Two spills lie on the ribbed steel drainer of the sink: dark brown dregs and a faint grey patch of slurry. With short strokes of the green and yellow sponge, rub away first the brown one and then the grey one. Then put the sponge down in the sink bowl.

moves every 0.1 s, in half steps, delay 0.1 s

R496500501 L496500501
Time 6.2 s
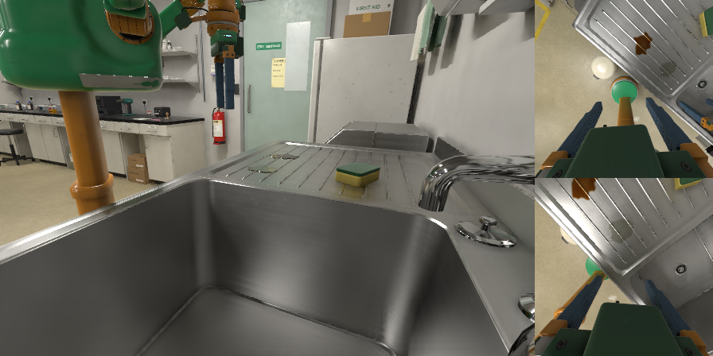C518 R480505395500600500537500407080e456443350 L475473457499600500537500407080e438424490

R495500504
R491500514508506503500
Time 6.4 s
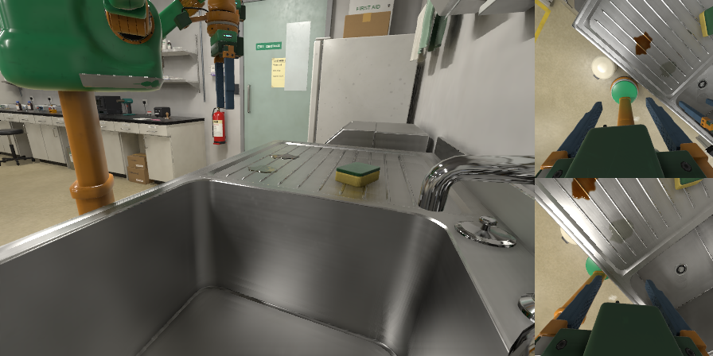C518 R480505395500600500537500407080e456443350 L475473457499600500537500407080e438424490

R486502534519514510500
R480502558530524516500e499504498
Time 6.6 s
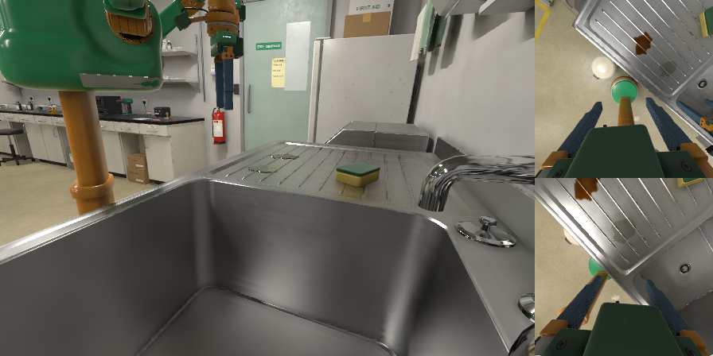C518 R479505397498600504534505406080e456443350 L475473457499600500537500407080e438424490

R476494581542536524500e499504498
R480480601551550531500e500514496
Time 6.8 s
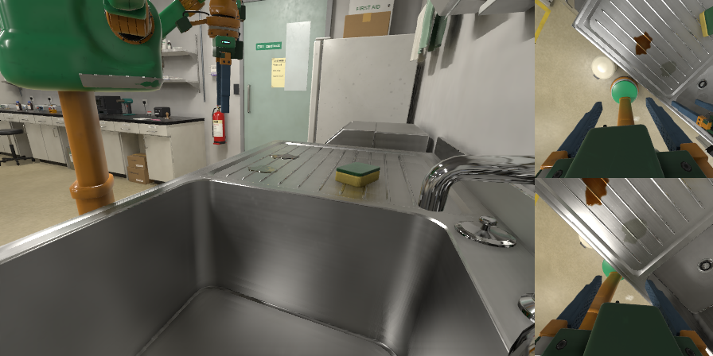C518 R477505404492598517523518405080e456444350 L475473457499600500537500407080e438424490

R490464616561562538500e500518496
R511442625569576548500e497518493
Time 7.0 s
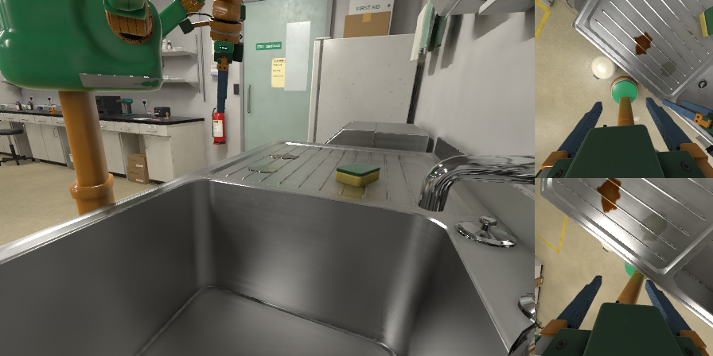C518 R476503416486591538500539408080e456444350 L475473457499600500537500407080e438424490

R541420619572590557500e497522493
R584406602576602567500e499530492
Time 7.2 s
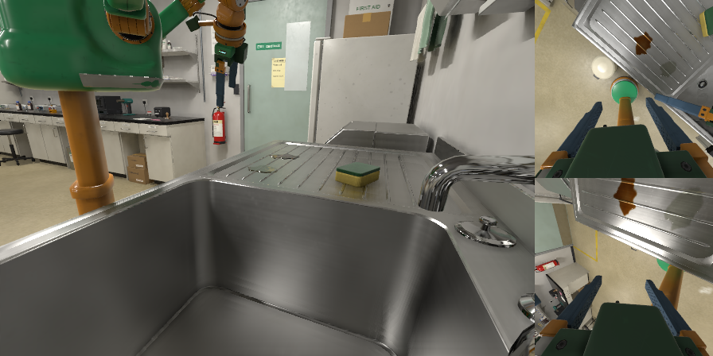C518 R478496428486576564466557425080e456445350 L475473457499600500537500407080e438424490

R629402569578614577500e500532494
R670418522577622585500e500530494
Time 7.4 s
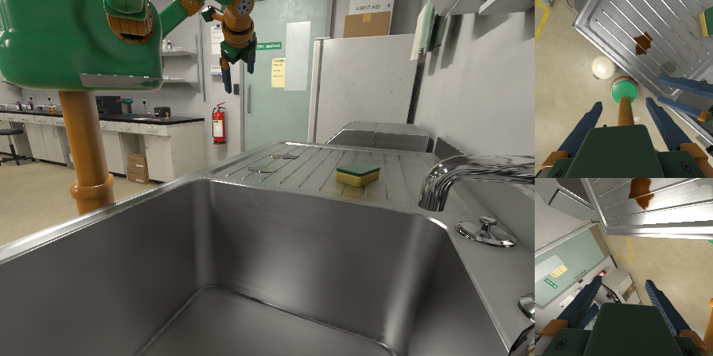C518 R488486438499553585428559463080e456448349 L475473457499600500537500407080e438424490

R701446465578630592500e500530496
R721472401584638596500
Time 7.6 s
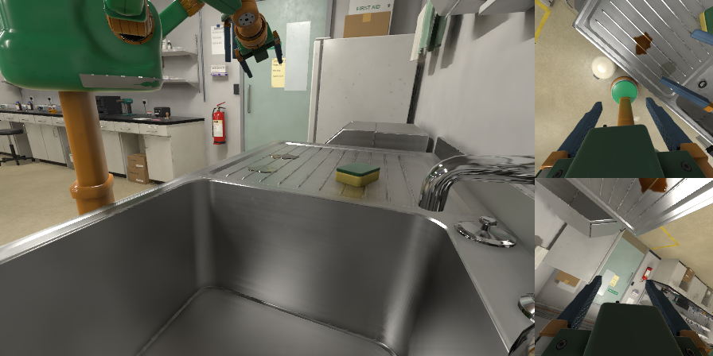C518 R508478438526531591407534514080e456450348 L475473457499600500537500407080e438424490

R725488337600644598500
R698518289612644597500
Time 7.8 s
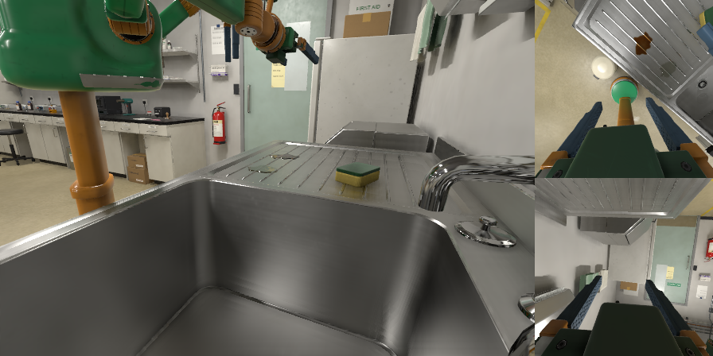C518 R532476425561519577424488564080e456454348 L475473457499600500537500407080e438424490

R643568275616638596500e507562506
R577622293617630598500
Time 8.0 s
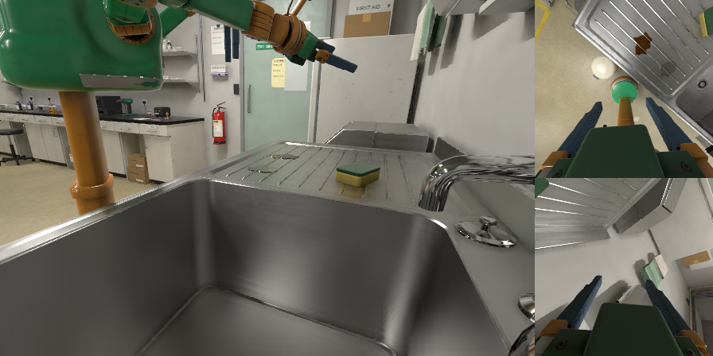C518 R552479401587519545475438574080e456459348 L475473457499600500537500407080e438424490

R515652339613616593500
R480646396611602583500
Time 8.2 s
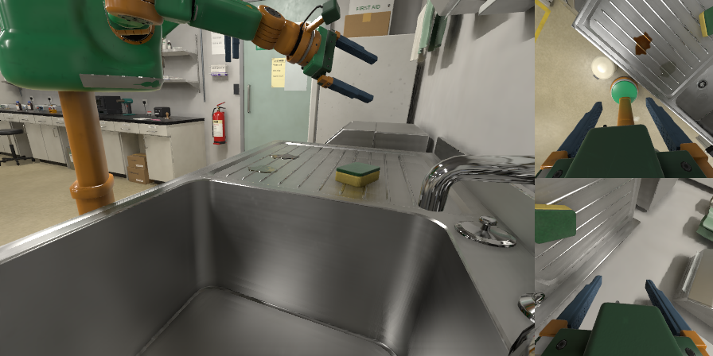C518 R558494380591538517529413539080e457465348 L475473457499600500537500407080e437424490

R465620456611586572500
R461592505607572563500
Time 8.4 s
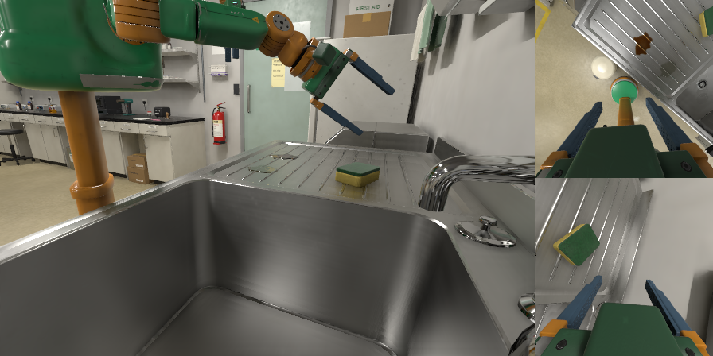C518 R555509371581558507559420487080e458471350 L475473457499600500537500407080e437424490

R461570537595556555500e517548532
R462552552579542548500e517542532
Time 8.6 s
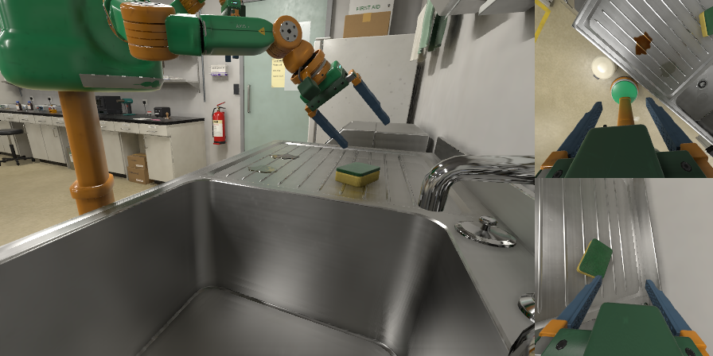C518 R552518373569571514564448444080e460476353 L475473457499600500537500407080e437424490

R468532554561528538500
R477516544543518526500
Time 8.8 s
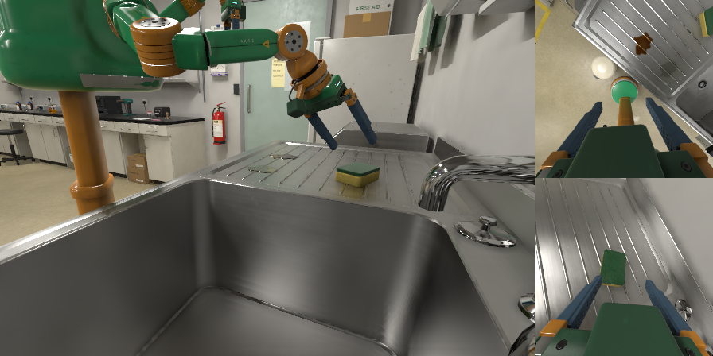C518 R548523379560576525562477425080e461481356 L475473457499600500537500407080e437424490

R484506526525510514500
R491502510
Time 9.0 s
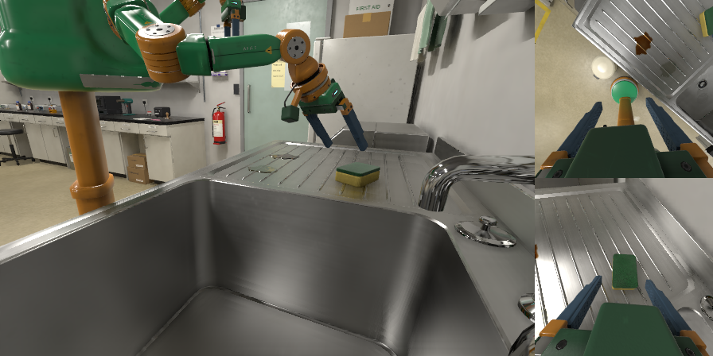C518 R546525384556576533558492419080e462482358 L475473457499600500537500407080e437424490

hold
hold
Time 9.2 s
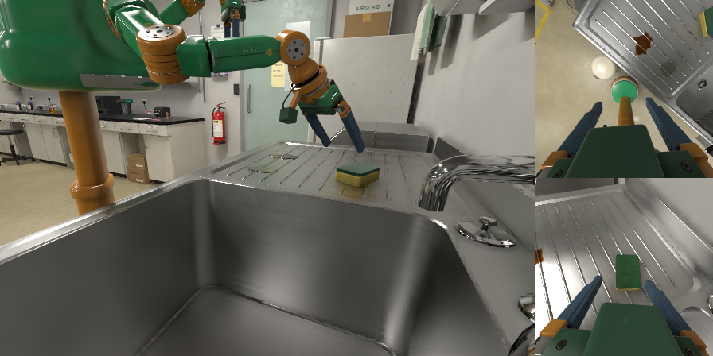C518 R546525384555576534558495418080e462483358 L475473457499600500537500407080e437424490

hold
hold
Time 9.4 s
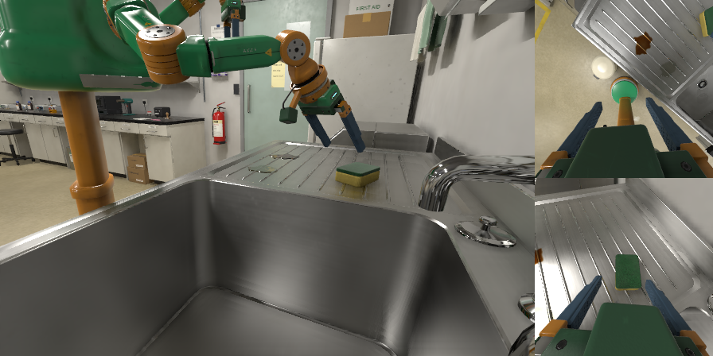C518 R546525384555576534558495418080e462483358 L475473457499600500537500407080e437424490

hold
R492498501
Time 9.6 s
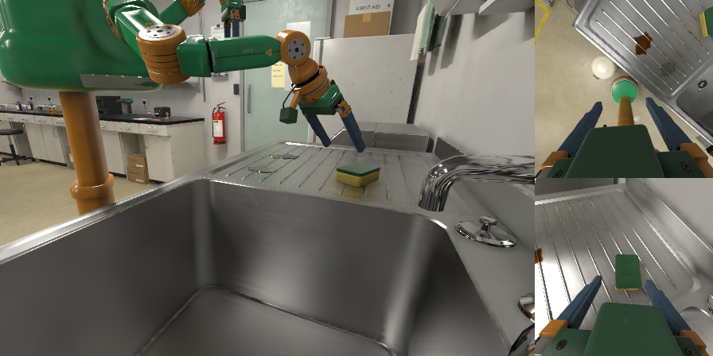C518 R546525384555576534558495419080e462483358 L475473457499600500537500407080e437424490

hold
hold
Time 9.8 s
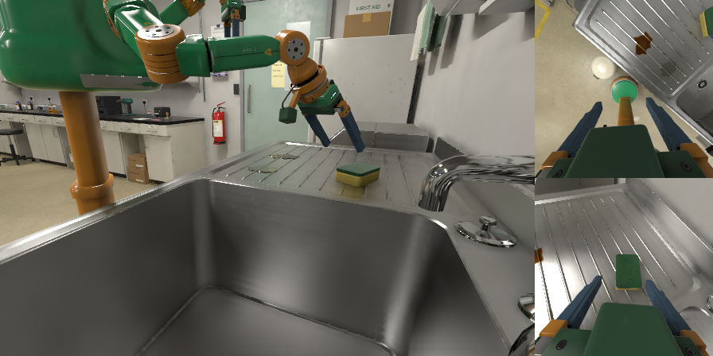C518 R546525384555577534558494419080e462483358 L475473457499600500537500407080e437424490

hold
R509512505500502496500
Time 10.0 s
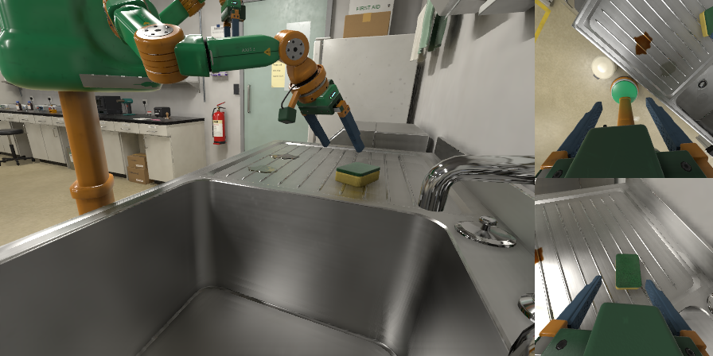C518 R546525384555576534558494419080e462483358 L475473457499600500537500407080e437424490

R523530510501504491500
R533542513500506489500
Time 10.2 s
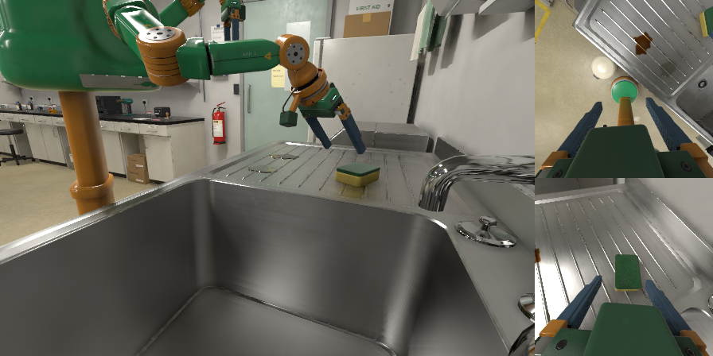C518 R547527385557575533557493418080e462484358 L475473457499600500537500407080e437424490

R536546514499506487500
R534544514499506492500
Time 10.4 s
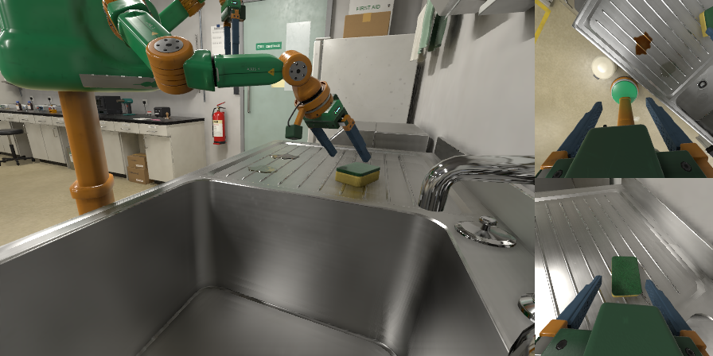C518 R551532386560573532555491417080e463486362 L475473457499600500537500407080e437424490

R529538514
R522526513
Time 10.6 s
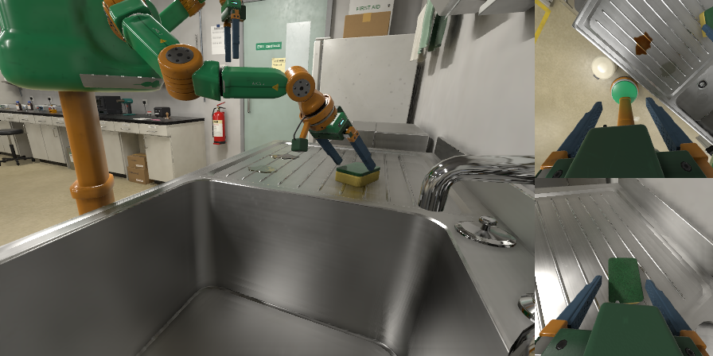C518 R555537388562572531554490416080e466489366 L475473457499600500537500407080e437424490

R514520509
R507510506499500498500
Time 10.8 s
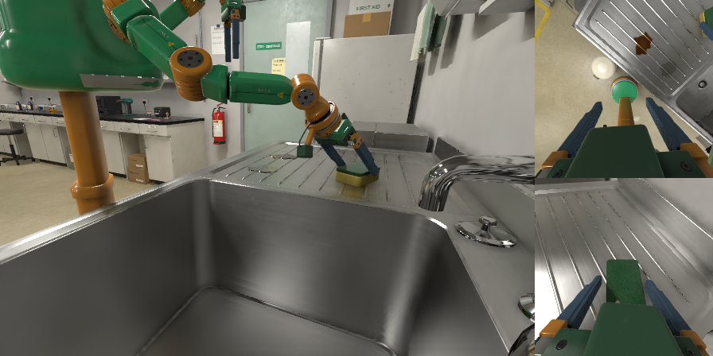C518 R558540389562572531554490416080e469489371 L475473457499600500537500407080e437424490

hold
hold
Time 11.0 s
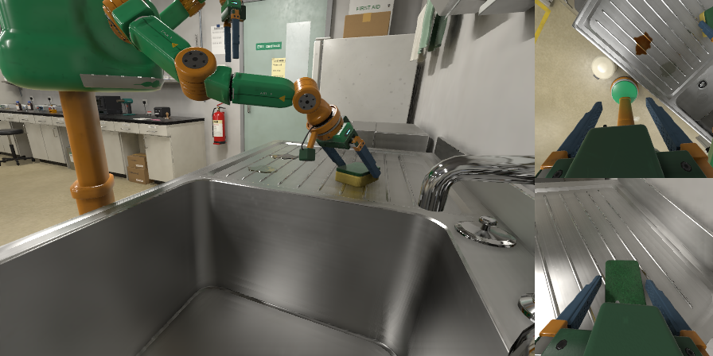C518 R559541389562572531554490416080e470489373 L475473457499600500537500407080e437424490

R496498500500500500460
R496498501500500500460
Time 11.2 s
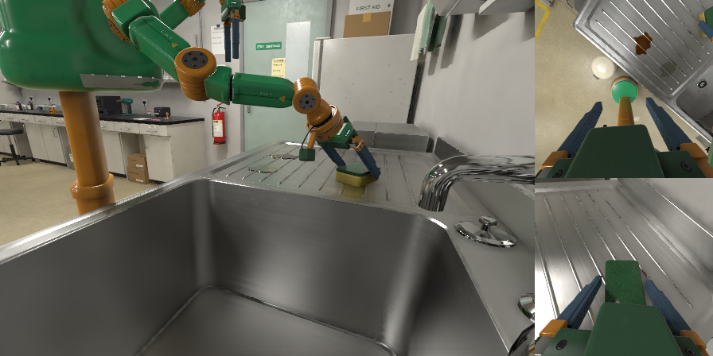C518 R559541389562571531554490416080e470489373 L475473457499600500537500407080e437424490

R496498501500500500460
R496498501500500500490
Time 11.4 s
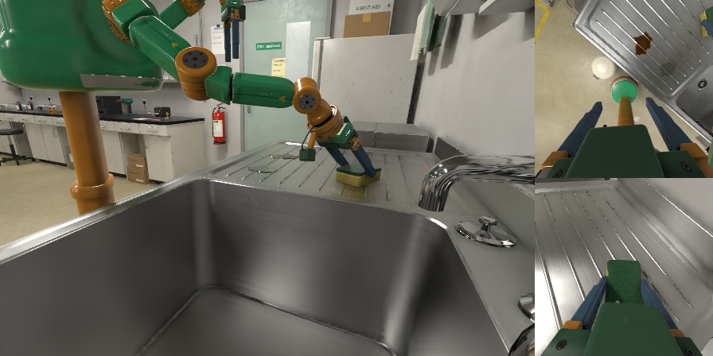C518 R559541389562571532554490416048e470489373 L475473457499600500537500407080e437424490

R496500501500500500492
R496500501500500500490
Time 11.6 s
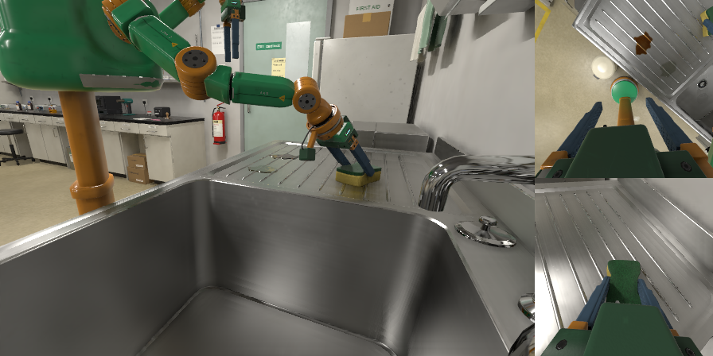C518 R559541389562571532554490416048e471489373 L475473457499600500537500407080e437424490

R496500501500500500497
R496500501
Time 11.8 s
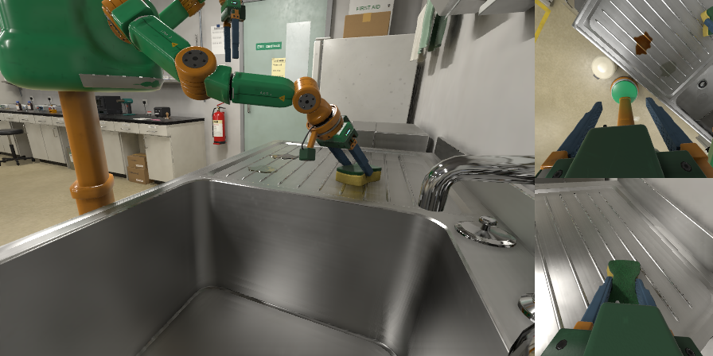C518 R559541389562571532554490416042e471489373 L475473457499600500537500407080e438424490

hold
hold
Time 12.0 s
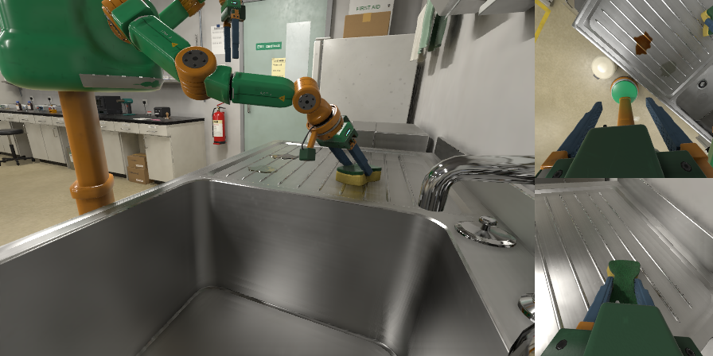C518 R559541389563571532554490416038e471489373 L475473457499600500537500407080e438424490

hold
hold
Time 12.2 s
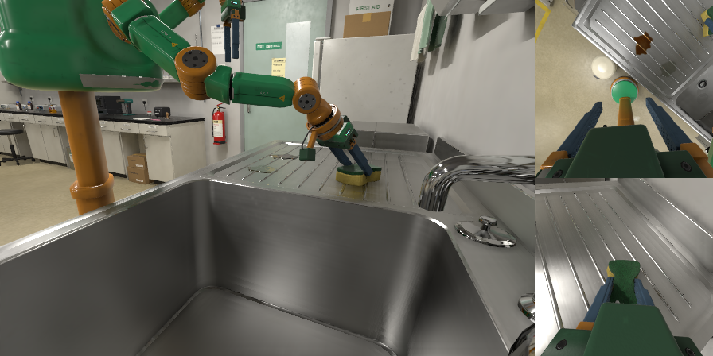C518 R559541389563571532554490416038e471489373 L475473457499600500537500407080e438424490

R488480513
R475462529501498502500
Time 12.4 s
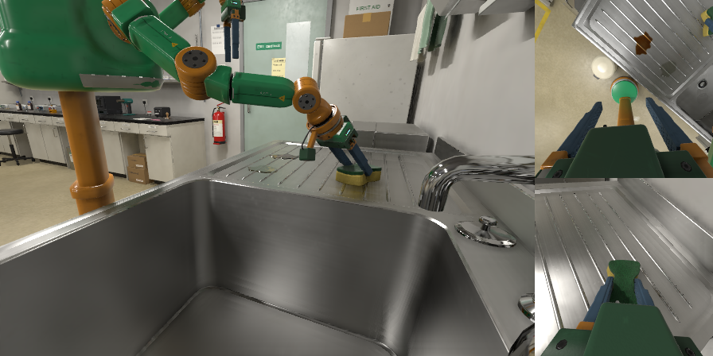C518 R558540389563571532554490416038e471489373 L475473457499600500537500407080e438424490

R457466554501492504500
R443478579503486503500
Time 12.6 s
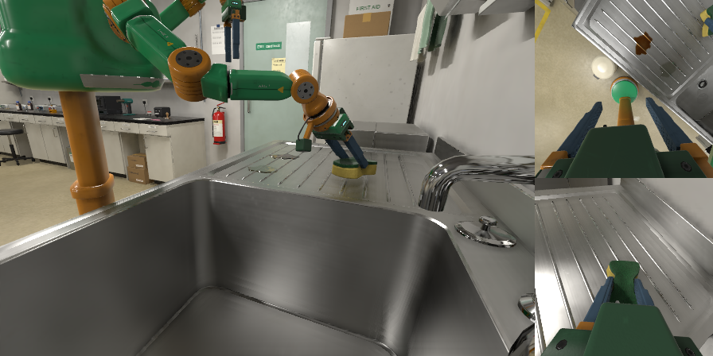C518 R556536393562572532555490417038e468489370 L475473457499600500537501407080e438424490

R436490592505484502500
R433496596506484504500
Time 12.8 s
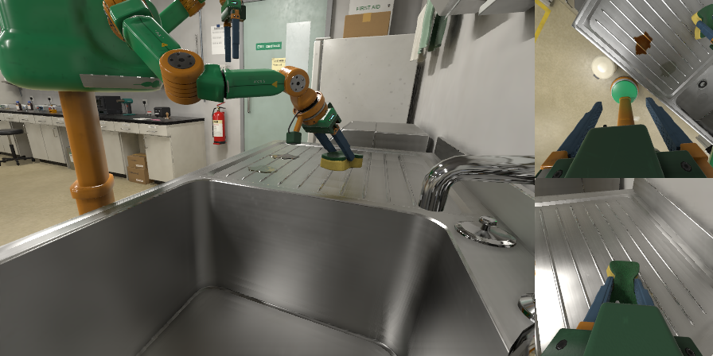C518 R550534402559572536559492420038e465491368 L475473457499600500537501407080e437424490

R432498594506484504500
R435498595506486504500
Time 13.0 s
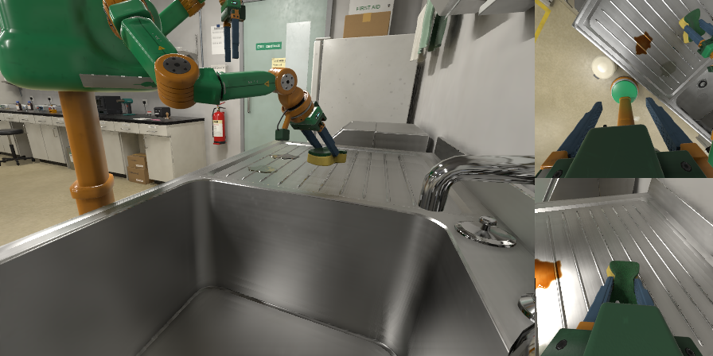C518 R543534412556572540563494423038e463493367 L475473457499600500537500407080e437424490

R435500595506486504500
R437502590506484504500
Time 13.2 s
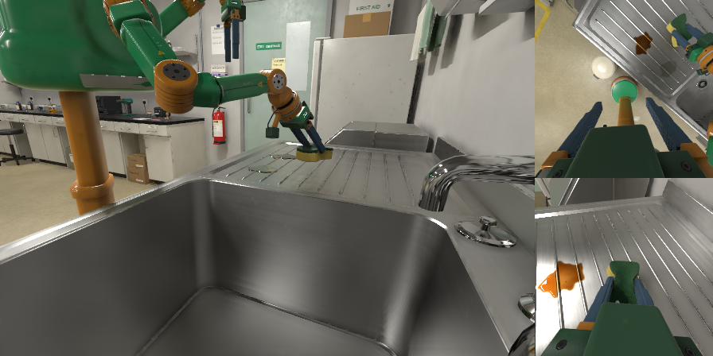C518 R537534423554572544567496425038e461495368 L475473457499600500537501407080e438424490

R443510579504486505500
R452522564504488505500
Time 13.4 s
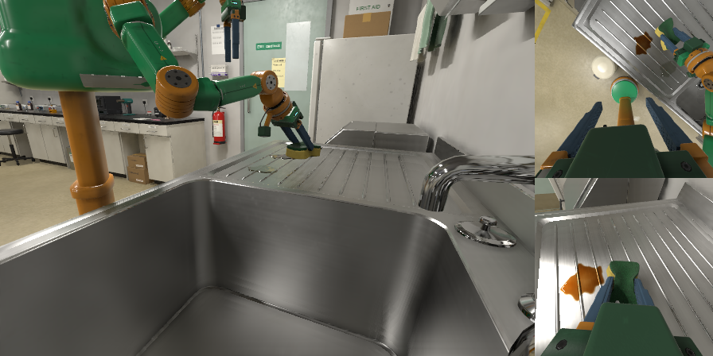C518 R530535432550572548570498429038e460497371 L475473457499600500537501407080e438424490

R470530542
R484532519503496501500
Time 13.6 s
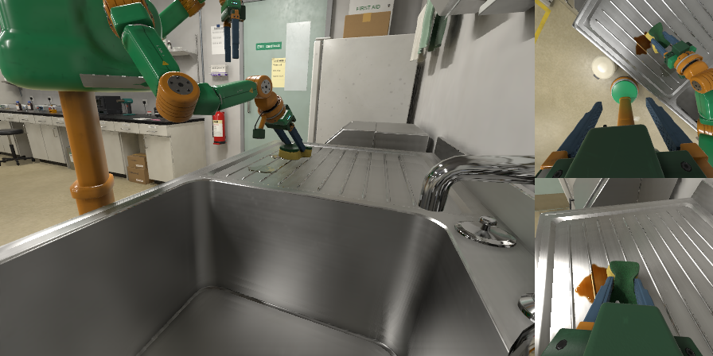C518 R526538438548572550573499431038e460499373 L475473457499600500537500407080e438424490

R492522507
hold
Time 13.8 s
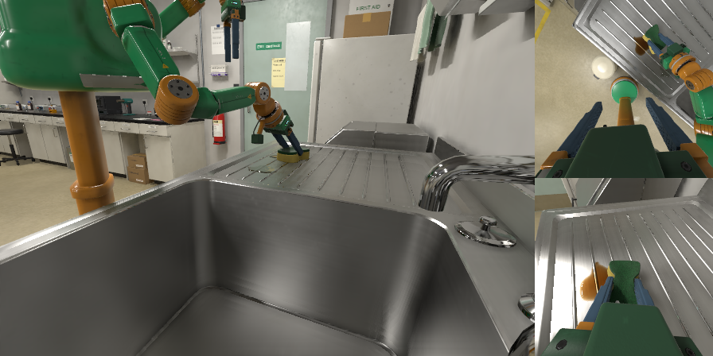C518 R525541439547572551574500432038e459501375 L475473457499600500537500407080e438424490

hold
hold
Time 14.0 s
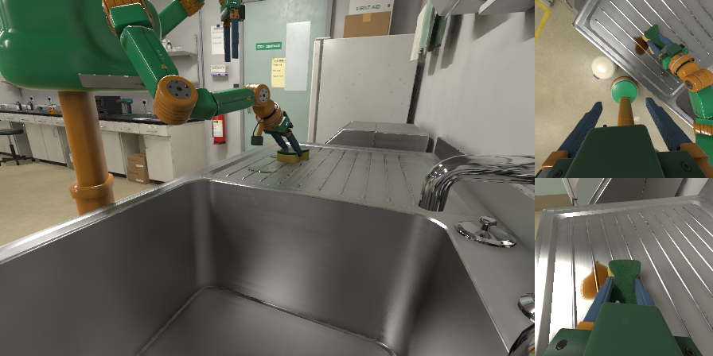C518 R525541439547572551574500432038e459501375 L475473457499600500537500407080e438424490

R511502532
R523500562
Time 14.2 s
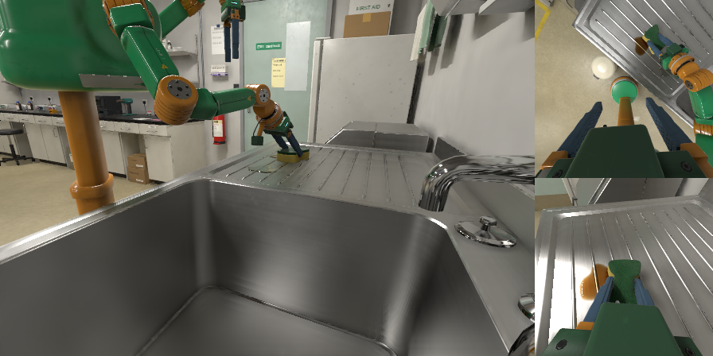C518 R525541440547572551574500432038e459501375 L475473457499600500537500407080e438424490

R529500577
R523502568
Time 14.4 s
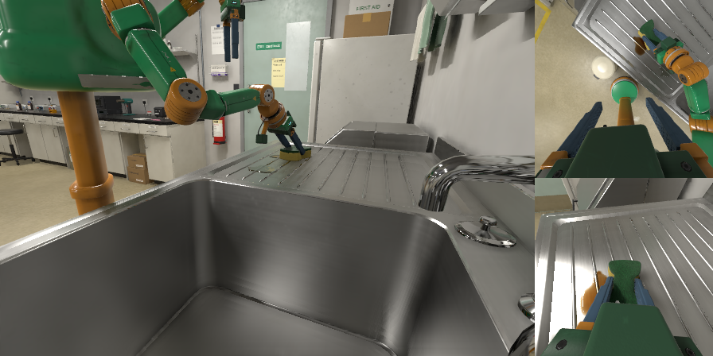C518 R528541447547572551574500432038e462502381 L475473457499600500537501407080e438424490

R494502517
R464500465
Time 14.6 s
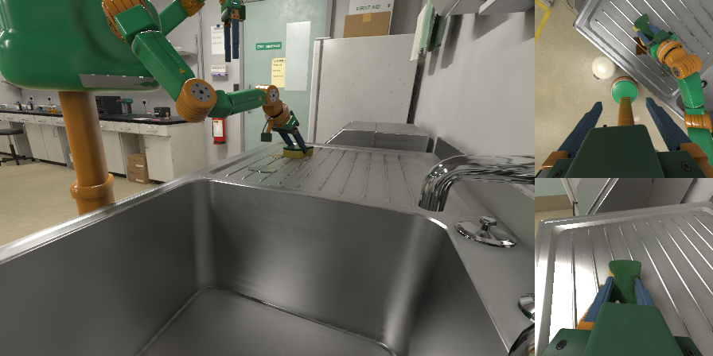C518 R531541454547572551574500433038e465501388 L475473457499600500537500407080e438424490

R448500435
R448502441
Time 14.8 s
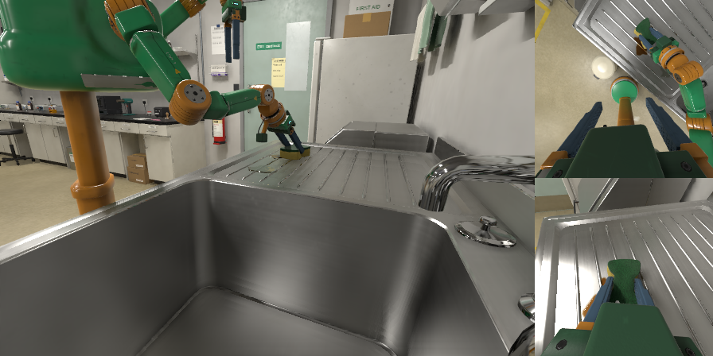C518 R526541448547572551574500432038e462502384 L475473458499600500537500407080e438424490

R470502495
R497504551
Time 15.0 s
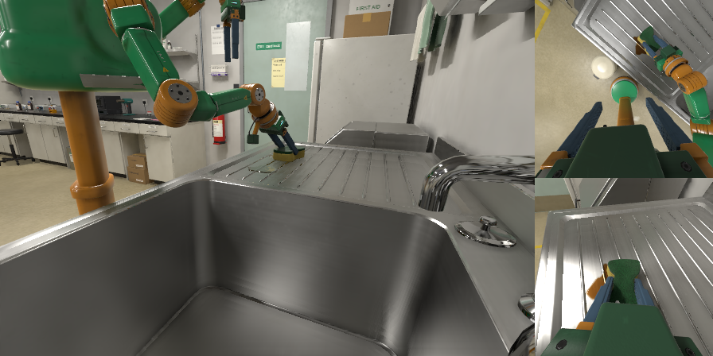C518 R521541443547571551574500432038e458502376 L475473457499600500537500407080e438424490

R509502582
R505502578
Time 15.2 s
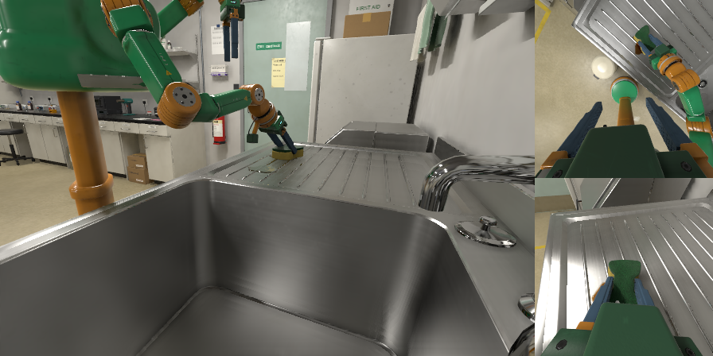C518 R522541450547572551574500432038e459504381 L475473456499600500537501407080e438424490

R482500525
R458500465
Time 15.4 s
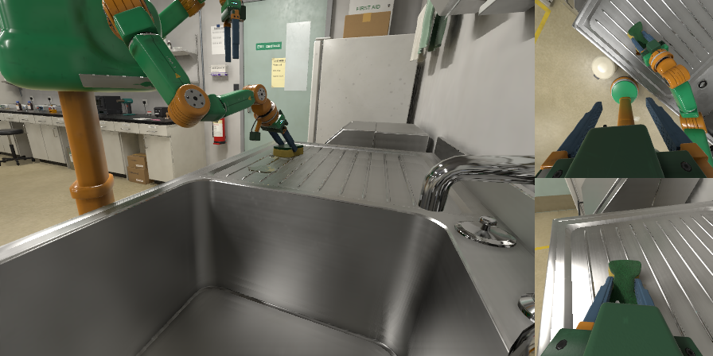C518 R522541457547572551574500433038e461504388 L475473458499600500537500407080e438424490

R446502435
R448502439
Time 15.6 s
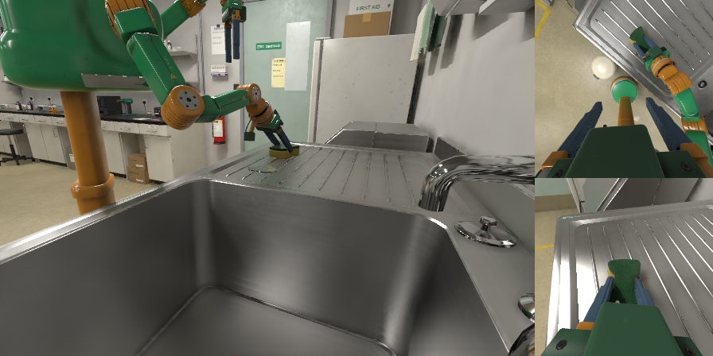C518 R518541452547572551574500433038e458505384 L475473458499600500537500407080e438424490

R471504492
R498504550
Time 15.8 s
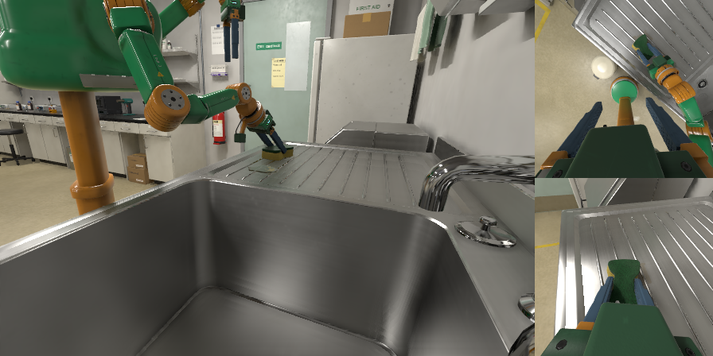C518 R513541446547571552574500432038e453505376 L475473457499600500537500407080e438424490

R509502582
R505502578
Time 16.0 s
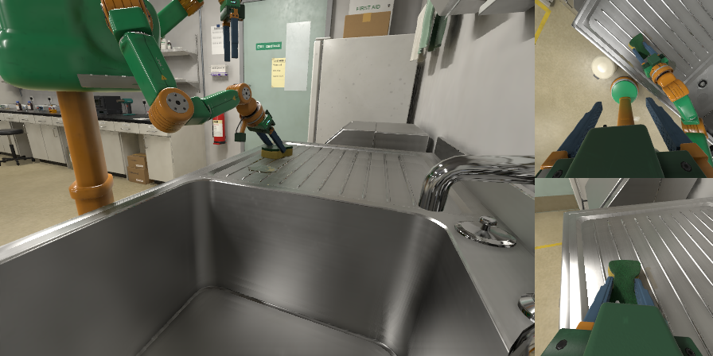C518 R513541453547572551574500432038e454506381 L475473456499600500537501407080e438424490

R491502521
R475500458
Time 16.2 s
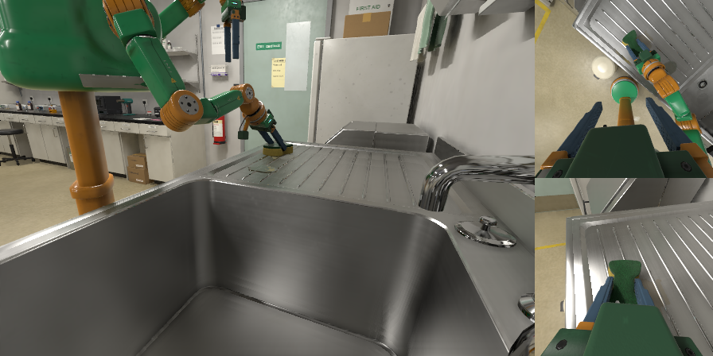C518 R514541461547572551574499433038e456507389 L475473458499600500537500407080e438424490

R466502425
R467498423
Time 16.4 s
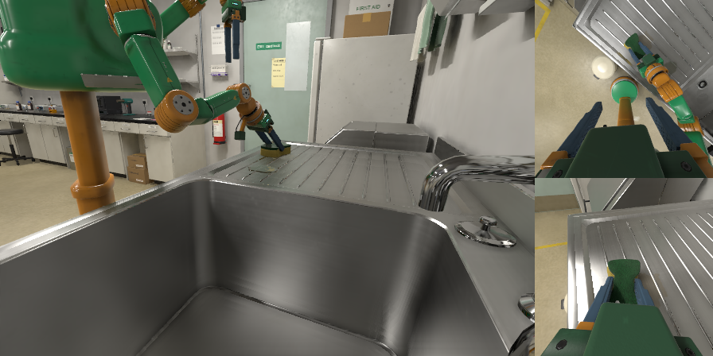C518 R511541455547572551574500433038e454507384 L475473458499600500537500407080e438424490

R478480435
R490464444498504501500
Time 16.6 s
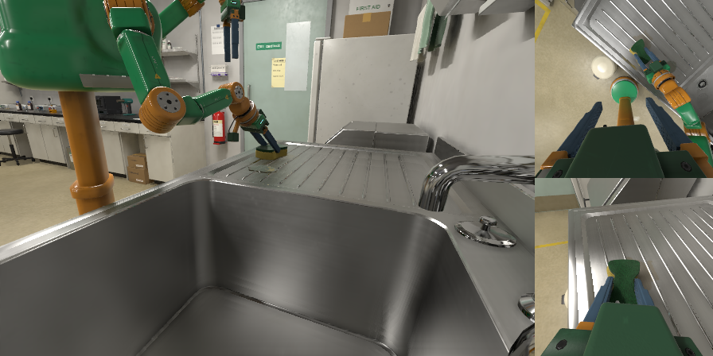C518 R508540446547572552574500433038e451506376 L475473457499600500537500407080e438424490

R494468427498514501500
R494482403498520501500
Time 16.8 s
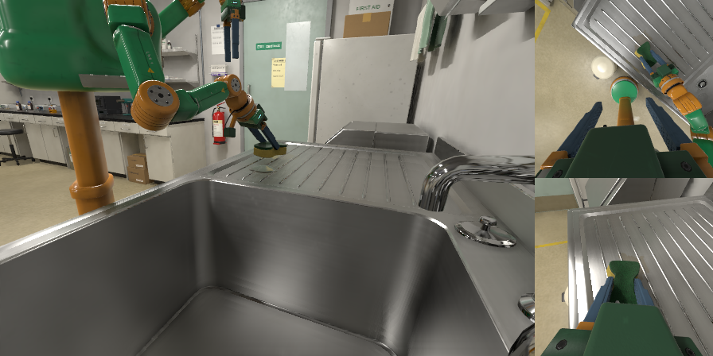C518 R508536440548572550572500431038e450503371 L475473457499600500537500407080e438424490

R493492391500520500500
R492496389499520498500e445448433
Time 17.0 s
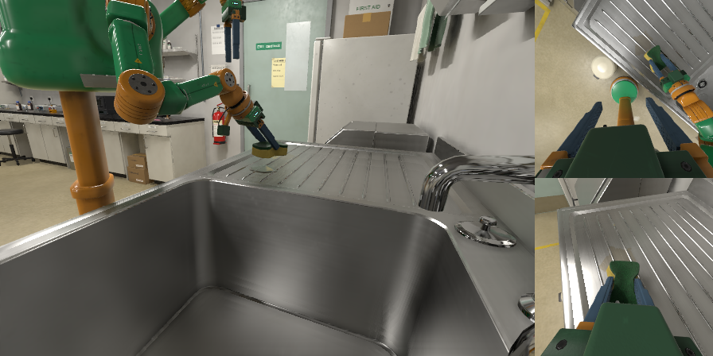C518 R507535429552572546566501425038e446500363 L475473457499600500537500407080e438424490

R493498397497520499500e446456451
R494502410498520501500
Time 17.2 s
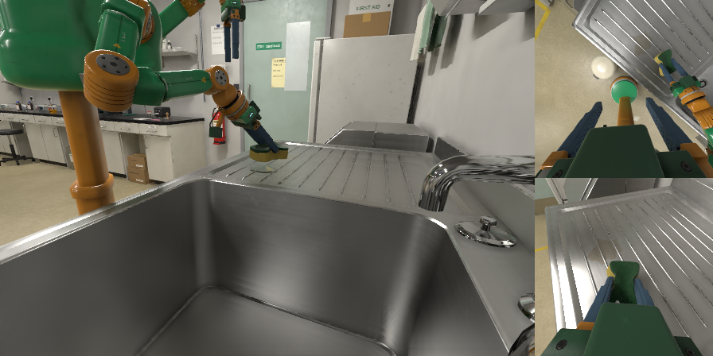C518 R506534417555571543561501421038e440494355 L475473457499600500537500407080e438424490

R497512432498514501500
R499518453497508499500
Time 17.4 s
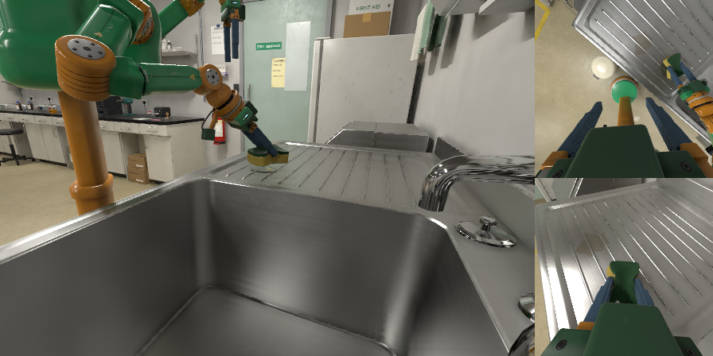C518 R506535408557572540556501417038e434489351 L475473457499600500537500407080e438424490

R499512475
hold
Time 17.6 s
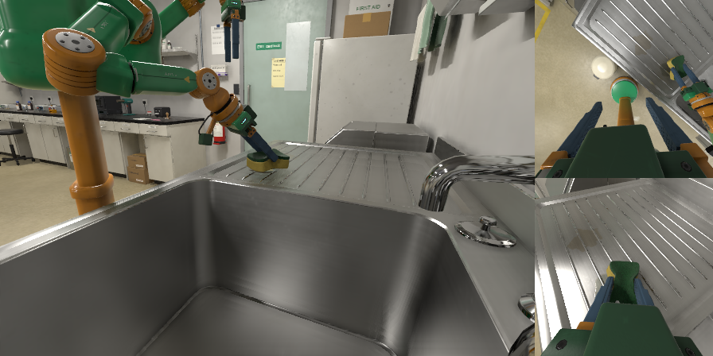C518 R506537404558572538554501416038e431488350 L475473457499600500537500407080e438424490

hold
hold
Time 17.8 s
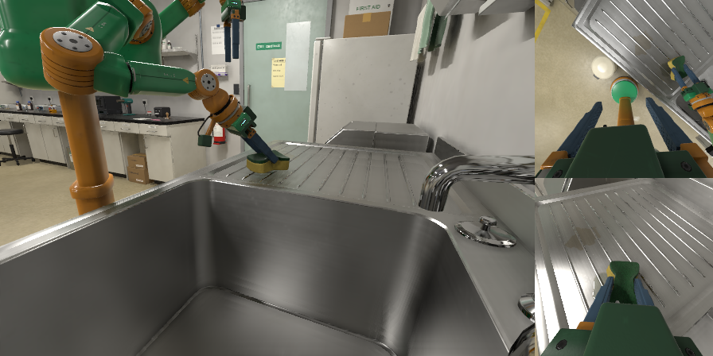C518 R506537403559572538554500416038e431487349 L475473457499600500537500407080e438424490

R498516501
R500530504
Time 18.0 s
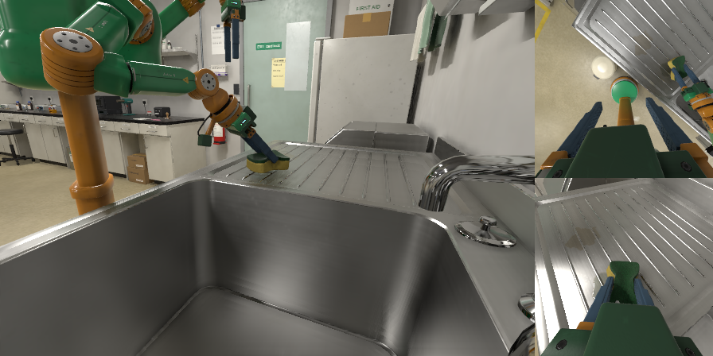C518 R506537403559572538554500416038e431488349 L475473457499600500537500407080e438424490

R507522523
R515508543
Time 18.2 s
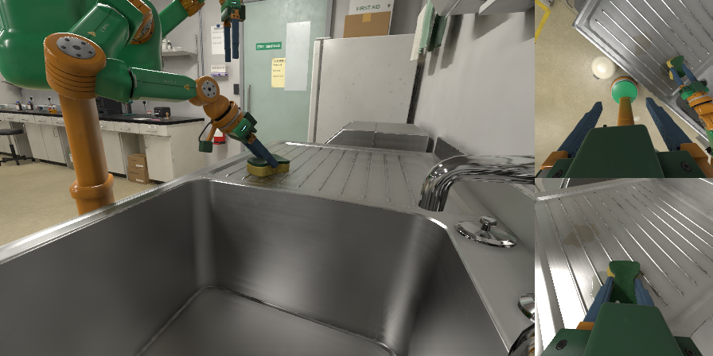C518 R506541404559572538554500416038e431489350 L475473457499600500537500407080e438424490

R522504556
R521502552
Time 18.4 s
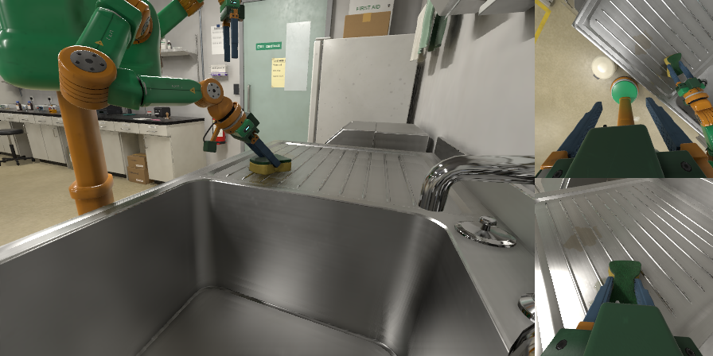C518 R508541409559572537554500416038e433493353 L475473457499600500537501407080e438424490

R498502516
R475502475
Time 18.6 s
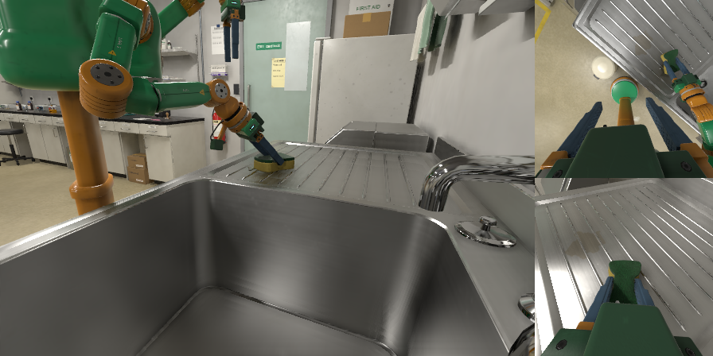C518 R510541413559572537554499416038e437497357 L475473457499600500537501407080e438424490

R460502454
R461502455
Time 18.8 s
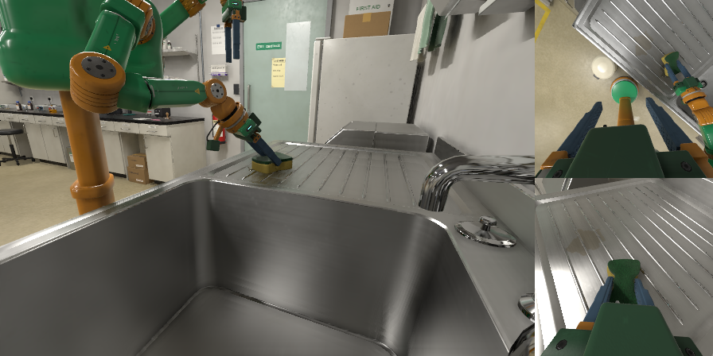C518 R508541410559572538554500416038e434495355 L476473458499600500537500407080e438424490

R480502493
R501504534
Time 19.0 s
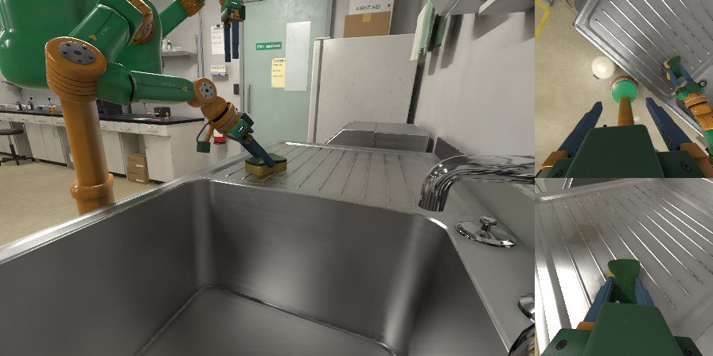C518 R504541406559571538554500416038e430490351 L475473457499600500537500407080e438424490

R509502559
R506502558
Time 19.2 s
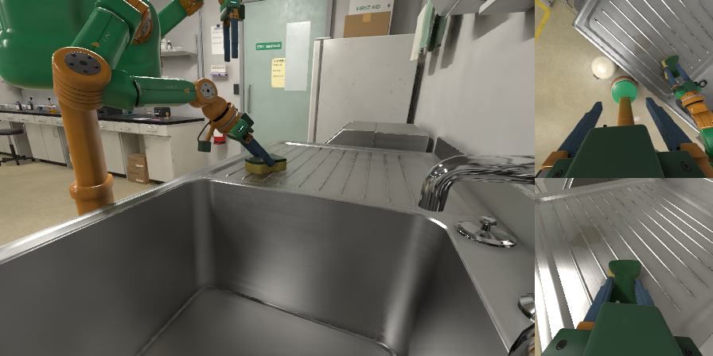C518 R505541410559572537554500416038e431493353 L475473456499600500537501407080e438424490

R490502519
R471502477
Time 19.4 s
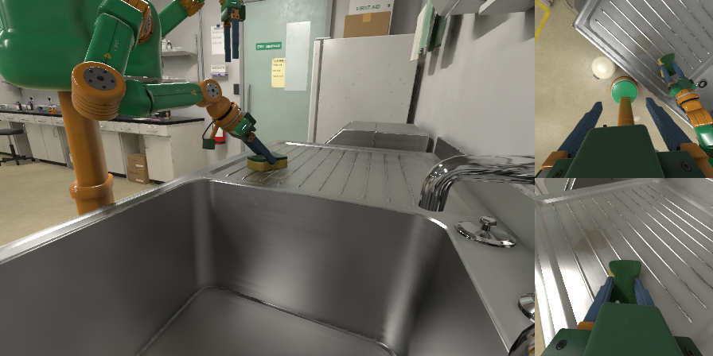C518 R505541416559572537554499416038e433498358 L475473457499600500537500407080e438424490

R460502454
R463502455
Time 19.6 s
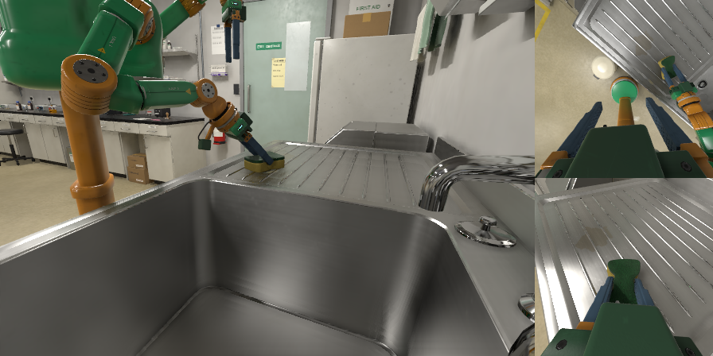C518 R502541412559572538554500416038e430495355 L475473458499600500537500407080e438424490

R480502493
R500504537
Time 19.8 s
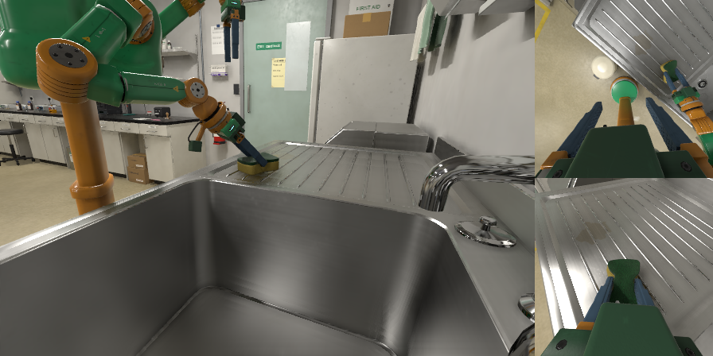C518 R499541408559571538554500416038e426491352 L475473457499600500537500407080e438424490

R510502558
R508502557
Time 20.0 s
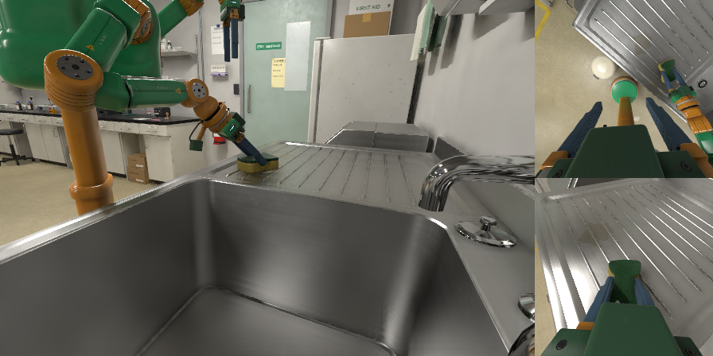C518 R499541413559571538554500416038e427494354 L475473456499600500537501407080e438424490

R493502516
R480502471501500502500
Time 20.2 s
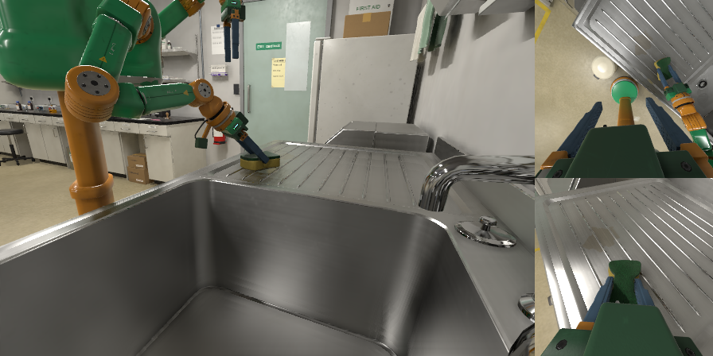C518 R500541418559572537554499416038e429499359 L475473457499600500537500407080e438424490

R473502448
R473498444498498501500
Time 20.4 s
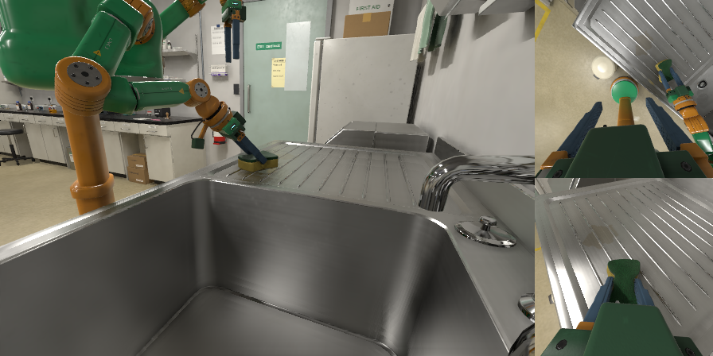C518 R498541414559572537554500416038e427496356 L475473458499600500537500407080e438424490

R480480456497492503500
R486462471498484505500
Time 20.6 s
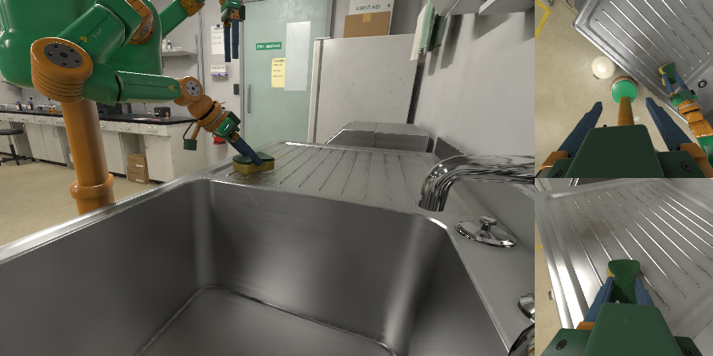C518 R496540408558572538555500416038e424491352 L475473457499600500537500407080e438424490

R487456473495478504500e511424463
R485460467493474505500e493440477
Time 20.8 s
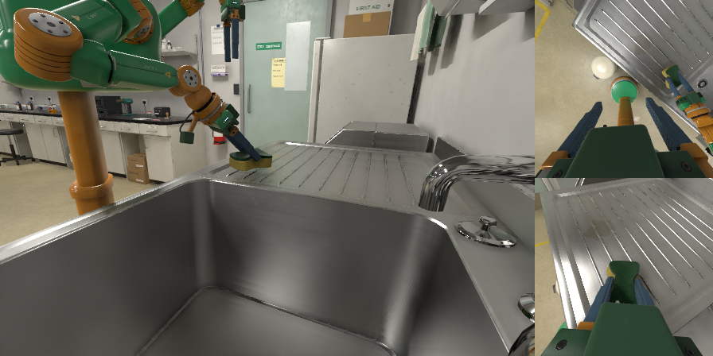C518 R495535404554574541560501420038e425483347 L475473457499600500537500407080e438424490

R486472469493474503500e484470491
R488482475494476500500e487490499
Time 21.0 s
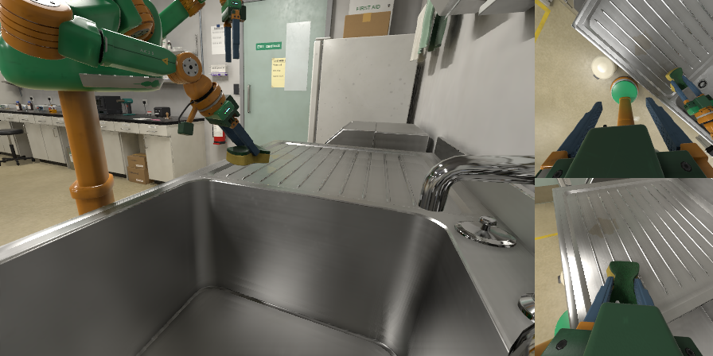C518 R494532400548576544568500426038e425476344 L475473457499600500537500407080e438424490

R490490480494480502500e494500500
R492494486496484501500
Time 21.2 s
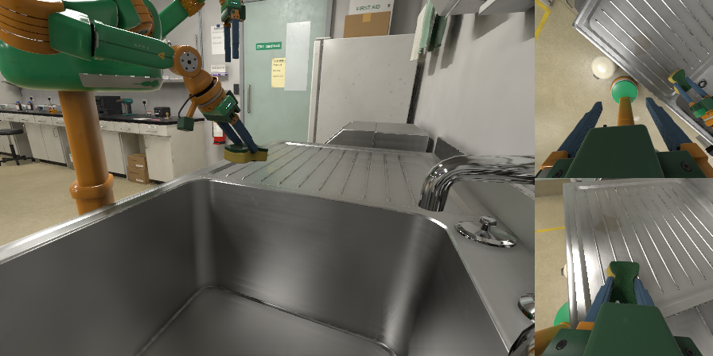C518 R492530398544577547574499432038e423475344 L475473457499600500537500407080e438424490

R495498493498490501500
hold
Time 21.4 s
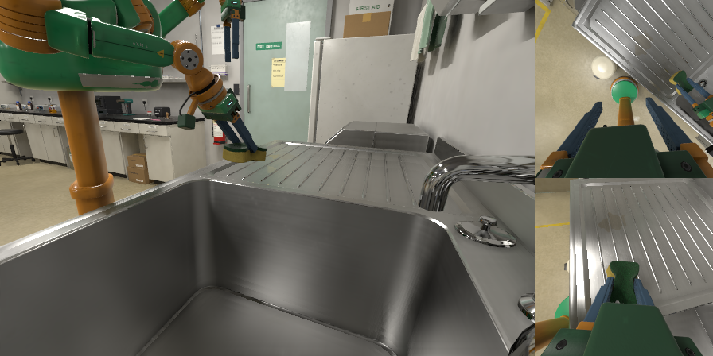C518 R492530396541577548577499436038e423475344 L475473457499600500537500407080e438424490

hold
hold
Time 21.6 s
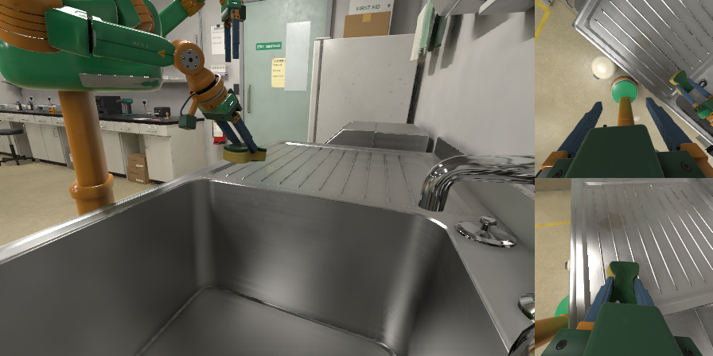C518 R492530396540578549578499437038e423474344 L475473457499600500537500407080e438424490

R496498501
R497498497
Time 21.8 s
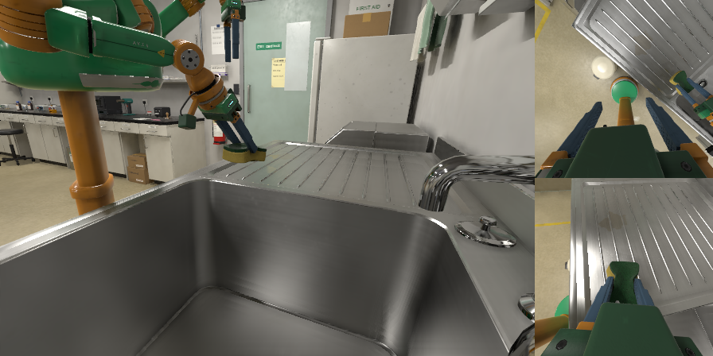C518 R492530396540578548578499437038e423474344 L475473457499600500537500407080e438424490

R490498476498496501500e481510506
R484498448494492502500e468520513
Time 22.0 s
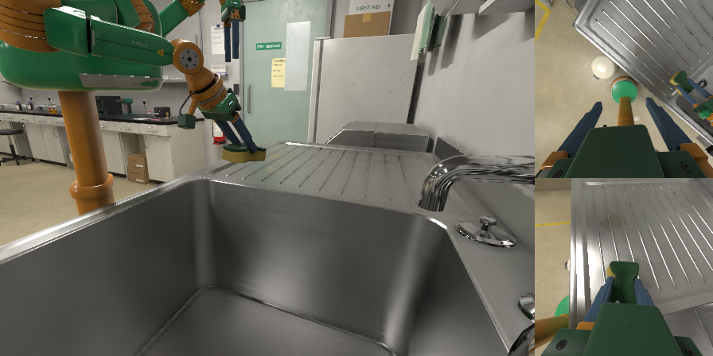C518 R492530395540578548578499437038e423474344 L475473457499600500537500407080e438424490

R476498430491486504500e473520513
R473500421488482507500e487518510
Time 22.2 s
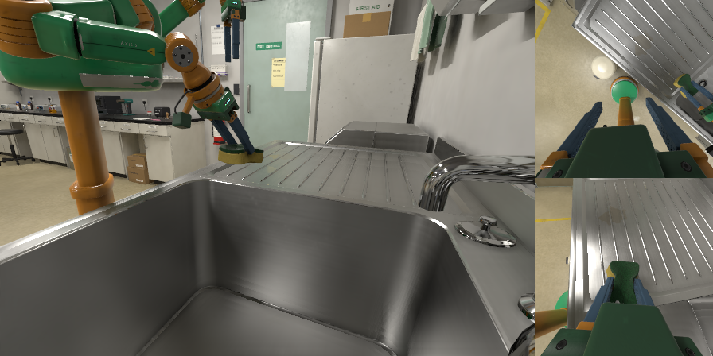C518 R490529389537579548580499440038e419476345 L475473457499600500537500407080e438424490

R471504412484478509500e501522508
R470510409484474509500e514524507
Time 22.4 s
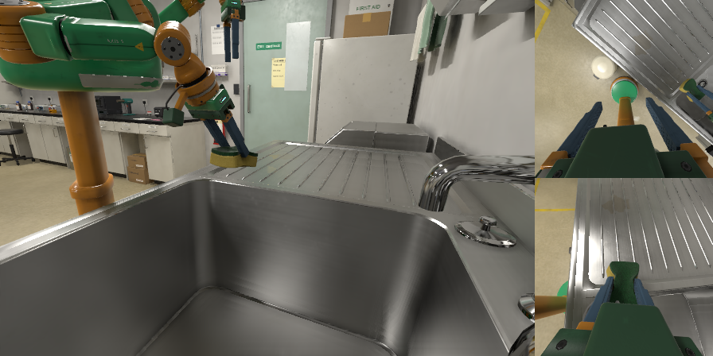C518 R487529380532582548585498447038e417478347 L475473457499600500537500407080e438424490

R470524413482472509500e522526506
R471542423480472510500e529528508
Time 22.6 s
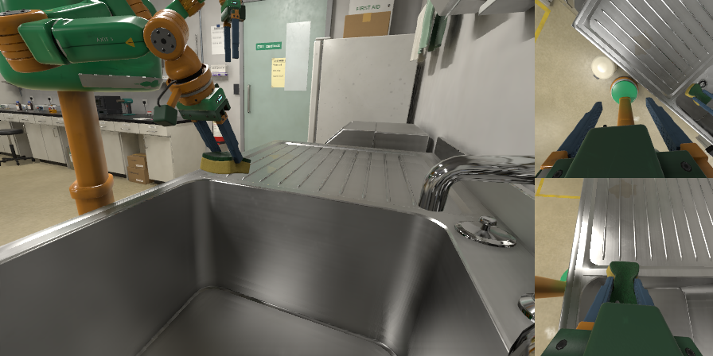C518 R484531370524585546590499456038e418481348 L475473457499600500537500407080e438424490

R476562445480472508500e529526508
R480578465479472506500e526516505
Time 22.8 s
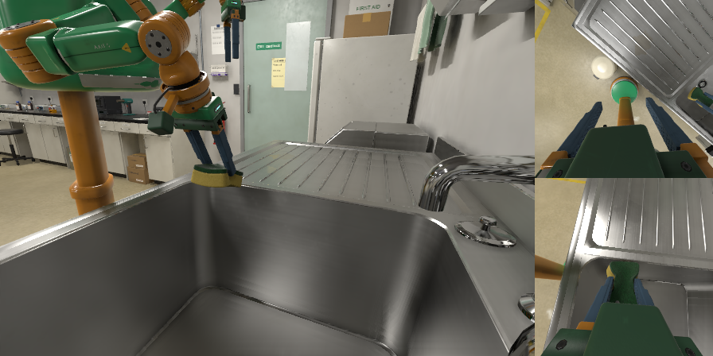C518 R481536362516589543594499466038e420484349 L475473457499600500537500407080e438424490

R484590481479472506500
R488598492480472504500
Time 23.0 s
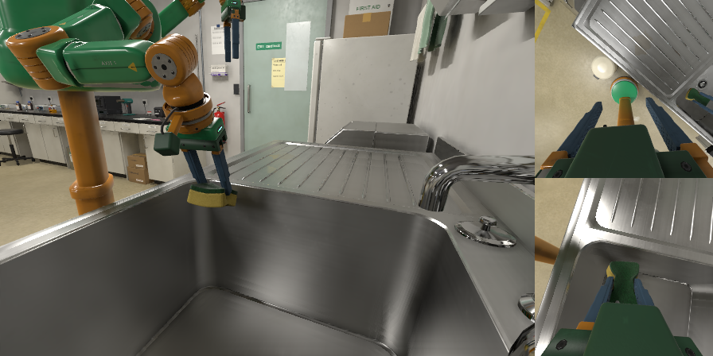C518 R479545360510592539597500476038e423486349 L475473457499600500537500407080e438424490

R491602495482476503500
R492602497484480502500
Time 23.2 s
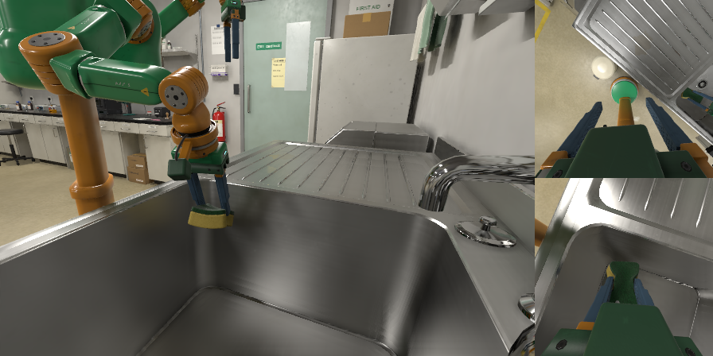C518 R478556359504594534599501487038e426488350 L475473457499600500537500407080e438424490

R494600496486484501500
R494596496488488498500
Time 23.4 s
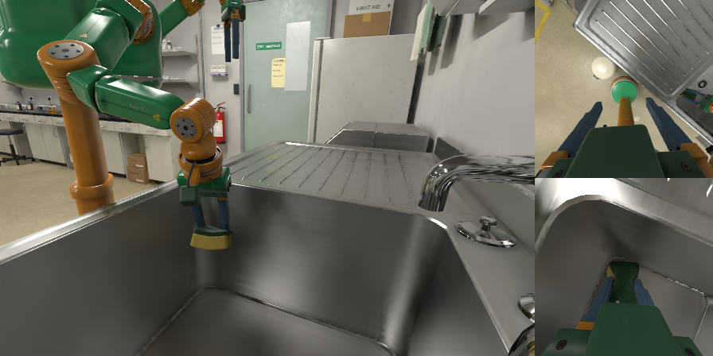C518 R477568359500596529600502494038e429491352 L475473457499600500537500407080e438424490

R494586496490492497500
R495578498491492499500
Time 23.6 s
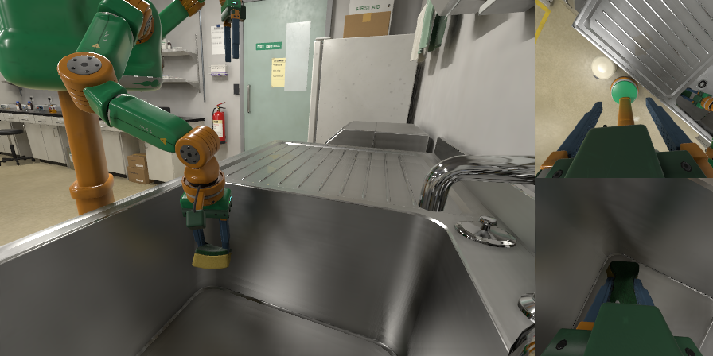C518 R477578358499596527600501498038e433494355 L475473457499600500537500407080e438424490

R497562497491492499500
R499546498
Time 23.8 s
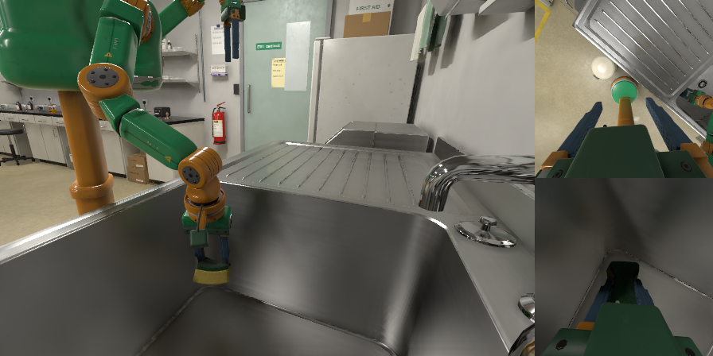C518 R476586358498597524600502501038e437498358 L475473457499600500537500407080e438424490

R499526498495498498500
R497508499
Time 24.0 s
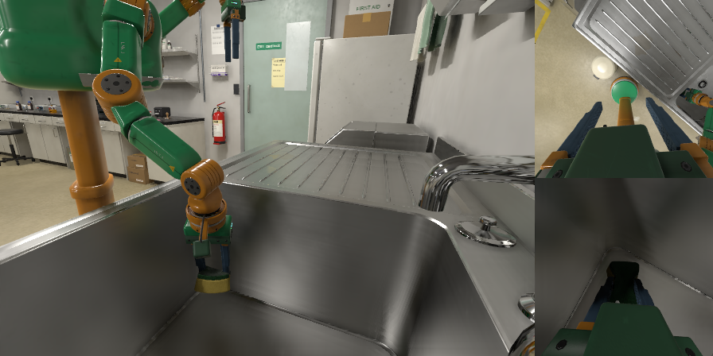C518 R476590358498597523600502502038e440500361 L475473457499600500537500407080e438424490

hold
hold
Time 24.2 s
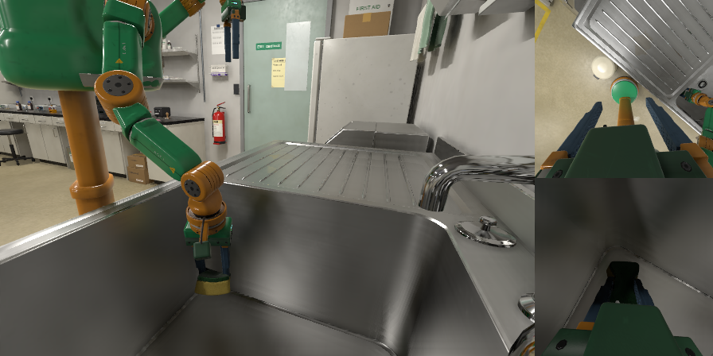C518 R476590358498598522600501503038e441500362 L475473457499600500537500407080e438424490

R498500501
R498508501e505510502 L496510501e501510497
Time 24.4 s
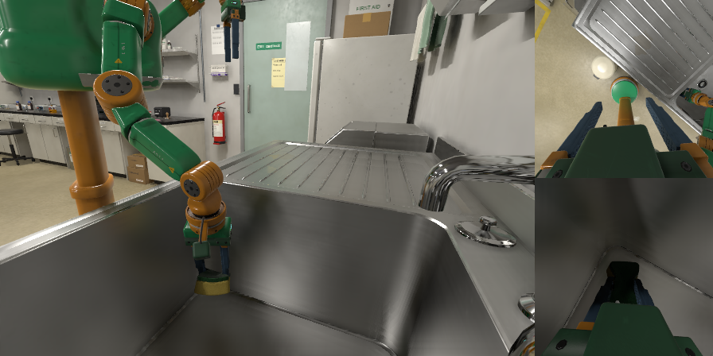C518 R476590358498598522600501503038e440500362 L475473457499600500537500407080e438424490

R499522503e503526501 L496526501e501526497
R499538503e505538502 L496540501e501538497
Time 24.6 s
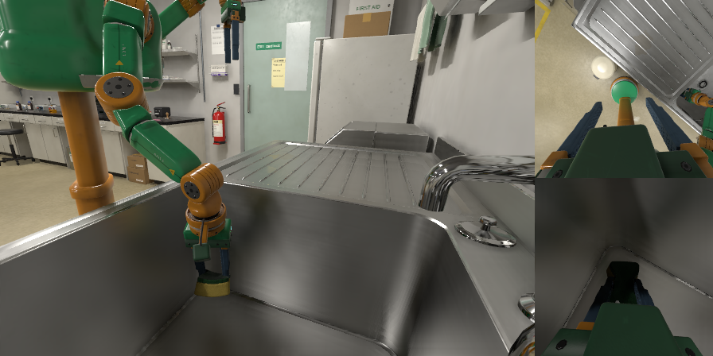C518 R476592358498598522600501503038e441501362 L475475457499600500537500407080e438425490

R498548501e514544507 L496548501e503544501
R497546499e514542507 L496546501e503542501
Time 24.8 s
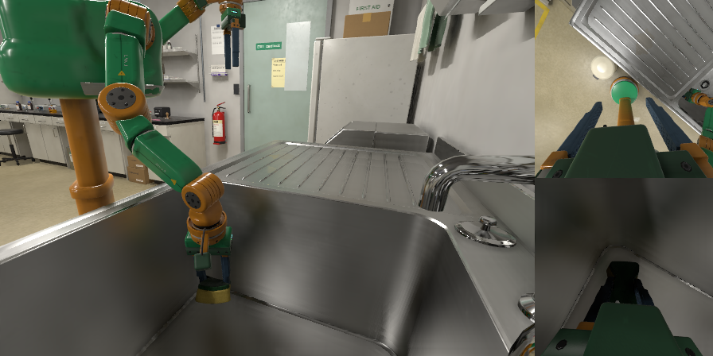C518 R476597358498598522600501503038e441505362 L475480457499600500537501407080e438429490

R498538501e505538502 L498540501e501540497
R498534501e502538499 L496536501e500538496
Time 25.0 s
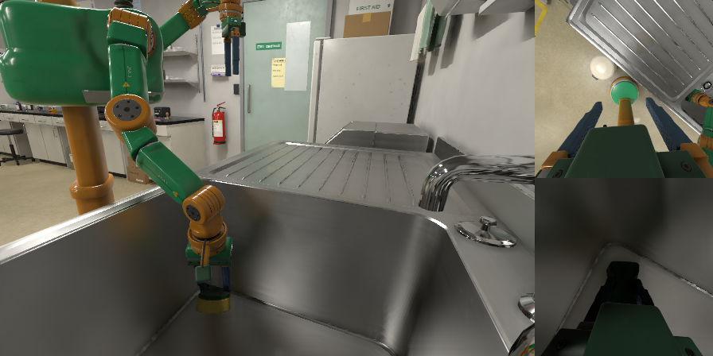C518 R476602358498598522600501503038e442510363 L475485457499600500537500407080e438433491

R498534501e502538499 L496536501e501538497
R498534501e502538499 L496534501e501538497
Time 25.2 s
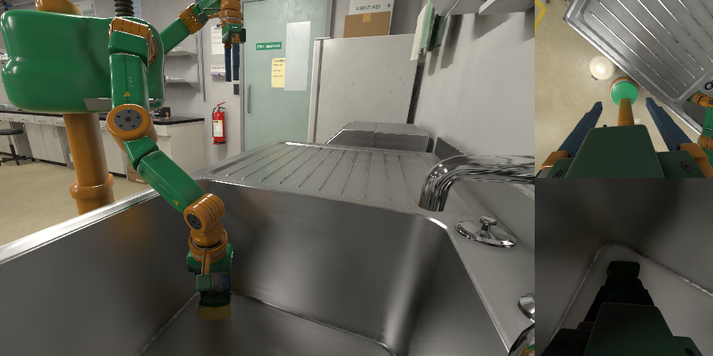C518 R476606358498598522600501503038e442514363 L475489457499600500537500407080e438437491

R497526503e493536492 L496526501e500536494
R497512503e490522491 L498512501e499522492
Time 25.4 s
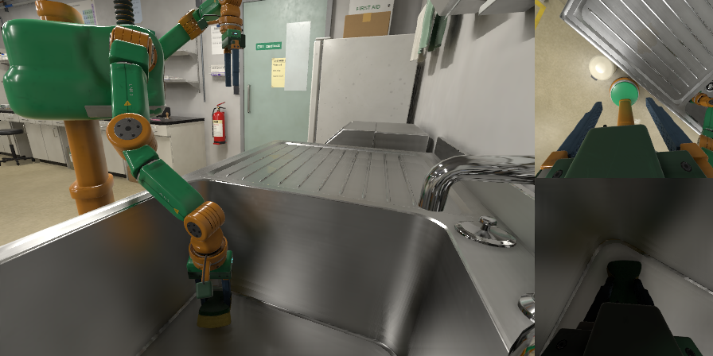C518 R476609358498598522600501503038e442518363 L475492457499600500537500407080e438441491

Re499508498 Le500508494
hold
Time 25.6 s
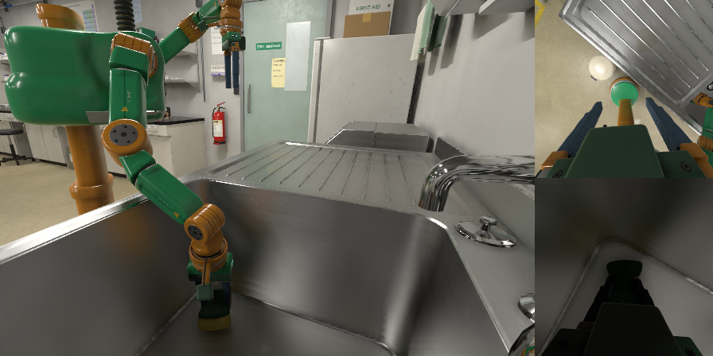C518 R476610357498598521600501503038e440520362 L475493457499600500537500407080e438444490

hold
hold
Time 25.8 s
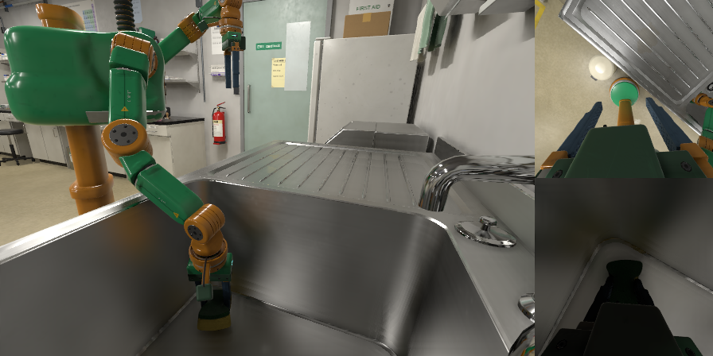C518 R476610357498598522600501503038e440520362 L475493457499600500537500407080e438444490

R499502503500500500540
R499500503500500500540
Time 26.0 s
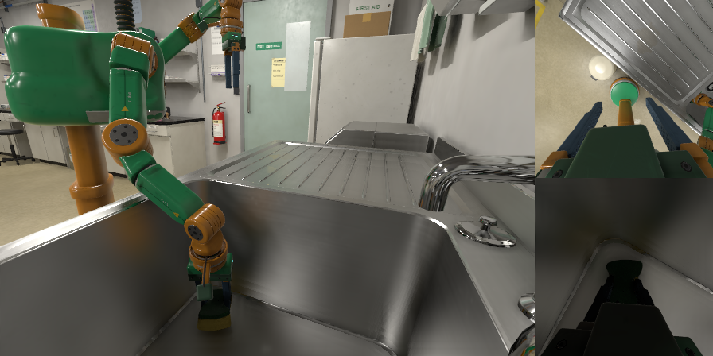C518 R476610358498598522600501503038e440520362 L475493457499600500537500407080e438444490

R497498503500500500533
R496492501
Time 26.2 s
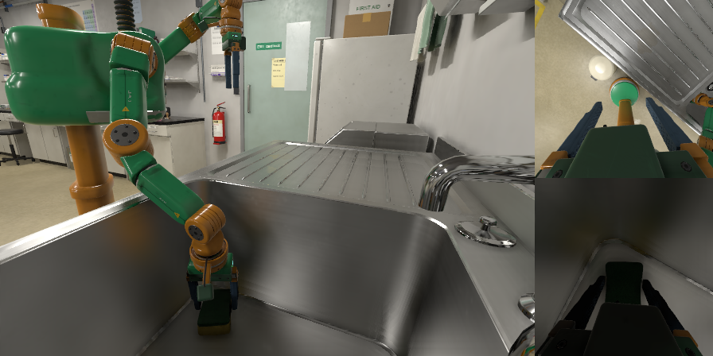C518 R476610358498598522600501503077e441520362 L475493457499600500537500407080e438444490

R498474501
R498454501
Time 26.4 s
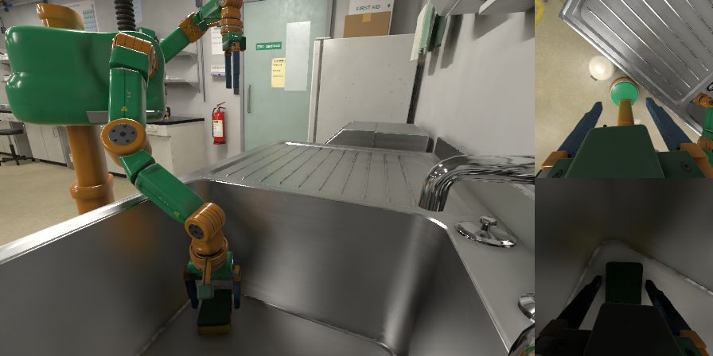C518 R476609358498598522600501503080e440520361 L475493457499600500537500407080e438444490

R496432501
R498414501
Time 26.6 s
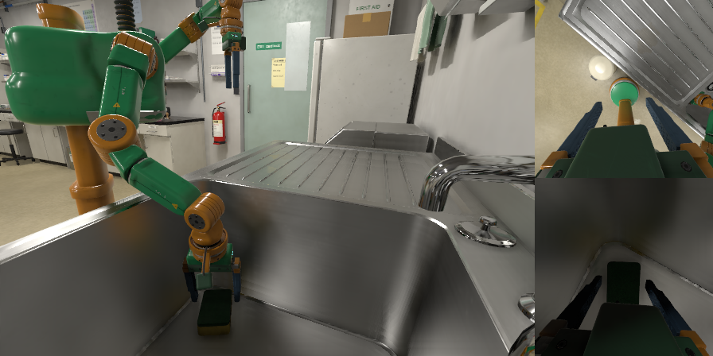C518 R476603358498598521600501503080e437518359 L475493457499600500537500407080e438444490

R499404503501498502500 L497500503
R499400503
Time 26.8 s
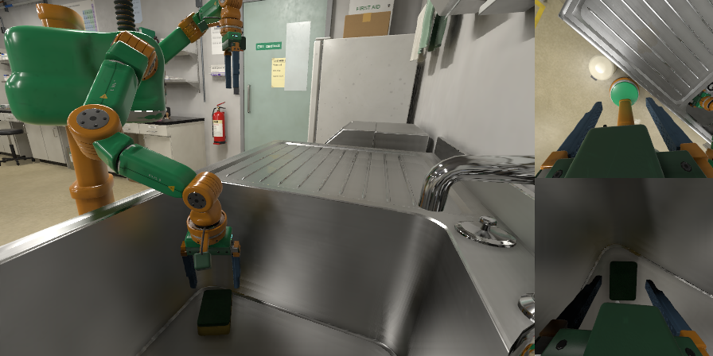C518 R477593358499598521600501502080e432514354 L475493457499600500537501407080e438444490

R499396503
R497396503
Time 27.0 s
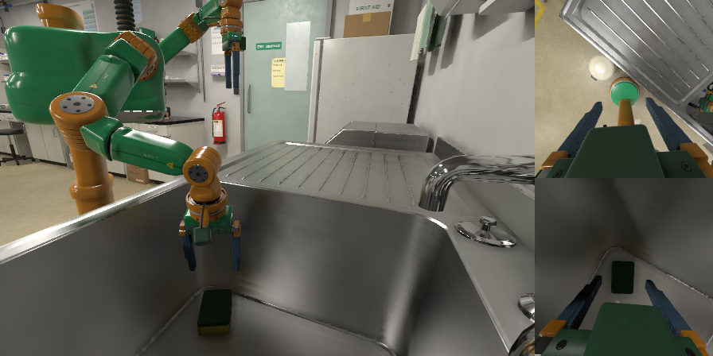C518 R477582357499598521600501503080e430509351 L475493457499600500537501407080e438444490

R497398503
R498400501
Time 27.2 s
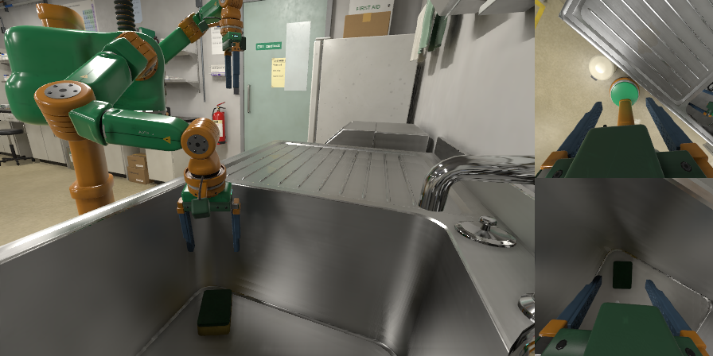C518 R477571358499598521600501502080e428505348 L475493457499600500537501407080e438444490

R498408501501498502500
R499416503
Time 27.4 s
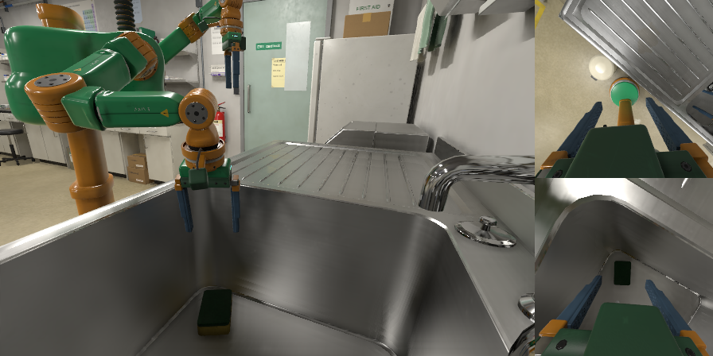C518 R477560358499598521600501502080e427502347 L475493457499600500537501407080e438444490

R499428503
R499442503
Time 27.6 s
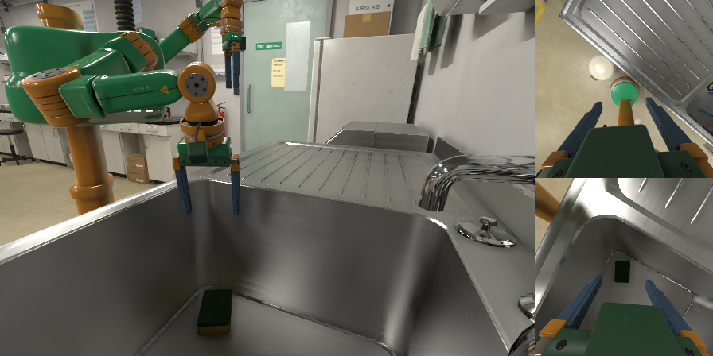C518 R478551358499598521600501503080e427500346 L475493457499600500537501407080e438444490

R498468501
R496490501
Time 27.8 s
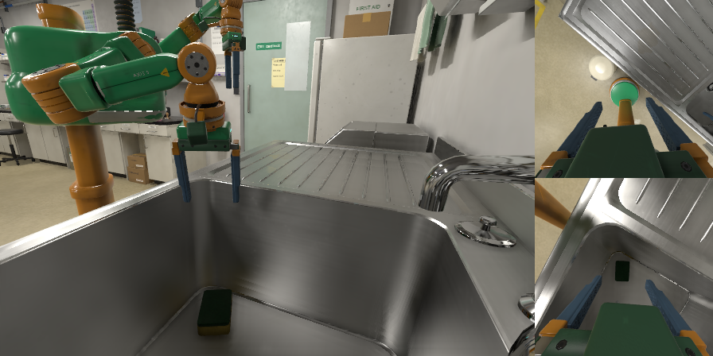C518 R478546358499598522600501503080e428498345 L475493457499600500537500407080e438444490

hold
hold
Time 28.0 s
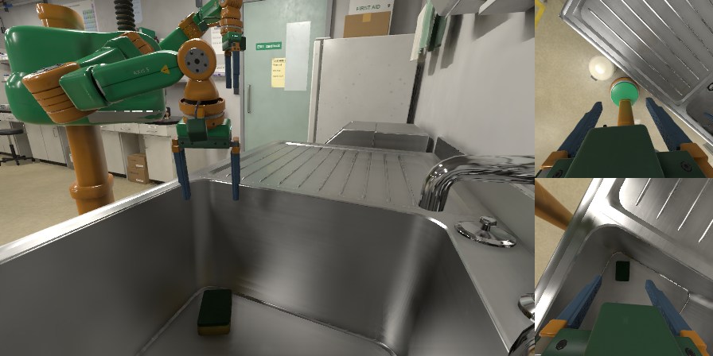C518 R478545358498598522600501503080e429498345 L475493457499600500537500407080e438444490

hold
hold
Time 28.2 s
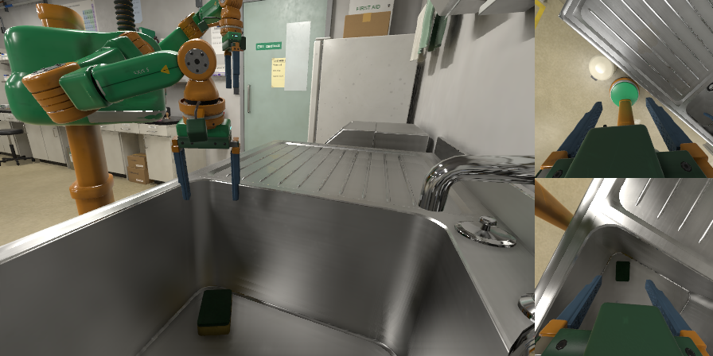C518 R478545358498598522600501503080e429498345 L475493457499600500537500407080e438444490

R501498502
hold
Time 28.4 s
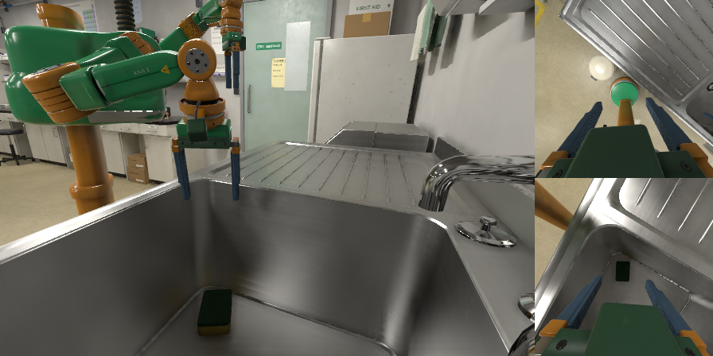C518 R478545358498598522600501503080e429498345 L475493457499600500537500407080e438444490

hold
hold
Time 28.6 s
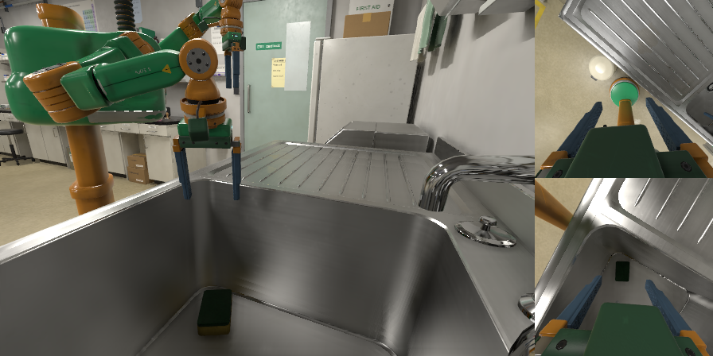C518 R478545358498598522600501503080e429498345 L475493457499600500537500407080e438444490

hold
hold
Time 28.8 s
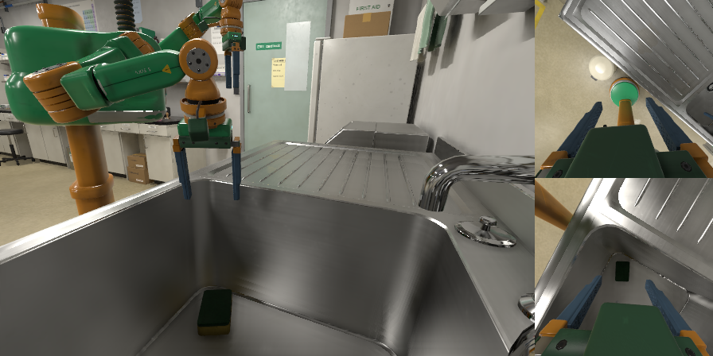C518 R478545358498598522600501503080e429498345 L475493457499600500537500407080e438444490

hold
hold
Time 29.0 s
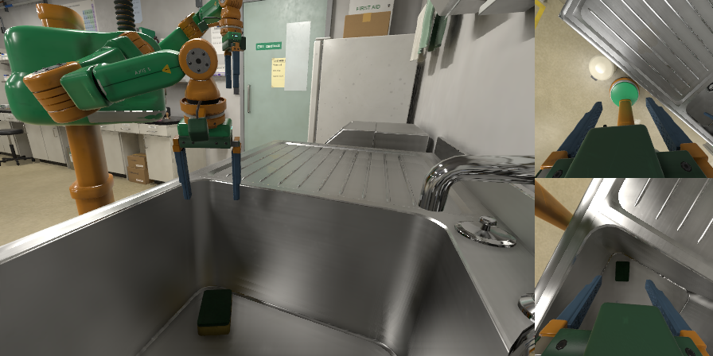C518 R478545358498598522600501503080e429498345 L475493457499600500537500407080e438444490

hold
hold
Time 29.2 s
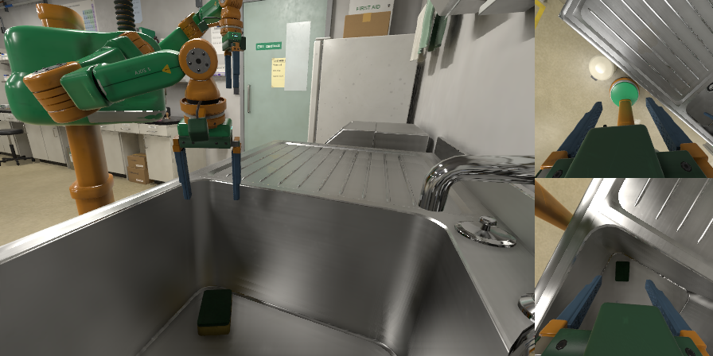C518 R478545358498598522600501503080e429498345 L475493457499600500537500407080e438444490

hold
hold
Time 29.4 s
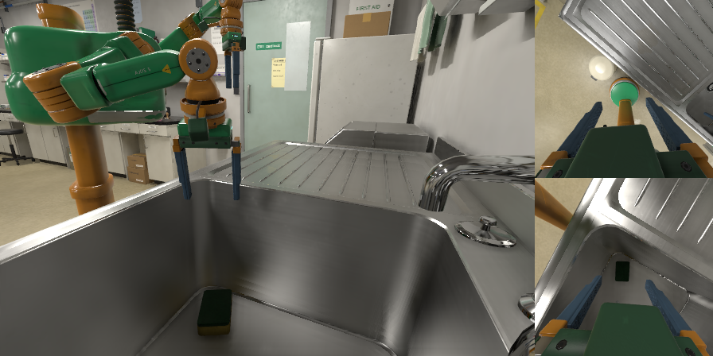C518 R478545358498598522600501503080e429498345 L475493457499600500537500407080e438444490

hold
hold
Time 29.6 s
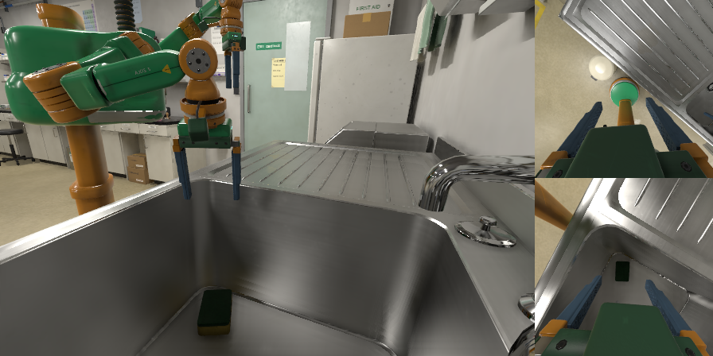C518 R478545358498598522600501503080e429498345 L475493457499600500537500407080e438444490

hold
hold
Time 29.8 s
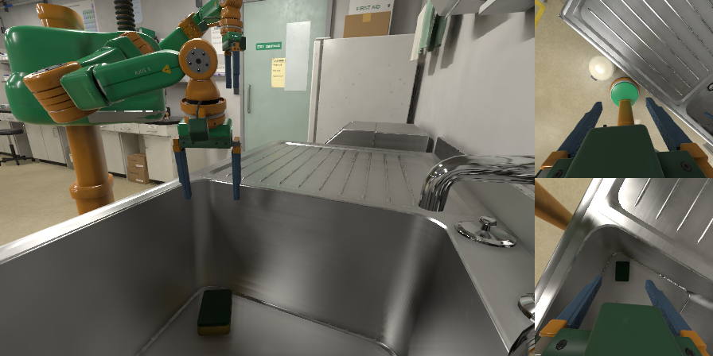C518 R478545358498598522600501503080e429498345 L475493457499600500537500407080e438444490

done
